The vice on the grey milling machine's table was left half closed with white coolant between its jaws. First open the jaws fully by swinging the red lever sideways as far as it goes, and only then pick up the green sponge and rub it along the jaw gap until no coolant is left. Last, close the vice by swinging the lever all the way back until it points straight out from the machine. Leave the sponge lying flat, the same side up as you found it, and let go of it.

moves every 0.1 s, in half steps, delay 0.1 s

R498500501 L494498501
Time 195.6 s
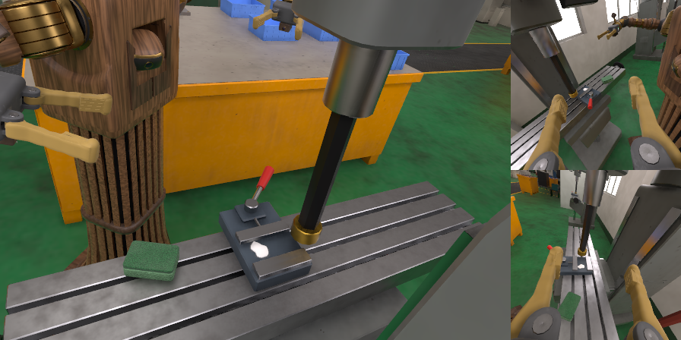C535 R458559348595522520521501402100e336569370 L517554482470518406405498530100e481513586

R498498501 L497498503
R501494504499498498500
R512488511496494493500
R524480520493490488500e540478460
R537474527490488481500e552472453
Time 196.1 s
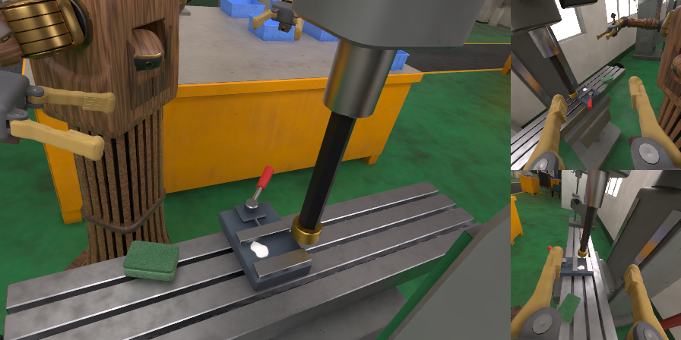C535 R459558349595521522522499403100e337569369 L517554482470518406405498530100e481513586

R549468536489484477500e558468448
R560464543486484472500e569468442
R569462547485484470500e583466437
R579462550485486468500e591466435
R586466551485490470500e600464435
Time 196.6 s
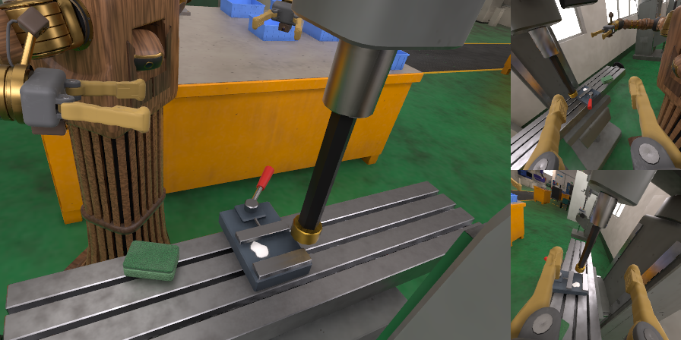C535 R471552356595507531531486406100e343566364 L517554482471518406405498530100e481513586

R592474553482496471500e607466437
R597488552481500475500e617464439
R601504553480504481500e625466443
R602522553478508489500
R604542556476510498500
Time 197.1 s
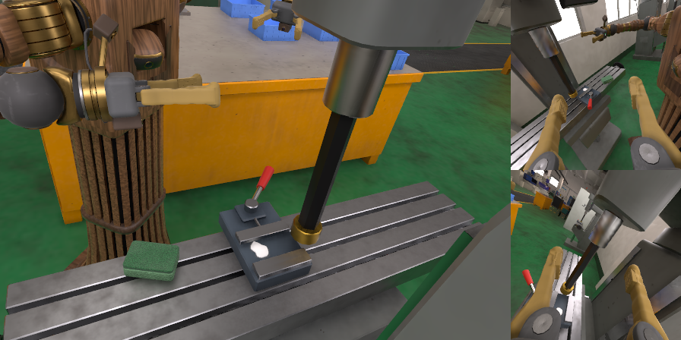C535 R491549366594494533530468410100e358560354 L517554482471518406405498530100e481513586

R601566559471512508500
R595592568465510518500
R585612576461504528500e647474477
R569628582457498535500e645482485
R551640590453492540500e641484495
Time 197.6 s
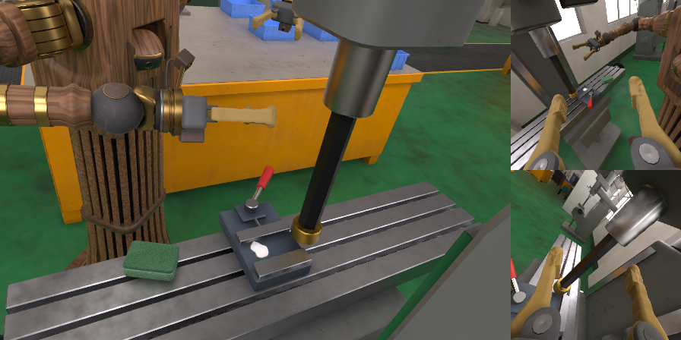C535 R511565379596508528528452417100e378556348 L517554482471518406404498530100e481513586

R531650596452486546500e639484502
R509648599452480546500e628488506
R494638595454474545500e620490512
R478628591459470542500e613492517
R469616585464468539500e603494518
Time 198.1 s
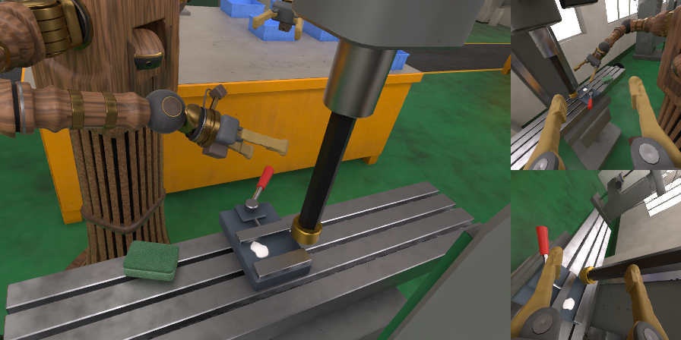C535 R517594396584545529553441439100e398554347 L517554482471518406405498530100e481513586

R464598576469468534500e592494520
R462578563475470529500e580494519
R466560549480476522500e568496518
R473540535488482516500e554498515
R480526522493490511500
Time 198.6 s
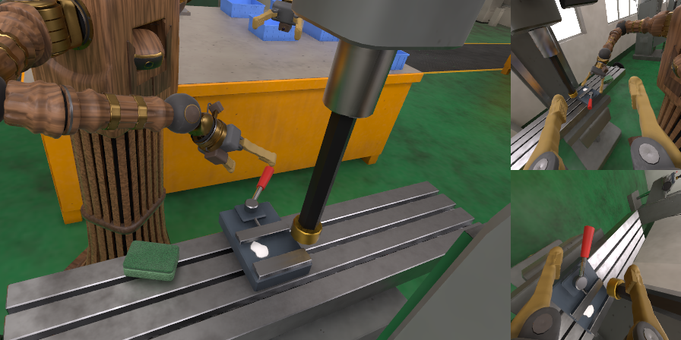C535 R511611409567567534574444463100e411553349 L517554482470518406405498530100e481513586

hold
hold
hold
hold
hold
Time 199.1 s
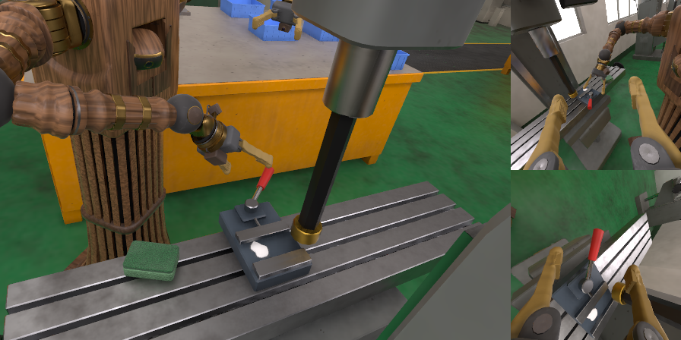C535 R510613411563569534577446466100e413553350 L517554482470518406405498530100e481513586

hold
R493498504
R492498506
hold
hold
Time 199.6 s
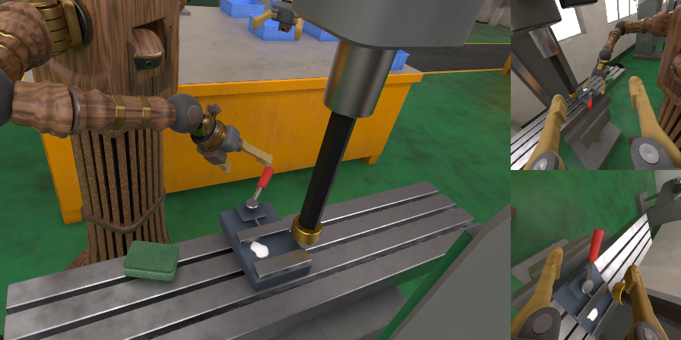C535 R510613411563569534577446466100e413553350 L517554482470518406405498530100e481513586

hold
R507516512500500500460
R522532520500500500460
R537548527500498500460
R546556531498498500460
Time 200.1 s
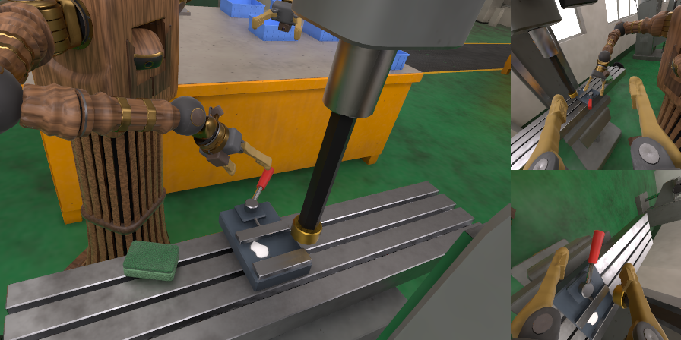C535 R512616412563569534577446466076e415554350 L517554482470518406405498530100e481513586

R545558533498500500479
R542554533
R534546529500500500500
R527538523
R515526516
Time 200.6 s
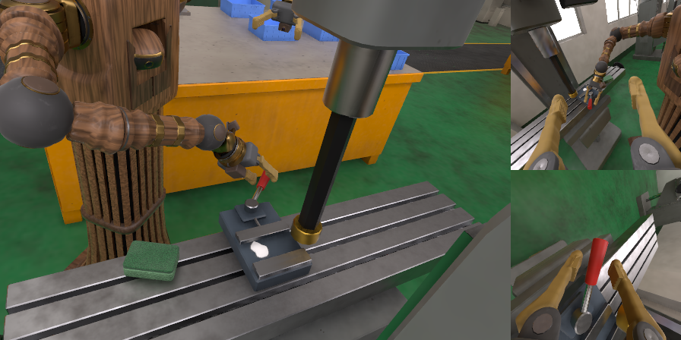C535 R522626418563570534577446467045e427560355 L517554482471518406405498530100e481513586

hold
hold
R495502505500500500488
hold
hold
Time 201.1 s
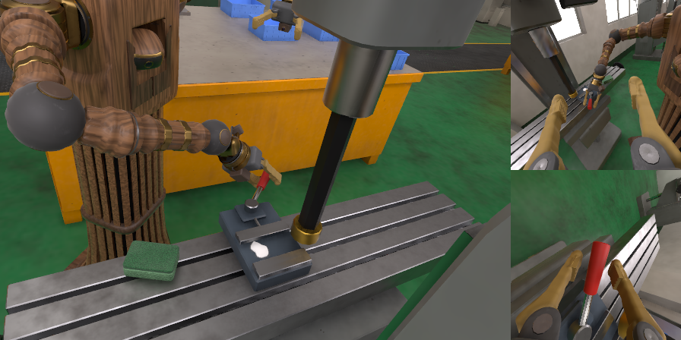C535 R524629419563570534577446467045e430562357 L517554482470518406405498530100e481513586

hold
hold
hold
hold
hold
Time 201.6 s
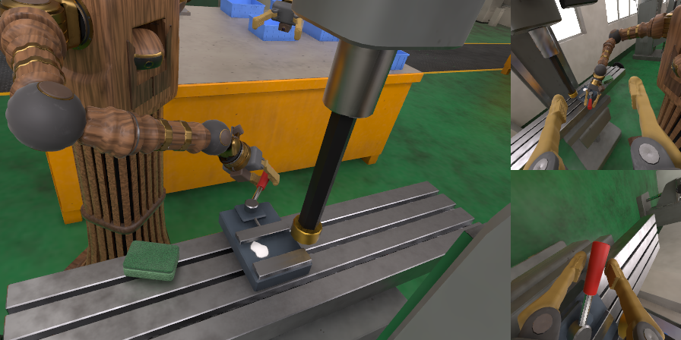C535 R524629419563569534577446467033e430562357 L517554482470518406405498530100e481513586

R493500504500500500495
hold
R493500504500500500496
hold
R493502504500500502497
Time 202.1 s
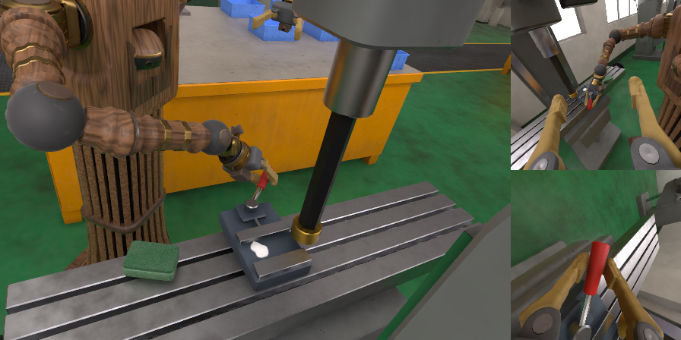C535 R524628419563569534577446467024e430562357 L517554482470518406405498530100e481513586

hold
R493500504500500500497
R493500504500500500500
R493500504500500500494
hold
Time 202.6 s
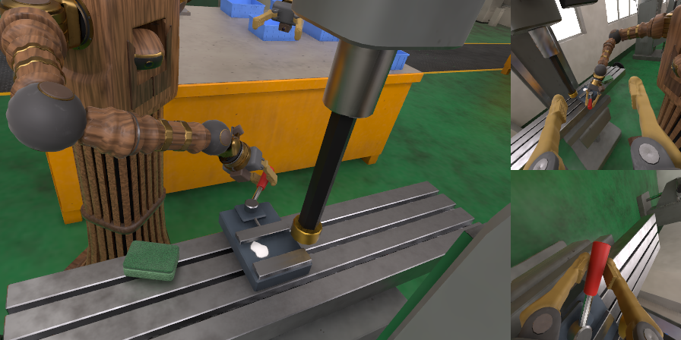C535 R524629419563570534577446467020e430562357 L517554482470518406405498530100e481513586

hold
R491496504500500500490
hold
hold
hold
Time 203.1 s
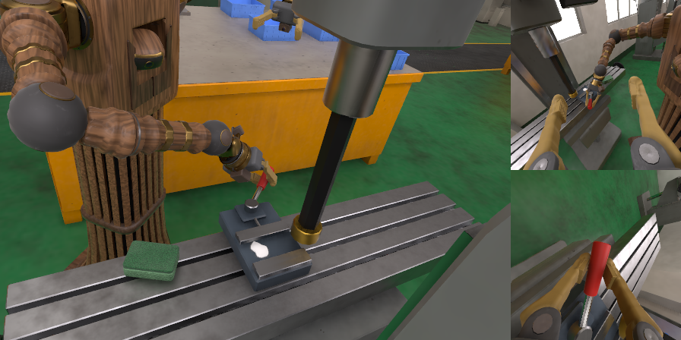C535 R524629419563570534577446467018e430562357 L517554482470518406405498530100e481513586

R495496503500502500500
R498496501500504500500
R500496500500508500500
R502496500500510498500
R504496499500510498500
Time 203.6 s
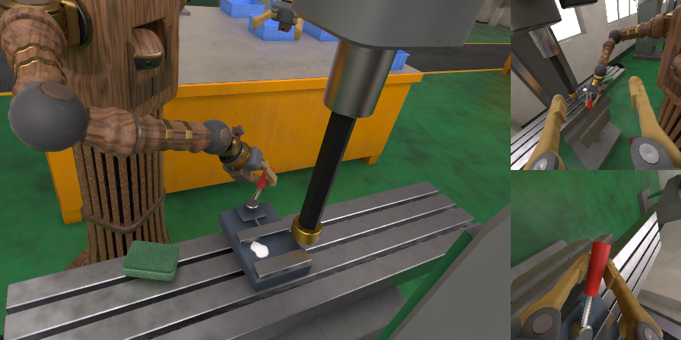C535 R524629419563570532577446465018e431562357 L517554482470518406405498530100e481513586

R505494497502510499500
R507494497502510499500
R507494497500510498500
R507494497500510498500
R507494497500510498500
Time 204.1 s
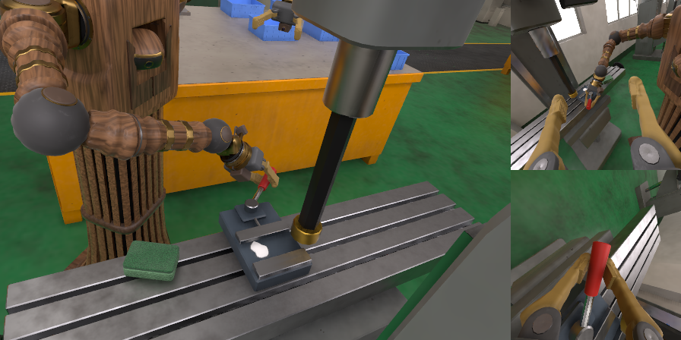C535 R525629418566570529575446460017e431564358 L517554482470518406405498530100e481513586

R507494497500510498500
R505494497500510498500
R505494497500510498500
R507494496500510500500
R507494496500510500500
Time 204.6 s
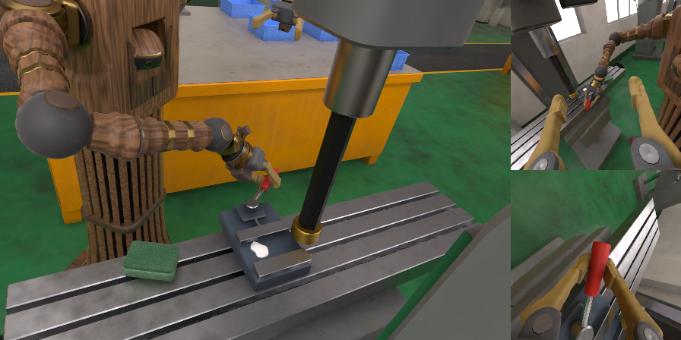C535 R527629417567570525572446456017e432566358 L517554482470518406405498530100e481513586

R507494496500510500500
R507494496500510498500
R507494496500510498500
R507494496500510498500
R507494496500510498500
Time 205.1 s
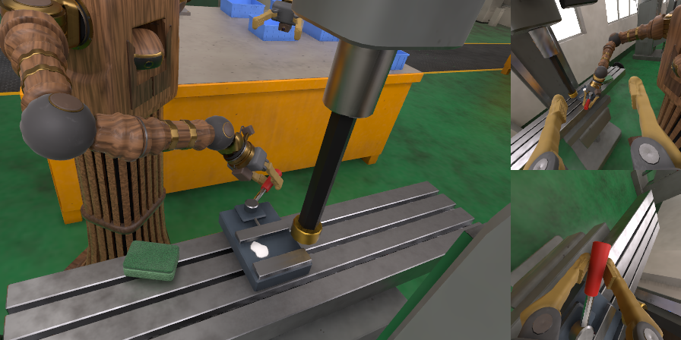C535 R528629416568570520569446452017e433567359 L517554482470518406405498530100e481513586

R505494495500510498500
R505494495500510498500
R505494495500510498500
R506494493500510498500
R508494494500510498500
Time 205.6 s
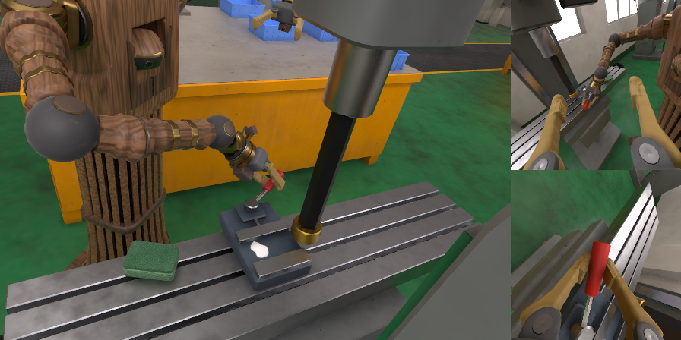C535 R529629416570570516566446448017e433568359 L517554482470518406405498530100e481513586

R508494494500510498500
R508494494500510498500
R506494493500510498500
R506494493500510500500
R506494493500510500500e519514515
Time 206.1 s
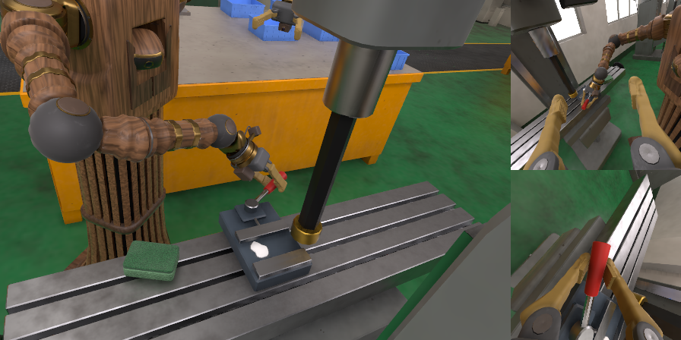C535 R530629415571570512563446444017e434568360 L517554482470518406405498530100e481513586

R506494493500510500500e519514515
R506494493500510498500e521508515
R506494493500510498500e521506515
R506494491500510498500
R506494491500510498500
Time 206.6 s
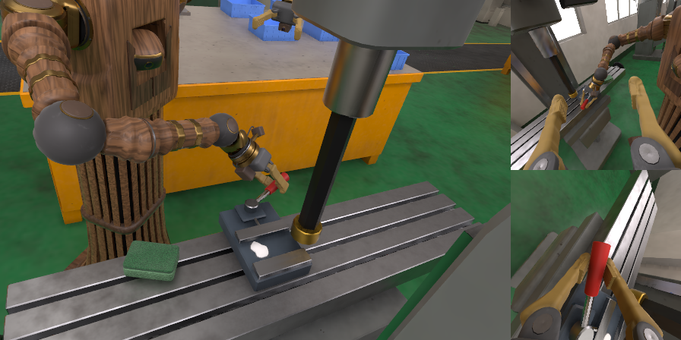C535 R532629414571570508560446440017e435570361 L517554482470518406405498530100e481513586

R506494493500510498500
hold
hold
R501494496
hold
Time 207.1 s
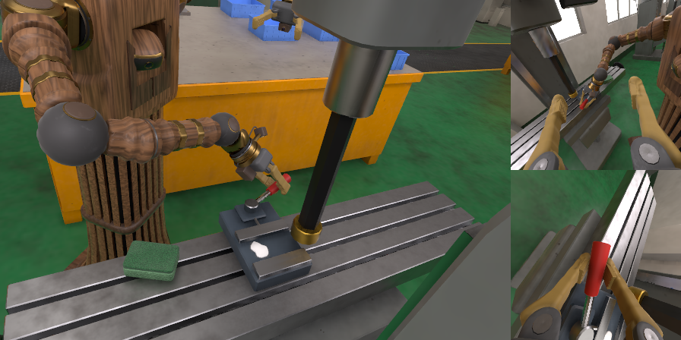C535 R532629413571570505557446438017e436571361 L517554482470518406405498530100e481513586

hold
R503494495500504498500
R504494493500508498500
R506494493500510498500
R506494491498510500500
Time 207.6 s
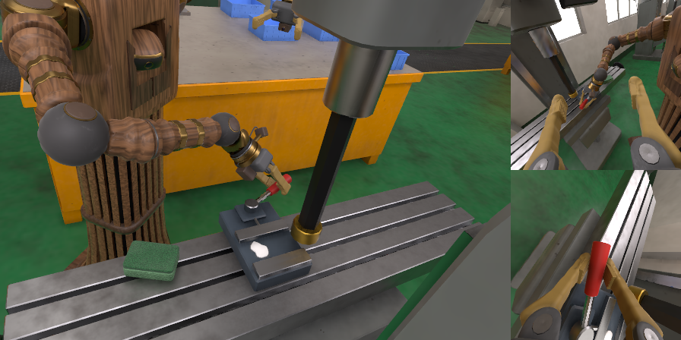C535 R533629412572570504556446437017e436571362 L517554482470518406405498530100e481513586

R506494491498510500500
R506494491498510500500
R506494491500510498500
R506494491500510498500
R507494489500510498500
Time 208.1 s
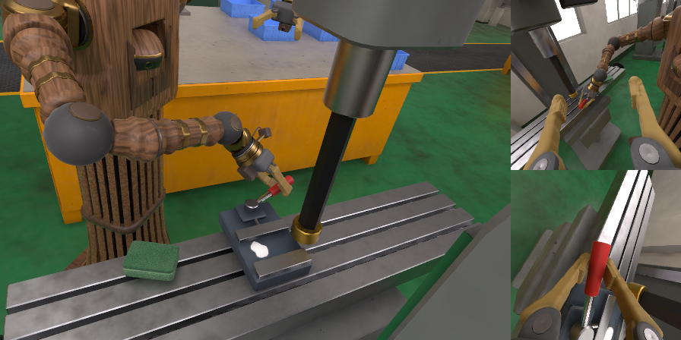C535 R534629411572570500552446434017e437571363 L517554482470518406405498530100e481513586

R507492489500510498500
R507492489500512498500
R507492489499512498500
R504492491499510498500
R504492491498510500500
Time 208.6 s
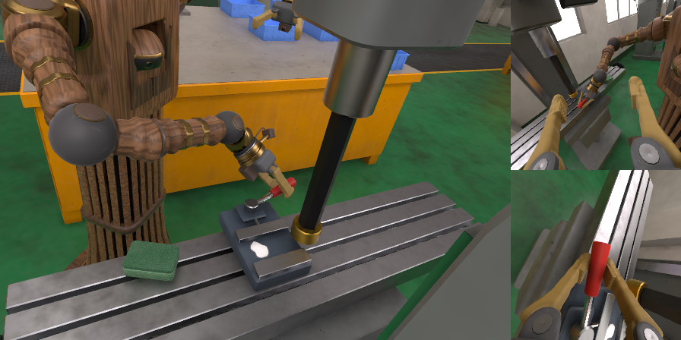C535 R535629410571570495547446430017e438572363 L517554482470518406405498530100e481513586

R504492491500510500500
R505492489500510498500
R505492489500510498500
R505492489500510498500
R505492489499510498500
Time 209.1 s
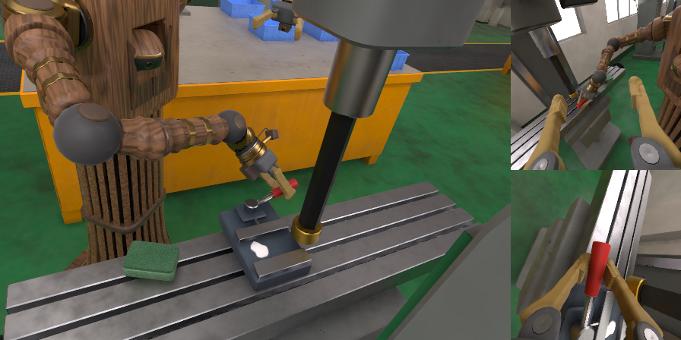C535 R536629409571570491544446428017e439572364 L517554482470518406405498530100e481513586

R505492489499512498500
R505492489499512498500
R505492489500510498500
R505492489500510498500
R505492489500510498500
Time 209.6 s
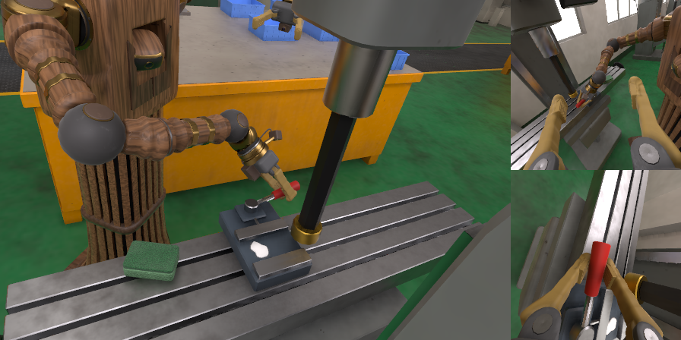C535 R536629407570570486539446425017e441572365 L517554482470518406405498530100e481513586

R505492489500510498500
R505492489499510498500
R503492488499510498500
R503492486499512498500
R503492486499512498500
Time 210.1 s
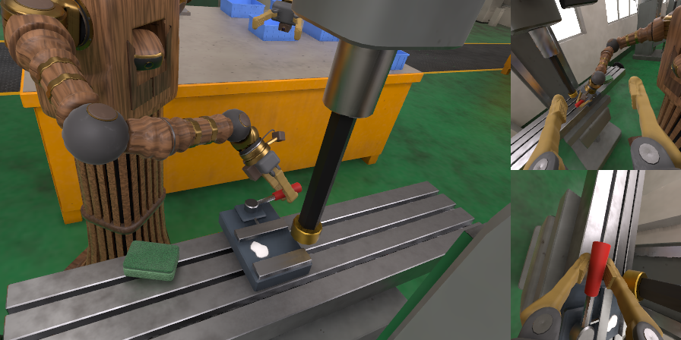C535 R537629406569570482534446423017e442572366 L517554482470518406405498530100e481513586

R503492486500512498500
R503492488500510498500
R503492488500510498500
R503492488499510498500
R503492488498510500500
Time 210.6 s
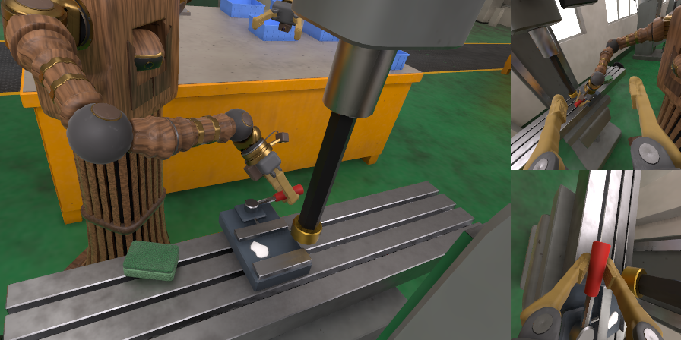C535 R538629405568570478529446421017e443573367 L517554482470518406405498530100e481513586

hold
R502492490
R502492490500506498500
hold
hold
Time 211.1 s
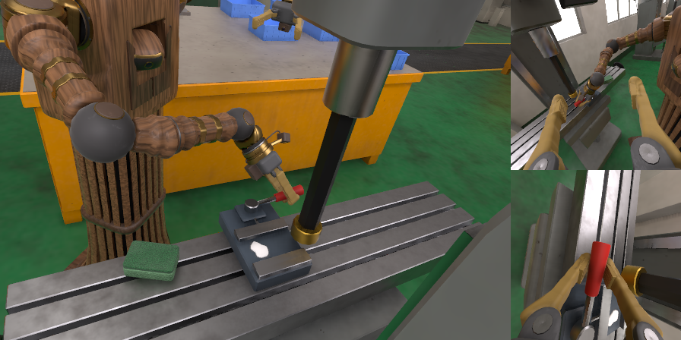C535 R538629404567570476528446420017e444573368 L517554482470518406405498530100e481513586

hold
R499496496499504496523
R496498501499504496535
R494504507500502498500
hold
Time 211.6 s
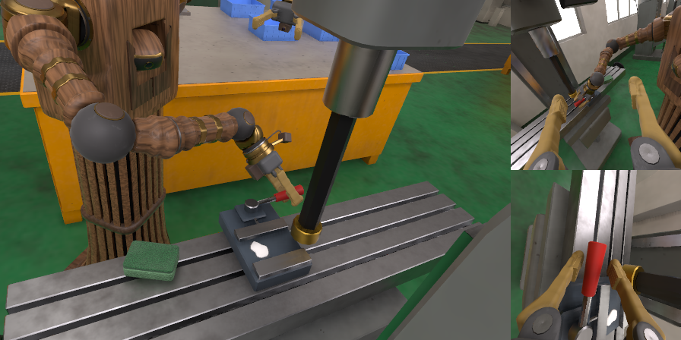C535 R538629404568569475526446420050e444573368 L517554482470518406405498530100e481513586

hold
R491498502
R478482507
R460462513e499494498
R442438521e492486490
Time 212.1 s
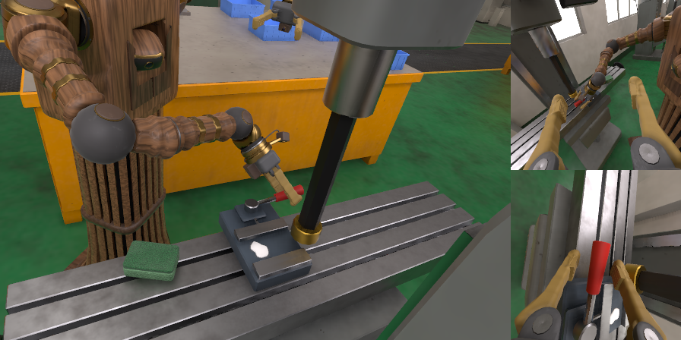C535 R537628405568569475526446420052e444573368 L517554482470518406405498530100e481513586

R424426519500502500533
R406436498506504499500
R394454471515508497500
R384478442523510497500
R382494427527512498500
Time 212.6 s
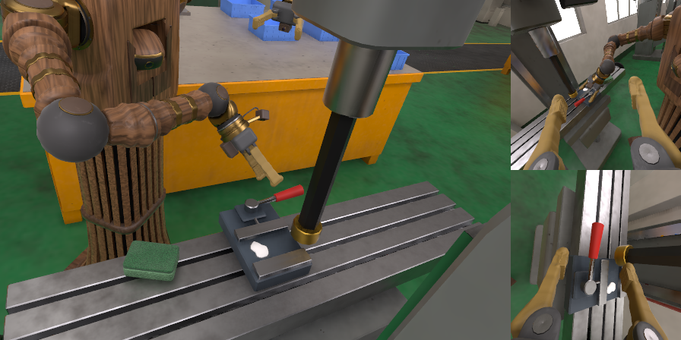C535 R521617405568570476523449417085e436569361 L517554482470518406405498530100e481513586

R382504418528512496500
R382508416530514497500
R383508415530514497500
R383508413530514497500
R385508415528512496500
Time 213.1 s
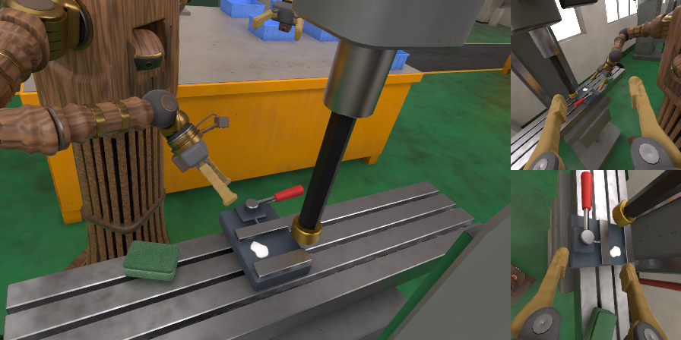C535 R498617389568572485514467407085e405566348 L517554482470518406405498530100e481513586

R385508415528512496500
R385508415528514496500
R385508413530514497500
R386508415530514497500
R390508418528512496500e400460540
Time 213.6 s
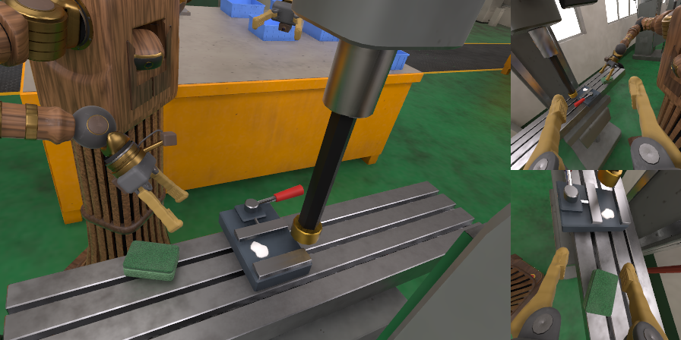C535 R475619372569572493505485401085e369559350 L517554482470518406405498530100e481513586

R406506430524510495500
R425504443517510496500
R453500464
hold
R489500493502500500500
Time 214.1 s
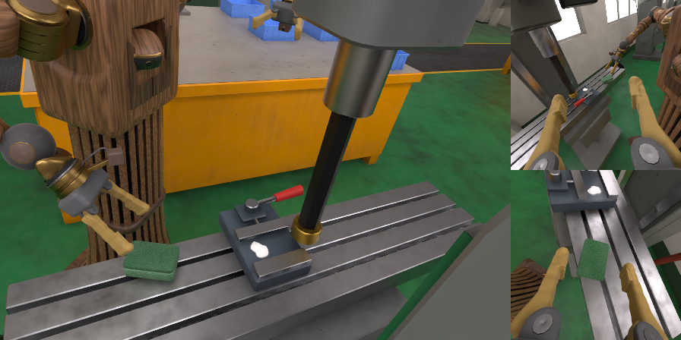C535 R460620360570571498498499400085e349550359 L517554482470518406405498530100e481513586

R494500499
hold
hold
hold
R506516501
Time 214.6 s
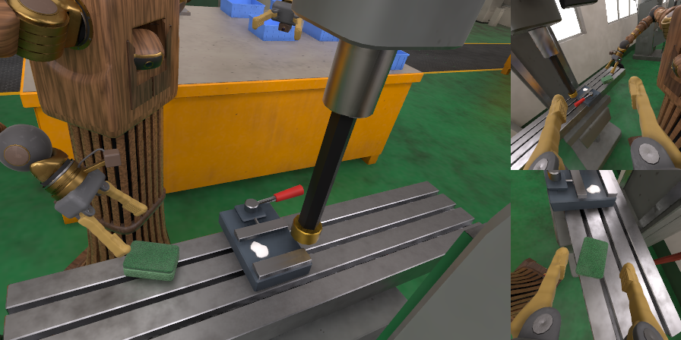C535 R459620359570571499499500400085e348549360 L517554482470518406405498530100e481513586

R518532500
R529546501500502500500
R533552502
R529554501
R524550502
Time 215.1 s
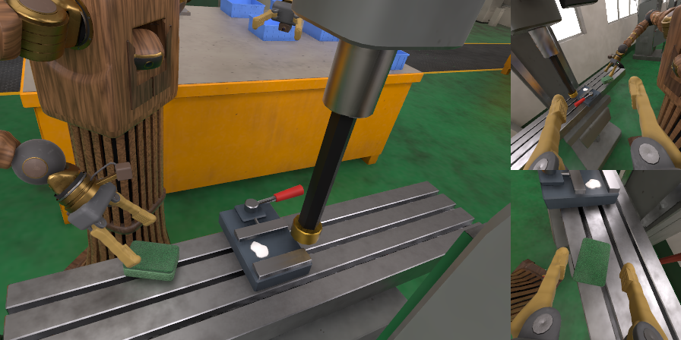C535 R464628359570571499498500400085e353553356 L517554482471518406405498530100e481513586

R520548501
R518542502
R512530503
hold
hold
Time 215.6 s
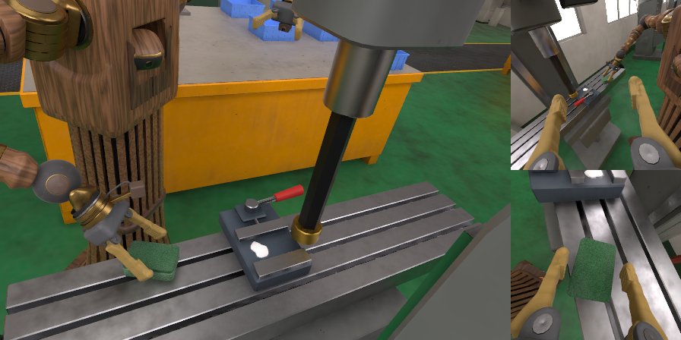C535 R469636359570571498498500400085e361557353 L517554482471518406405498530100e481513586

R498502501500500500461
hold
hold
hold
hold
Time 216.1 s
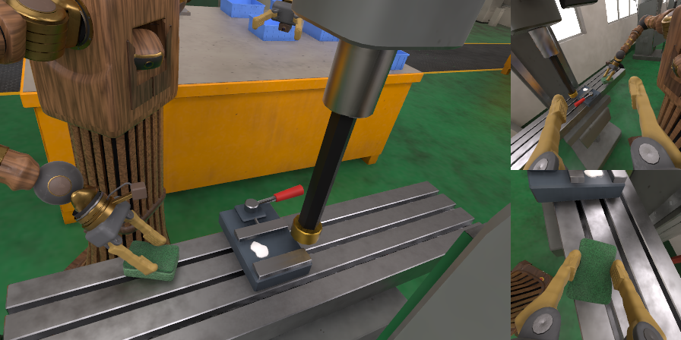C535 R469636359570571498498500400047e362558352 L517554482470518406405498530100e481513586

hold
hold
hold
hold
hold
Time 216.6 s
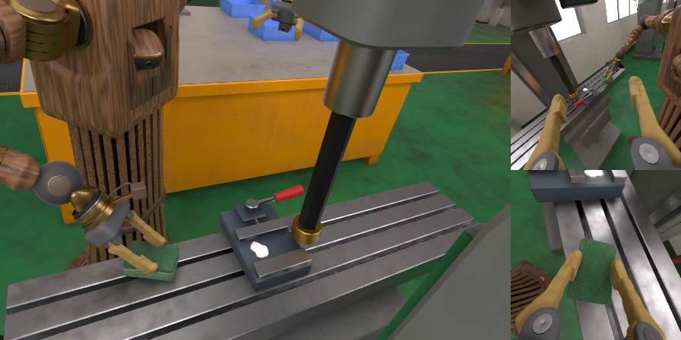C535 R469636359570571498498500400047e362558352 L517554482470518406405498530100e481513586

R496502501
hold
hold
R496476501500496500500
R497448503500490500500
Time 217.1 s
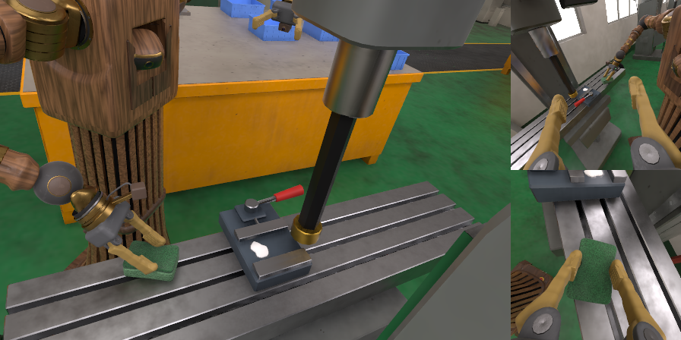C535 R469636359570571499498500400047e362558352 L517554482470518406405498530100e481513586

R505416505500484498500
R518404510500480498500
R554420515500476500500
R593446522500472500500
R623472529500468500500
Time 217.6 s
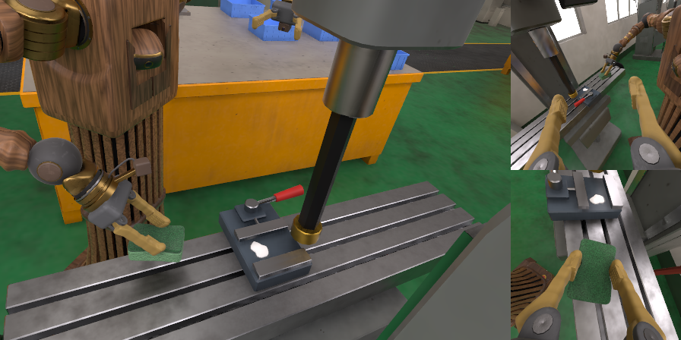C535 R474622360570571506509500400047e359555354 L517554482470518406405498530100e481513586

R637486530500468498500
R640492533500468498500e677548474
R640494533500470498500e678548487
R638496533500470500500
R632498531500472500500
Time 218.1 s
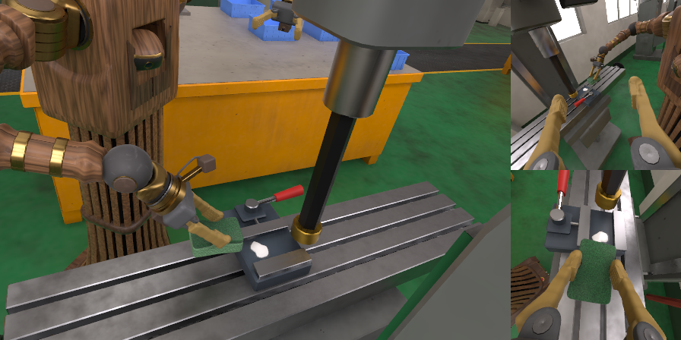C535 R501619365567571522531500405047e384562347 L517554482471518406404498530100e481513586

R615496527498476500500
R589496523499482498500
R554496515499488498500
R525498508
hold
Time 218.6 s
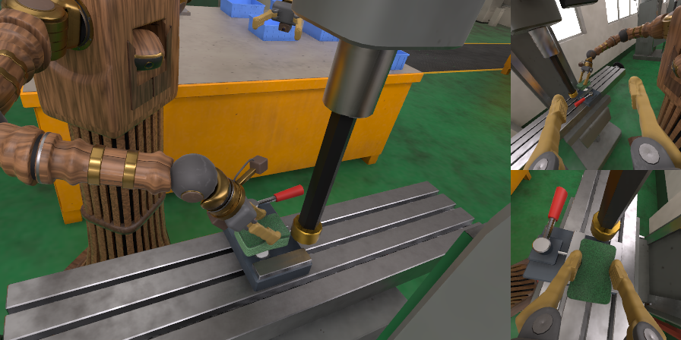C535 R521619370563571531545500411047e407566349 L517554482471518406404498530100e481513586

hold
hold
hold
hold
R496498499
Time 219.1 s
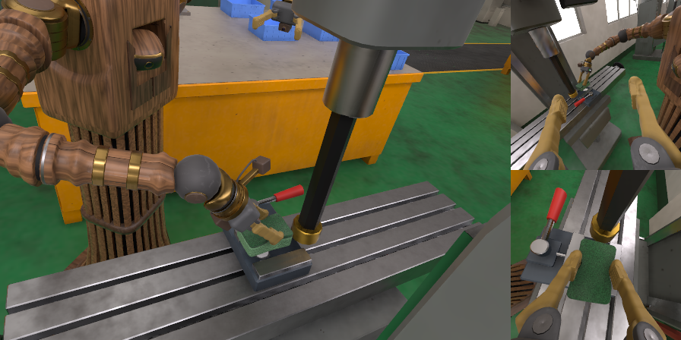C535 R522619370563571532545500411047e409567349 L517554482470518406405498530100e481513586

hold
hold
hold
hold
R495516503
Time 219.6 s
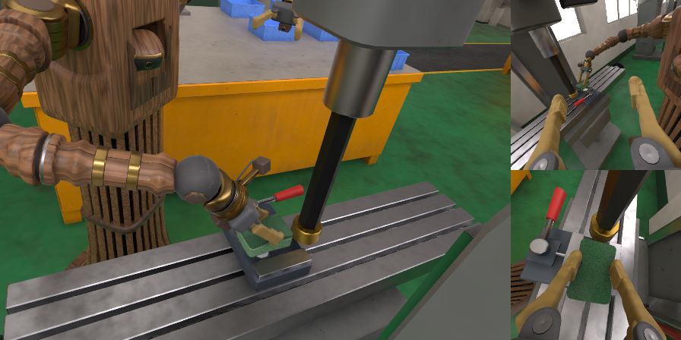C535 R522619369563571532545500411047e409567349 L517554482470518406405498530100e481513586

R493536503
R493550503
R496550501
R495536503
R494520501500502500500
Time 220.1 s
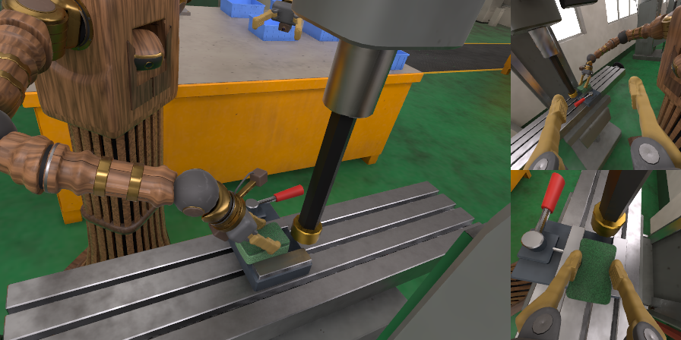C535 R522626369563571532545500411047e409569350 L517554482470518406405498530100e481513586

R481510491500504502500
R468504480500508502500
R456502471500508502500
R456500471500508502500
R479500485497506503500
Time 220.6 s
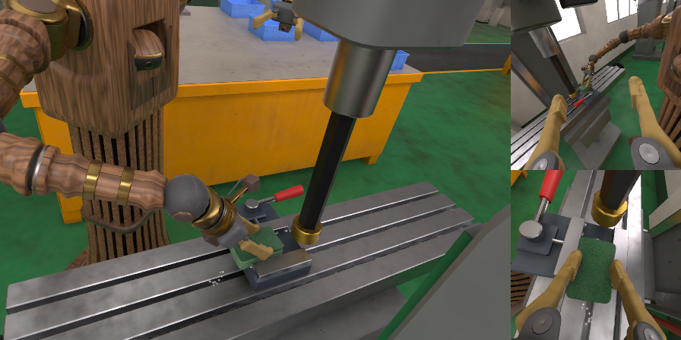C535 R518628367564571530542500409047e406569349 L517554482470518406405498530100e481513586

R510500502496504507500
R535500517494502509500
R547500526493502511500
R549500526493502511500
R545500527493502511500
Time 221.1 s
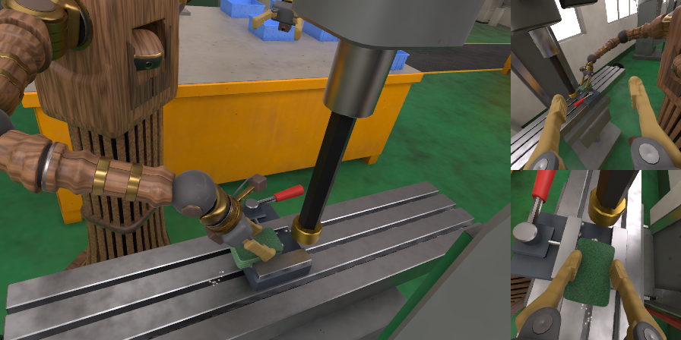C535 R521628368560575527540500408047e409568350 L517554482471518406405498530100e481513586

R533498518
R518498512497500503500
R504498511498494501500
R497498514500488500500
R494498517500482500500
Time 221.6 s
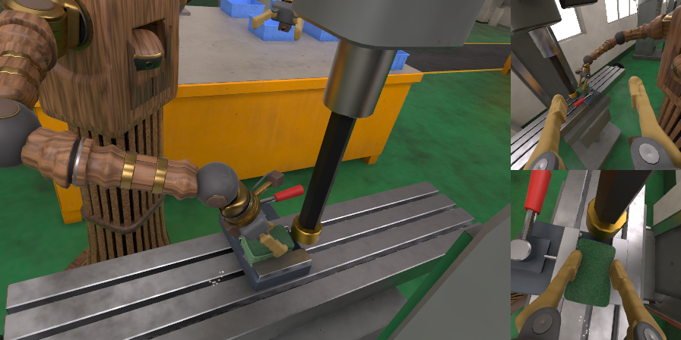C535 R526628371557578525541500409047e417568352 L517554482470518406405498530100e481513586

R490500516500482500500
R478500507500488498500
R466498496501494494500
R456498487504498493500
R451498482504498491500
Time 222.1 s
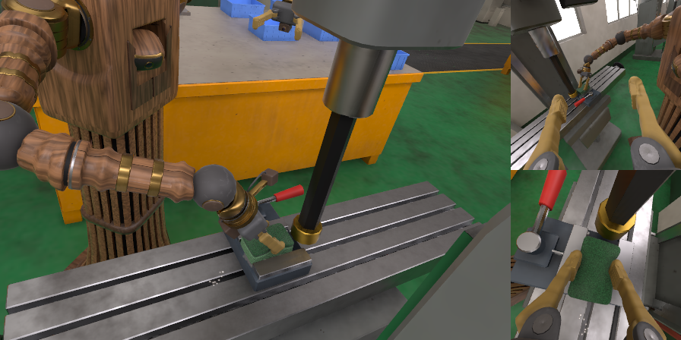C535 R523628372556577531549499413047e416568351 L517554482470518406405498530100e481513586

R449500480506498493500
R450500478506500493500
R450500478506500493500
R453494481504500493500
R465474483503504495500
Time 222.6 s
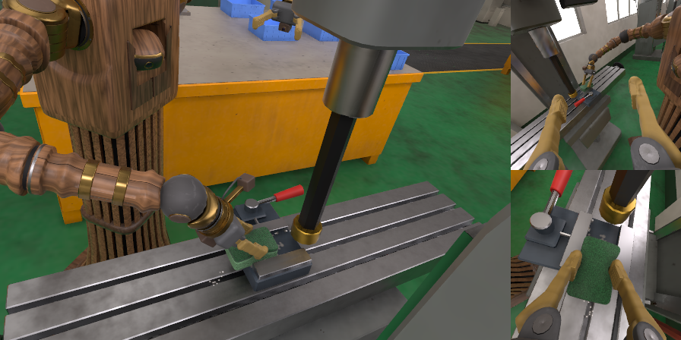C535 R515628367560573534549500413047e405569349 L517554482470518406405498530100e481513586

R475450484501508496500e498498500
R461434474500510498500
R438434465
R425448460
R428464464
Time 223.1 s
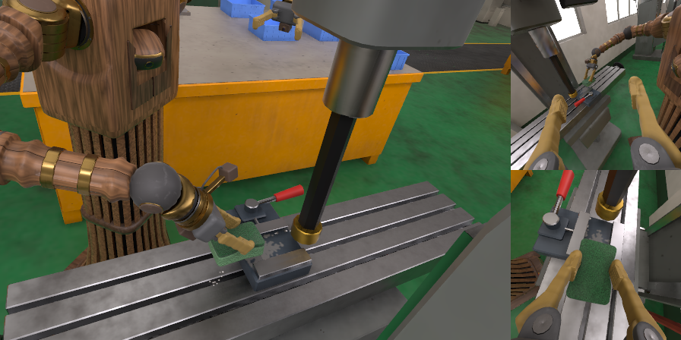C535 R507619362563571531545499411046e395565347 L517554482470518406405498530100e481513586

R450480476
hold
hold
R494498501
hold
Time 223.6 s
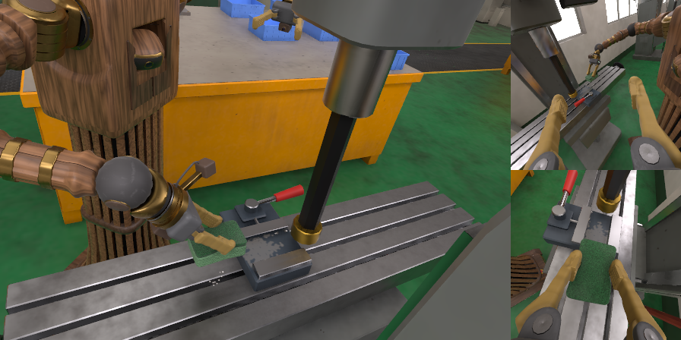C535 R499616358563571531545499411046e386562347 L517554482470518406405498530100e481513586

hold
hold
R514502510
R536504521
R563508536
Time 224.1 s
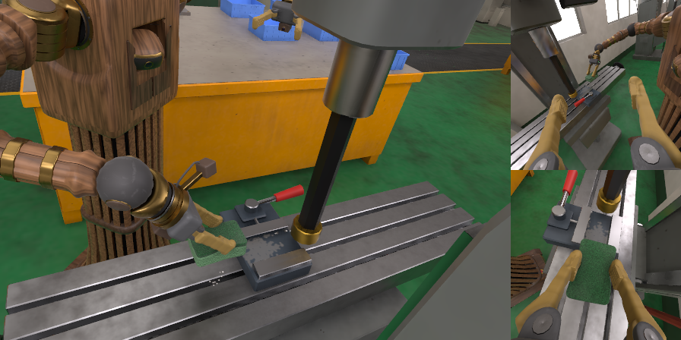C535 R500616359563571531545499411046e386562347 L517554482470518406405498530100e481513586

R584510545
R589514548500498500500
R583518547
R561532537
R537544525
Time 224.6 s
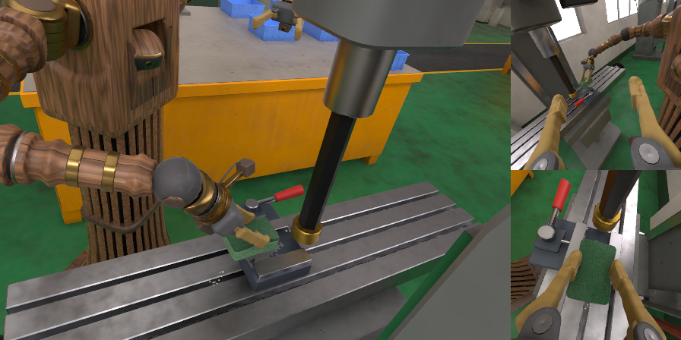C535 R517619367562571532546500411046e402566348 L517554482471518406405498530100e481513586

R518550512
R506548508
R507532512497496503500
R512518519494492507500
R517508523494492509500
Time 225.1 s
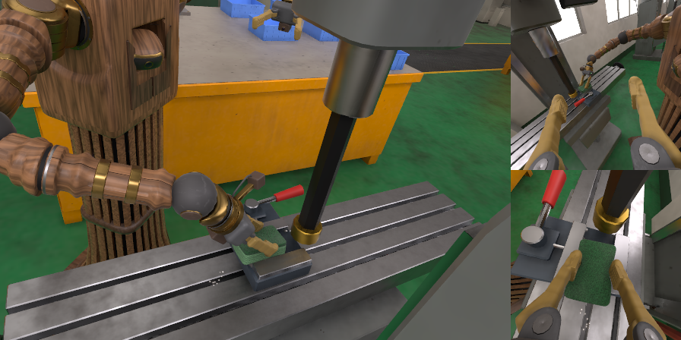C535 R521627369562572532547500412046e409570350 L517554482471518406405498530100e481513586

R520504521496494509500
R520500519496498507500
R519500517497502505500
R519500517497504505500
R519500517
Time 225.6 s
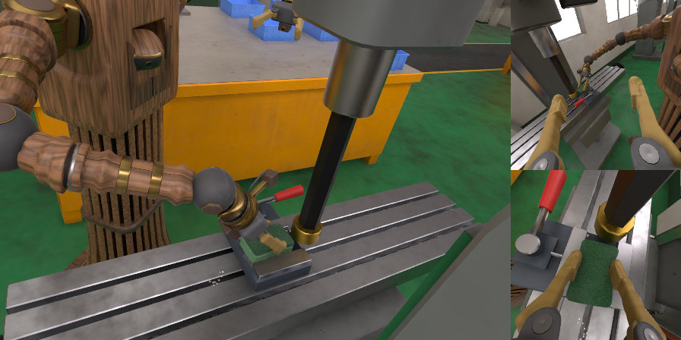C535 R525628372557576532549500413047e416569352 L517554482470518406405498530100e481513586

R513498513497504503500
R504498509
R488498499500500498500
R473498494503498495500
R462500487506496491500
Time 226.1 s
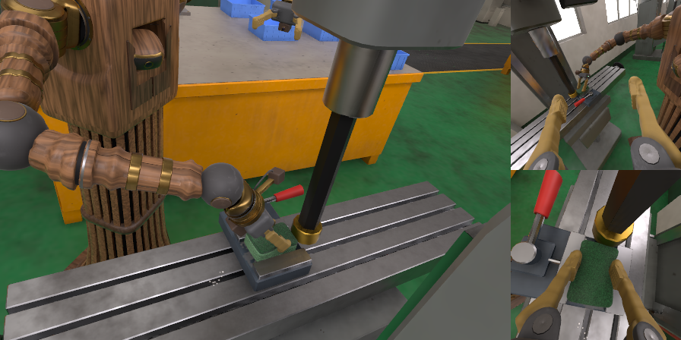C535 R527628373557577530547499412047e419569352 L517554482470518406405498530100e481513586

R453500481506496491500
R451498480506496491500
R453494481504496491500
R465480483503500495500e492514500
R473462483501504496500
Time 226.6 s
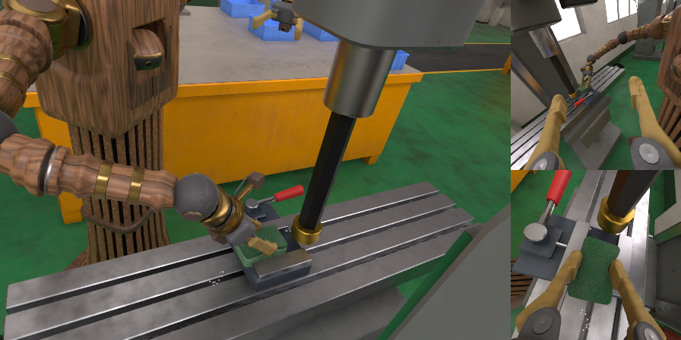C535 R520628370560572534550500413047e410570350 L517554482470518406405498530100e481513586

R467446476500508498500
R453438466500508500500
R433450453
R420466448
R425478451
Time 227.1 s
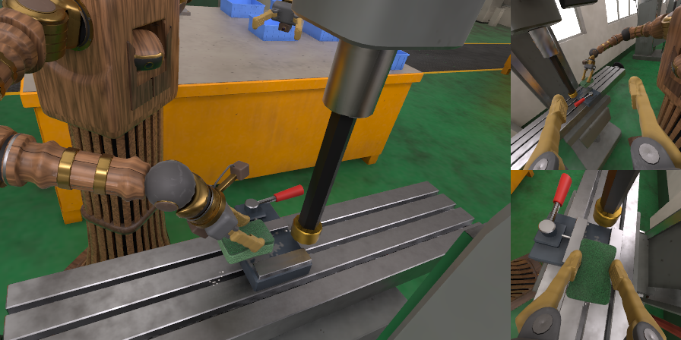C535 R511619363562571532546500411047e400566348 L517554482470518406405498530100e481513586

R437486462
R460492478
R478496491
hold
hold
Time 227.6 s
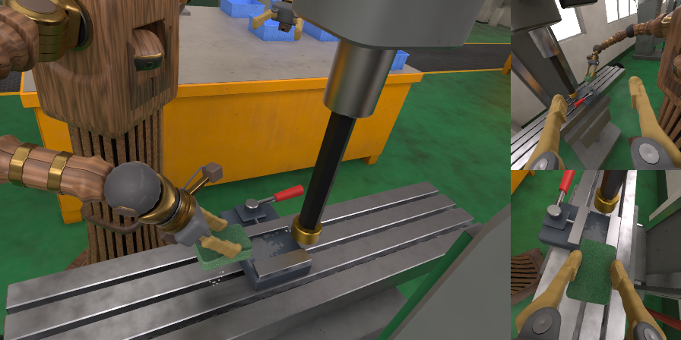C535 R502617357562571532546500411047e389564347 L517554482470518406405498530100e481514586

R496498501
hold
R496508499
R496526499
R494550499
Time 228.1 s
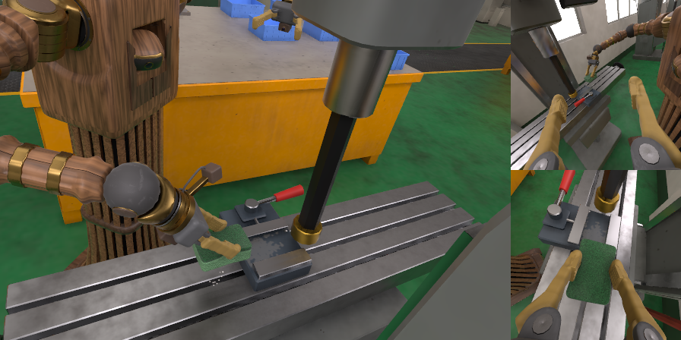C535 R502617357562572532546500411047e389564347 L517554482470518406405498530100e481513586

R495570497
R493578494
R493574496
R493564496
R496550501
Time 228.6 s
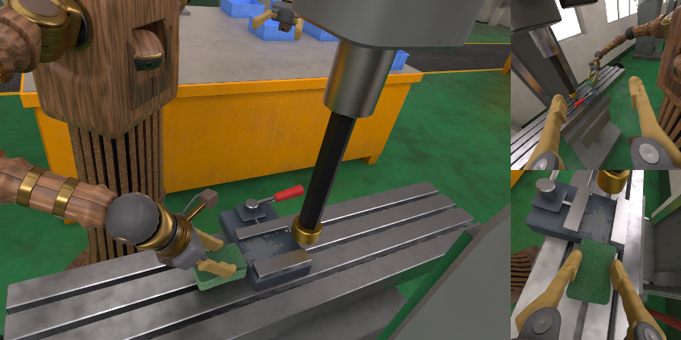C535 R501631356562571532546500411047e391567347 L517554482470518406405498530100e481514586

R490536498
R481520493
R474508488
R466502486
R468492488
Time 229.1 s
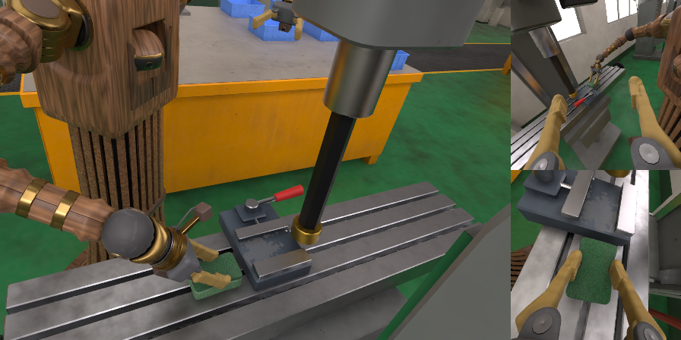C535 R499636355562571532546500411047e391569348 L517554482470518406405498530100e481513586

R471476493
R467458500
R455446506
R446448512
R445458514
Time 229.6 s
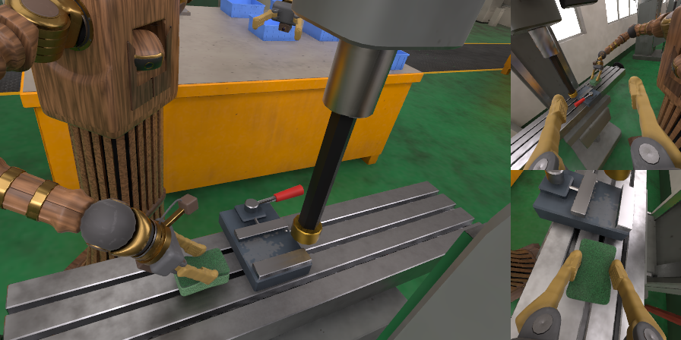C535 R492631354562572532546500411047e385566348 L517554482470518406405498530100e481514586

R456474512
R471486508
hold
hold
hold
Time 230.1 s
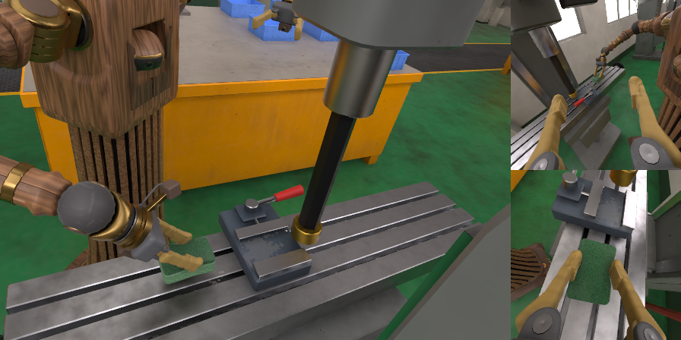C535 R486626356562572532546500411047e377562348 L517554482470518406405498530100e481514586

hold
R483500502500512500500
R466500504500526500500
R447500508500542500500
R434500511500552500500
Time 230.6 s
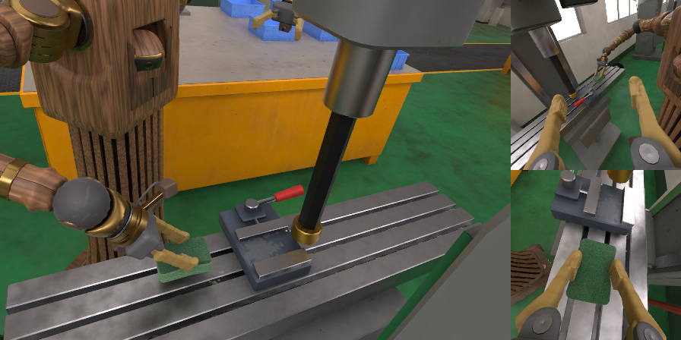C535 R483627356564572527539500408047e374561349 L517554482470518406405498530100e481514586

R431500514500554498500
R433502515500554498500
R443510513500548498500
R456526510500536498500
R472542506
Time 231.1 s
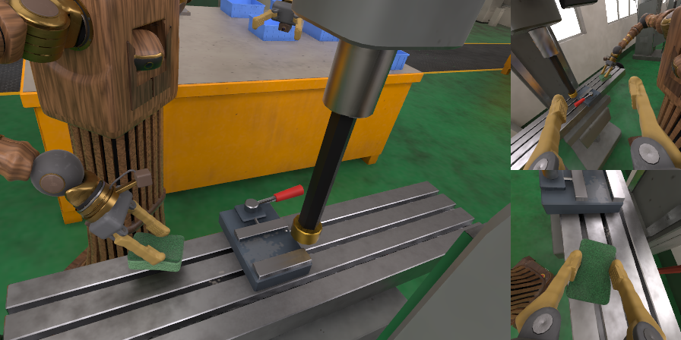C535 R471628358569572503505500400047e361555353 L517554482470518406405498530100e481514586

R485550505
R491546504
R495530503
R495516503500500500538
hold
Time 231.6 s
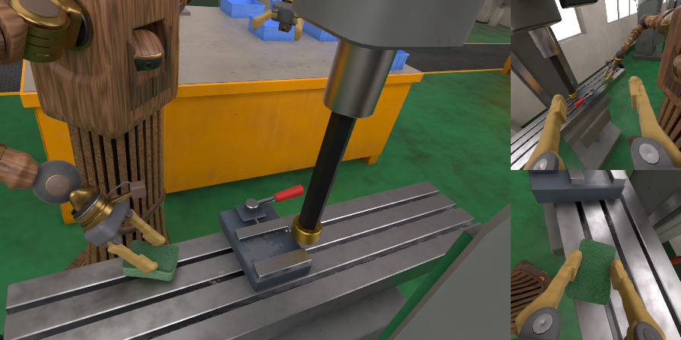C535 R469636359570571499499500400047e362557352 L517554482470518406405498530100e481514586

hold
hold
hold
hold
hold
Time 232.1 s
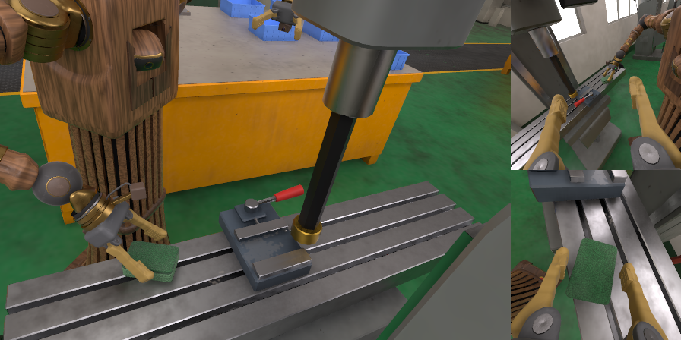C535 R469636359570572499499500400085e362557352 L517554482470518406405498530100e481514586

hold
hold
hold
hold
R497502503
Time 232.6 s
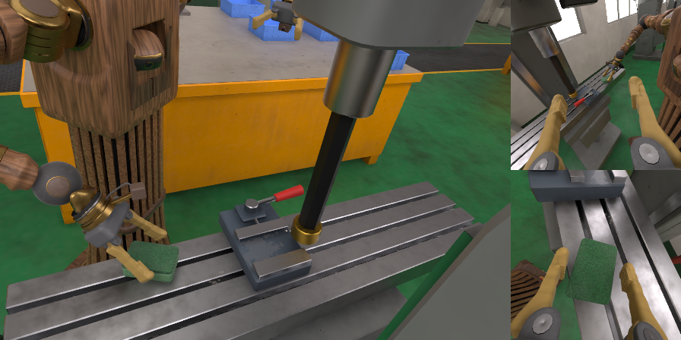C535 R469636359570572499499500400085e362557352 L517554482470518406405498530100e481514586

hold
hold
hold
R487476503
R479450503
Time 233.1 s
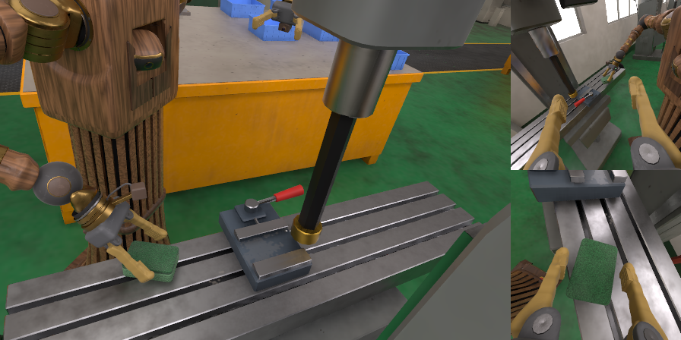C535 R469636359570572499498500400085e362557352 L517554482470518406405498530100e481514586

R468418505
R468404513498500500468e476476513
R499416537486498505500e514496493
R541440561475496509500e578528467
R578466576466494513500e640560447
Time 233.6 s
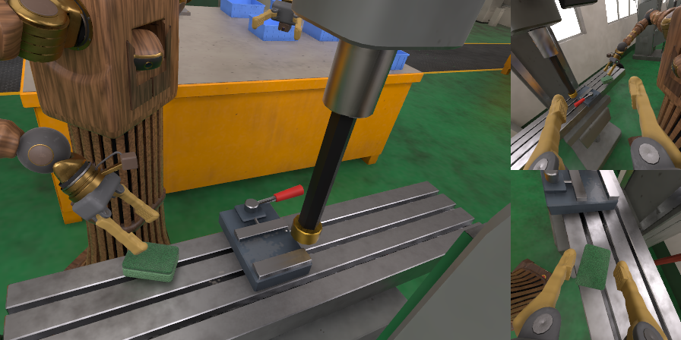C535 R466621362569572497499497400054e354551356 L517554482470518406405498530100e481513586

R599480583462494514500e684578443
R602486588462494514500e712580456
R600488592460494513500
R599488593460494513500
R601490594459492515500
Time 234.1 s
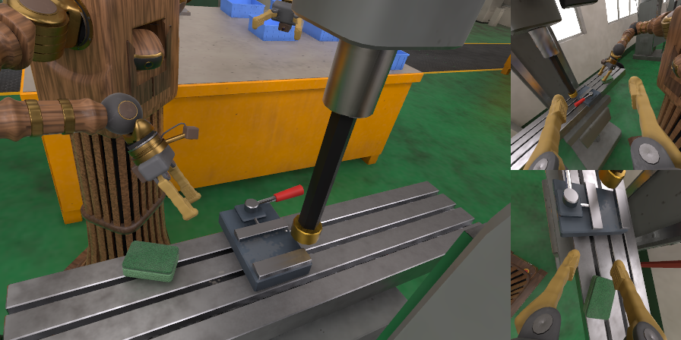C535 R485618378562576481505472404053e382563348 L517554482471518406404498530100e481513586

R601490594461492515500
R601492594461492515500
R601490594461494515500
R603490594461494515500e691514605
R602490596461492515500
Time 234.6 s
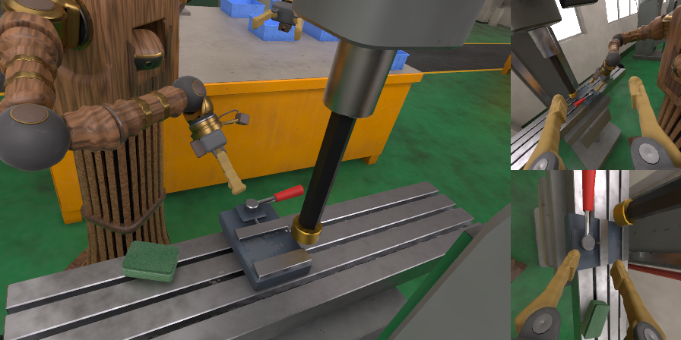C535 R507616396555575464514449415053e424570355 L517554482471518406404498530100e481513586

R601494592462492514500
R601512569466492513500
R598532538473494510500
R584550501
R566558475
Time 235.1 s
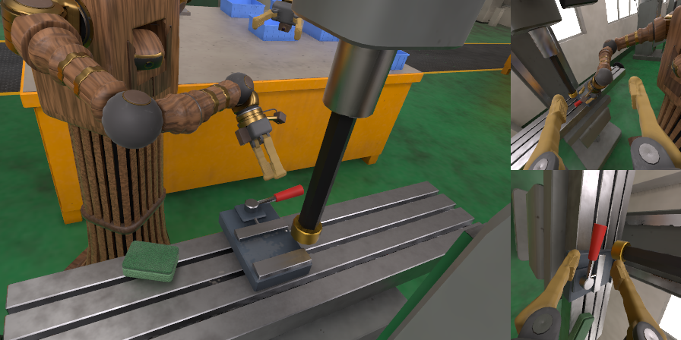C535 R528619410549570449523432430053e453570376 L517554482471518406404498530100e481513586

R546556464498498500500
R533550465
R518534476
hold
hold
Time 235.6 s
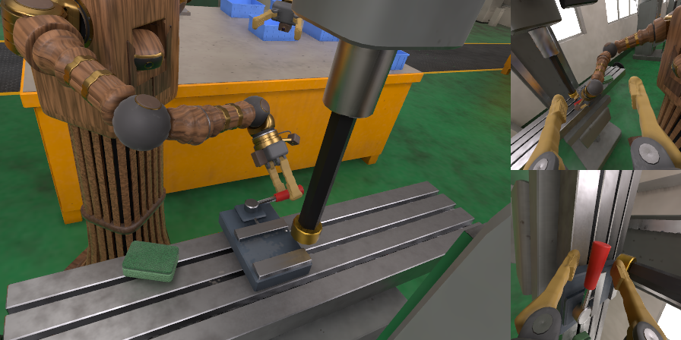C535 R537628404549569448524431432053e455573380 L517554482470518406405498530100e481513586

R496500499500500500460
R496500501500500500460
R496500501500500500460
hold
R496498501500500500460
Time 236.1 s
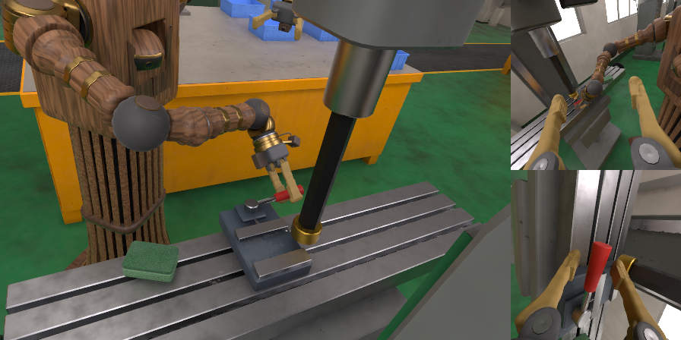C535 R537629403550569448524431431046e455574380 L517554482470518406405498530100e481513586

R496498501500500500463
hold
hold
hold
hold
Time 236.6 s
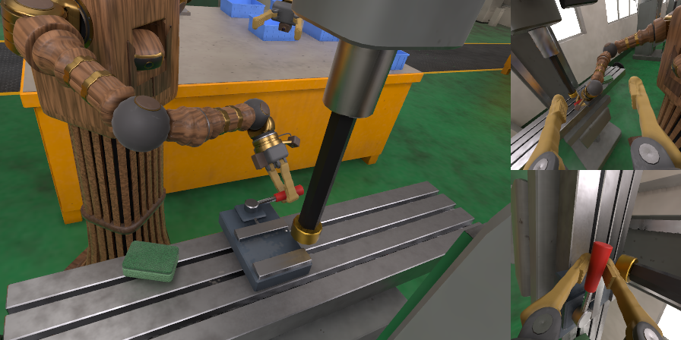C535 R537629403550569448524431432016e455574380 L517554482470518406405498530100e481513586

hold
hold
R496494501
hold
hold
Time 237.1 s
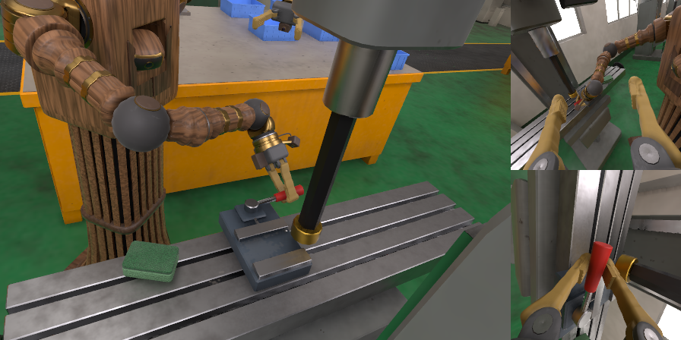C535 R537629403550569448524431431016e455574380 L517554482470518406405498530100e481513586

R492492508500490500500
R490492516500480500500e498508500
R483494527500466500500
R476492540500456500500
R469492544500450500500
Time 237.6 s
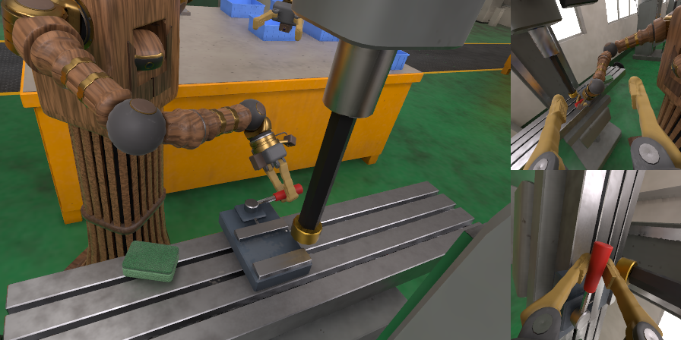C535 R536629405555569453530431434016e453574378 L518554481470518406405498530100e481513586

R465492545500446500500
R461492544500446500500
R457492541500446500500
R456494539500446500500
R452494536500446500500
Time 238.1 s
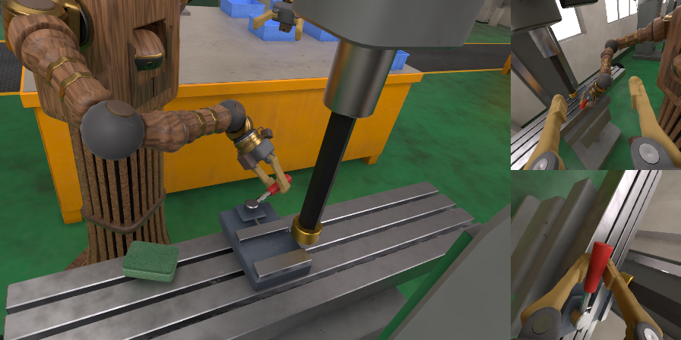C535 R532629412568569475551431449016e446572370 L518554482470518406405498530100e481513586

R449494531500446500500e459490464
R448494529500446500500e457494465
R447494524500448500500
R443494522500448500500
R442494517500448502500
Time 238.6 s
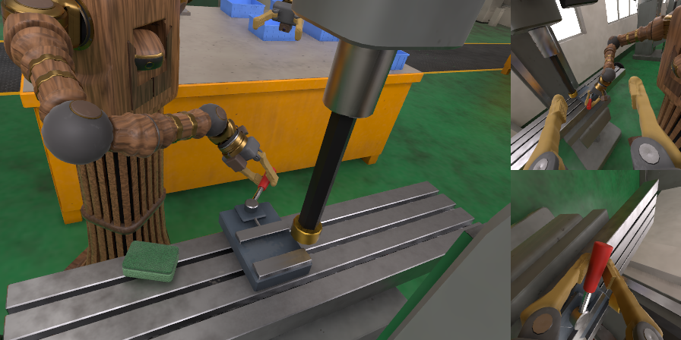C535 R525629417572569500566431471016e437570362 L518554482470518406405498530100e481513586

R441494515501448502500
R440494510502448500500
R439494506502448500500
R439494504502448500500
R438496502501448502500
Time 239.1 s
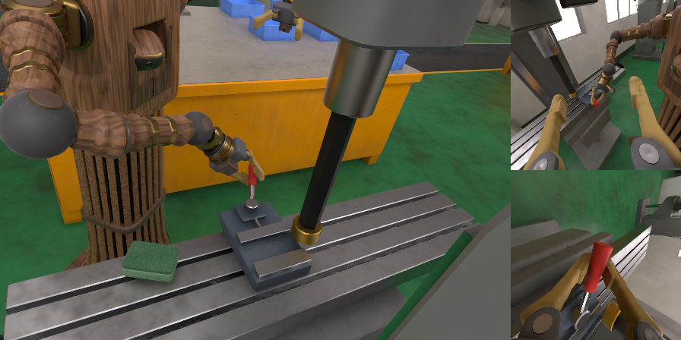C535 R516629420567570526573431497016e427564355 L518554482470518406405498530100e481513586

R440498500501450502500
R442498503501454502500e518416510
R447500506504462501500e539406526
R453500509504468501500
R461502509504474501500
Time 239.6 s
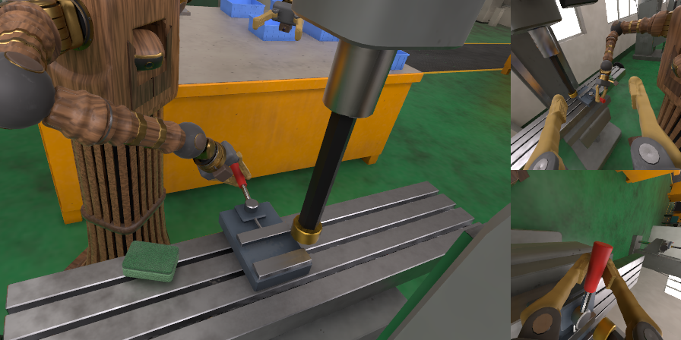C535 R507629419555570546570432520016e423552353 L517554481470518406405498530100e481513586

R469498501500480500500e609356604
R475496500e598386597
Re578422580
R476496498496496499500e556458557
hold
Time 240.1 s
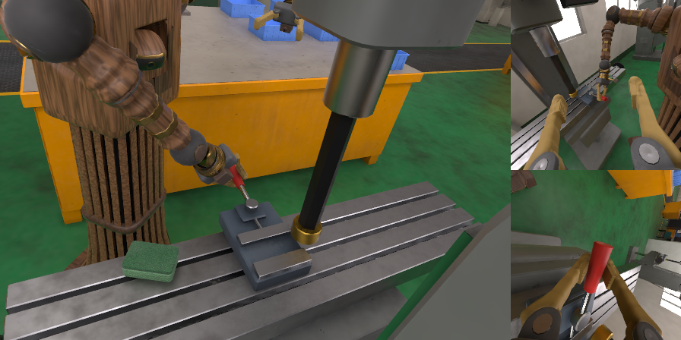C535 R505629418550569553568431526015e433532363 L518555482470518406405498530100e481513586

hold
hold
hold
R483498502498498500540
R487498501498498500540
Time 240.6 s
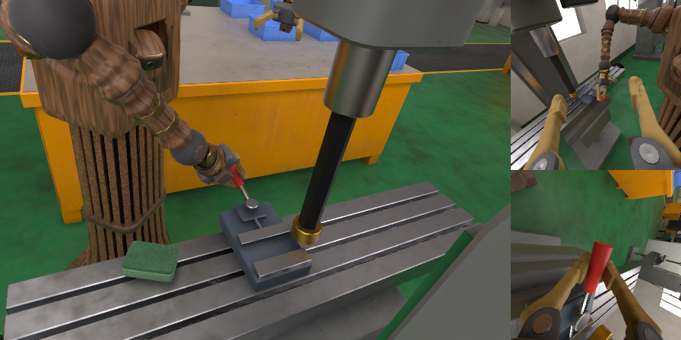C535 R505629418549569553568432527015e434531364 L518555482470518406405498530100e481513586

R481486491498498500540
R476472482498500500540
R464454469498502500534
R446436460
R431422461
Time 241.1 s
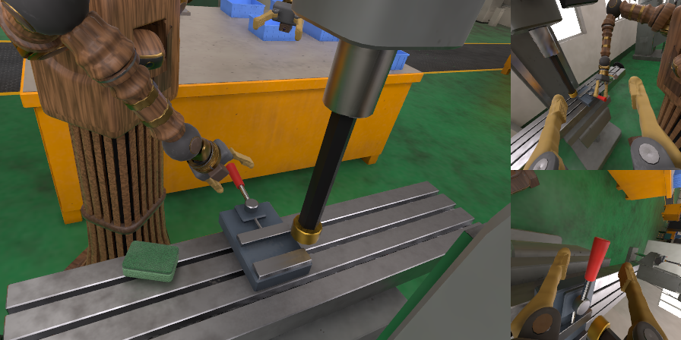C535 R502624414549570552567432528080e432524366 L518554482470518406405498530100e481513586

R423418467
R432428476
R443444482
R462464489
hold
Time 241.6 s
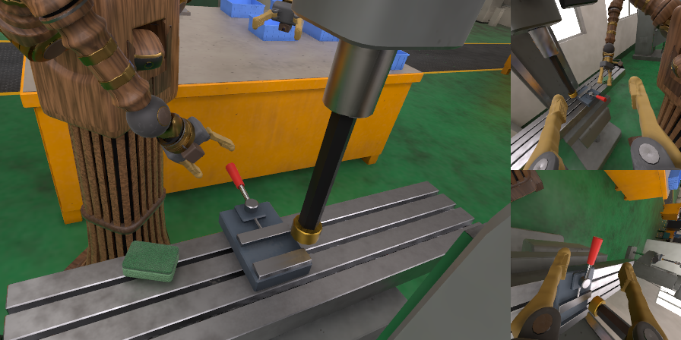C535 R489609409550569552567431528080e419508369 L517554482470518406405498530100e481513586

R490494498
hold
hold
hold
hold
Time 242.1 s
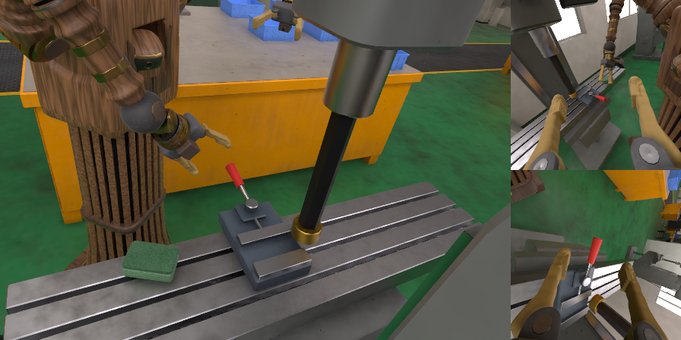C535 R488608408549570552567432528080e417505371 L517554482470518406405498530100e481513586

hold
R496502499
hold
hold
hold
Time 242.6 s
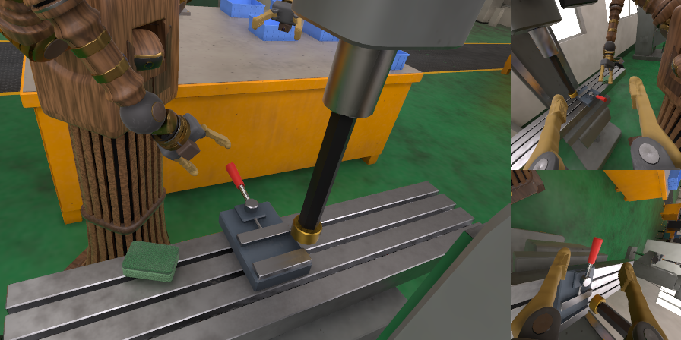C535 R488608408549570552567432528080e417505371 L517554482470518406405498530100e481513586

hold
hold
hold
hold
hold
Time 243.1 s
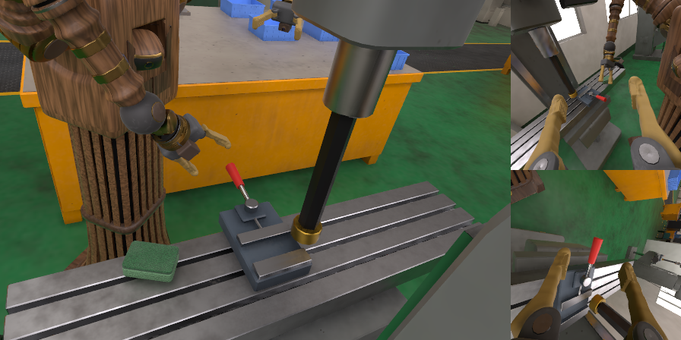C535 R488608408549570552567432528080e417505371 L517554482470518406405498530100e481513586

hold
hold
hold
hold
hold
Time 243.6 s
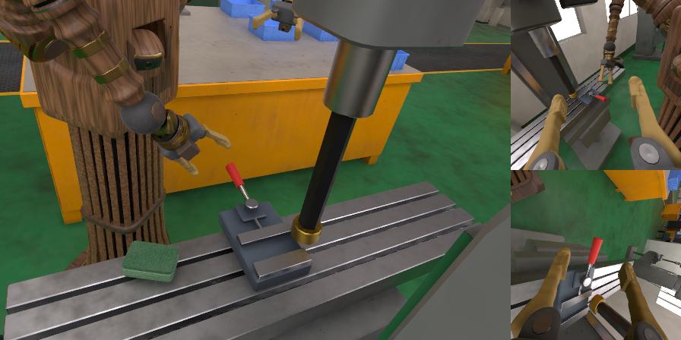C535 R488608408549570552567432528080e417505371 L517554482470518406405498530100e481513586

hold
hold
hold
hold
hold
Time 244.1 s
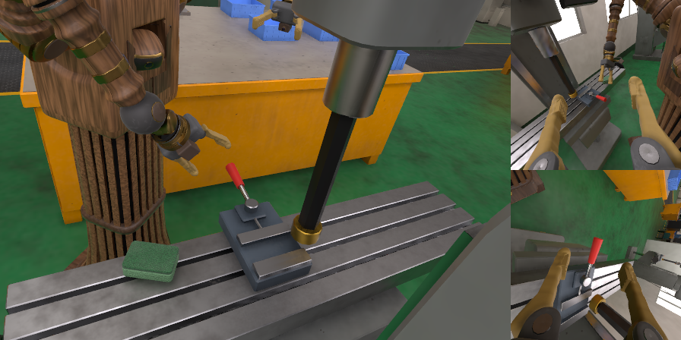C535 R488608408549570552567432528080e417505371 L517554482470518406405498530100e481513586

done
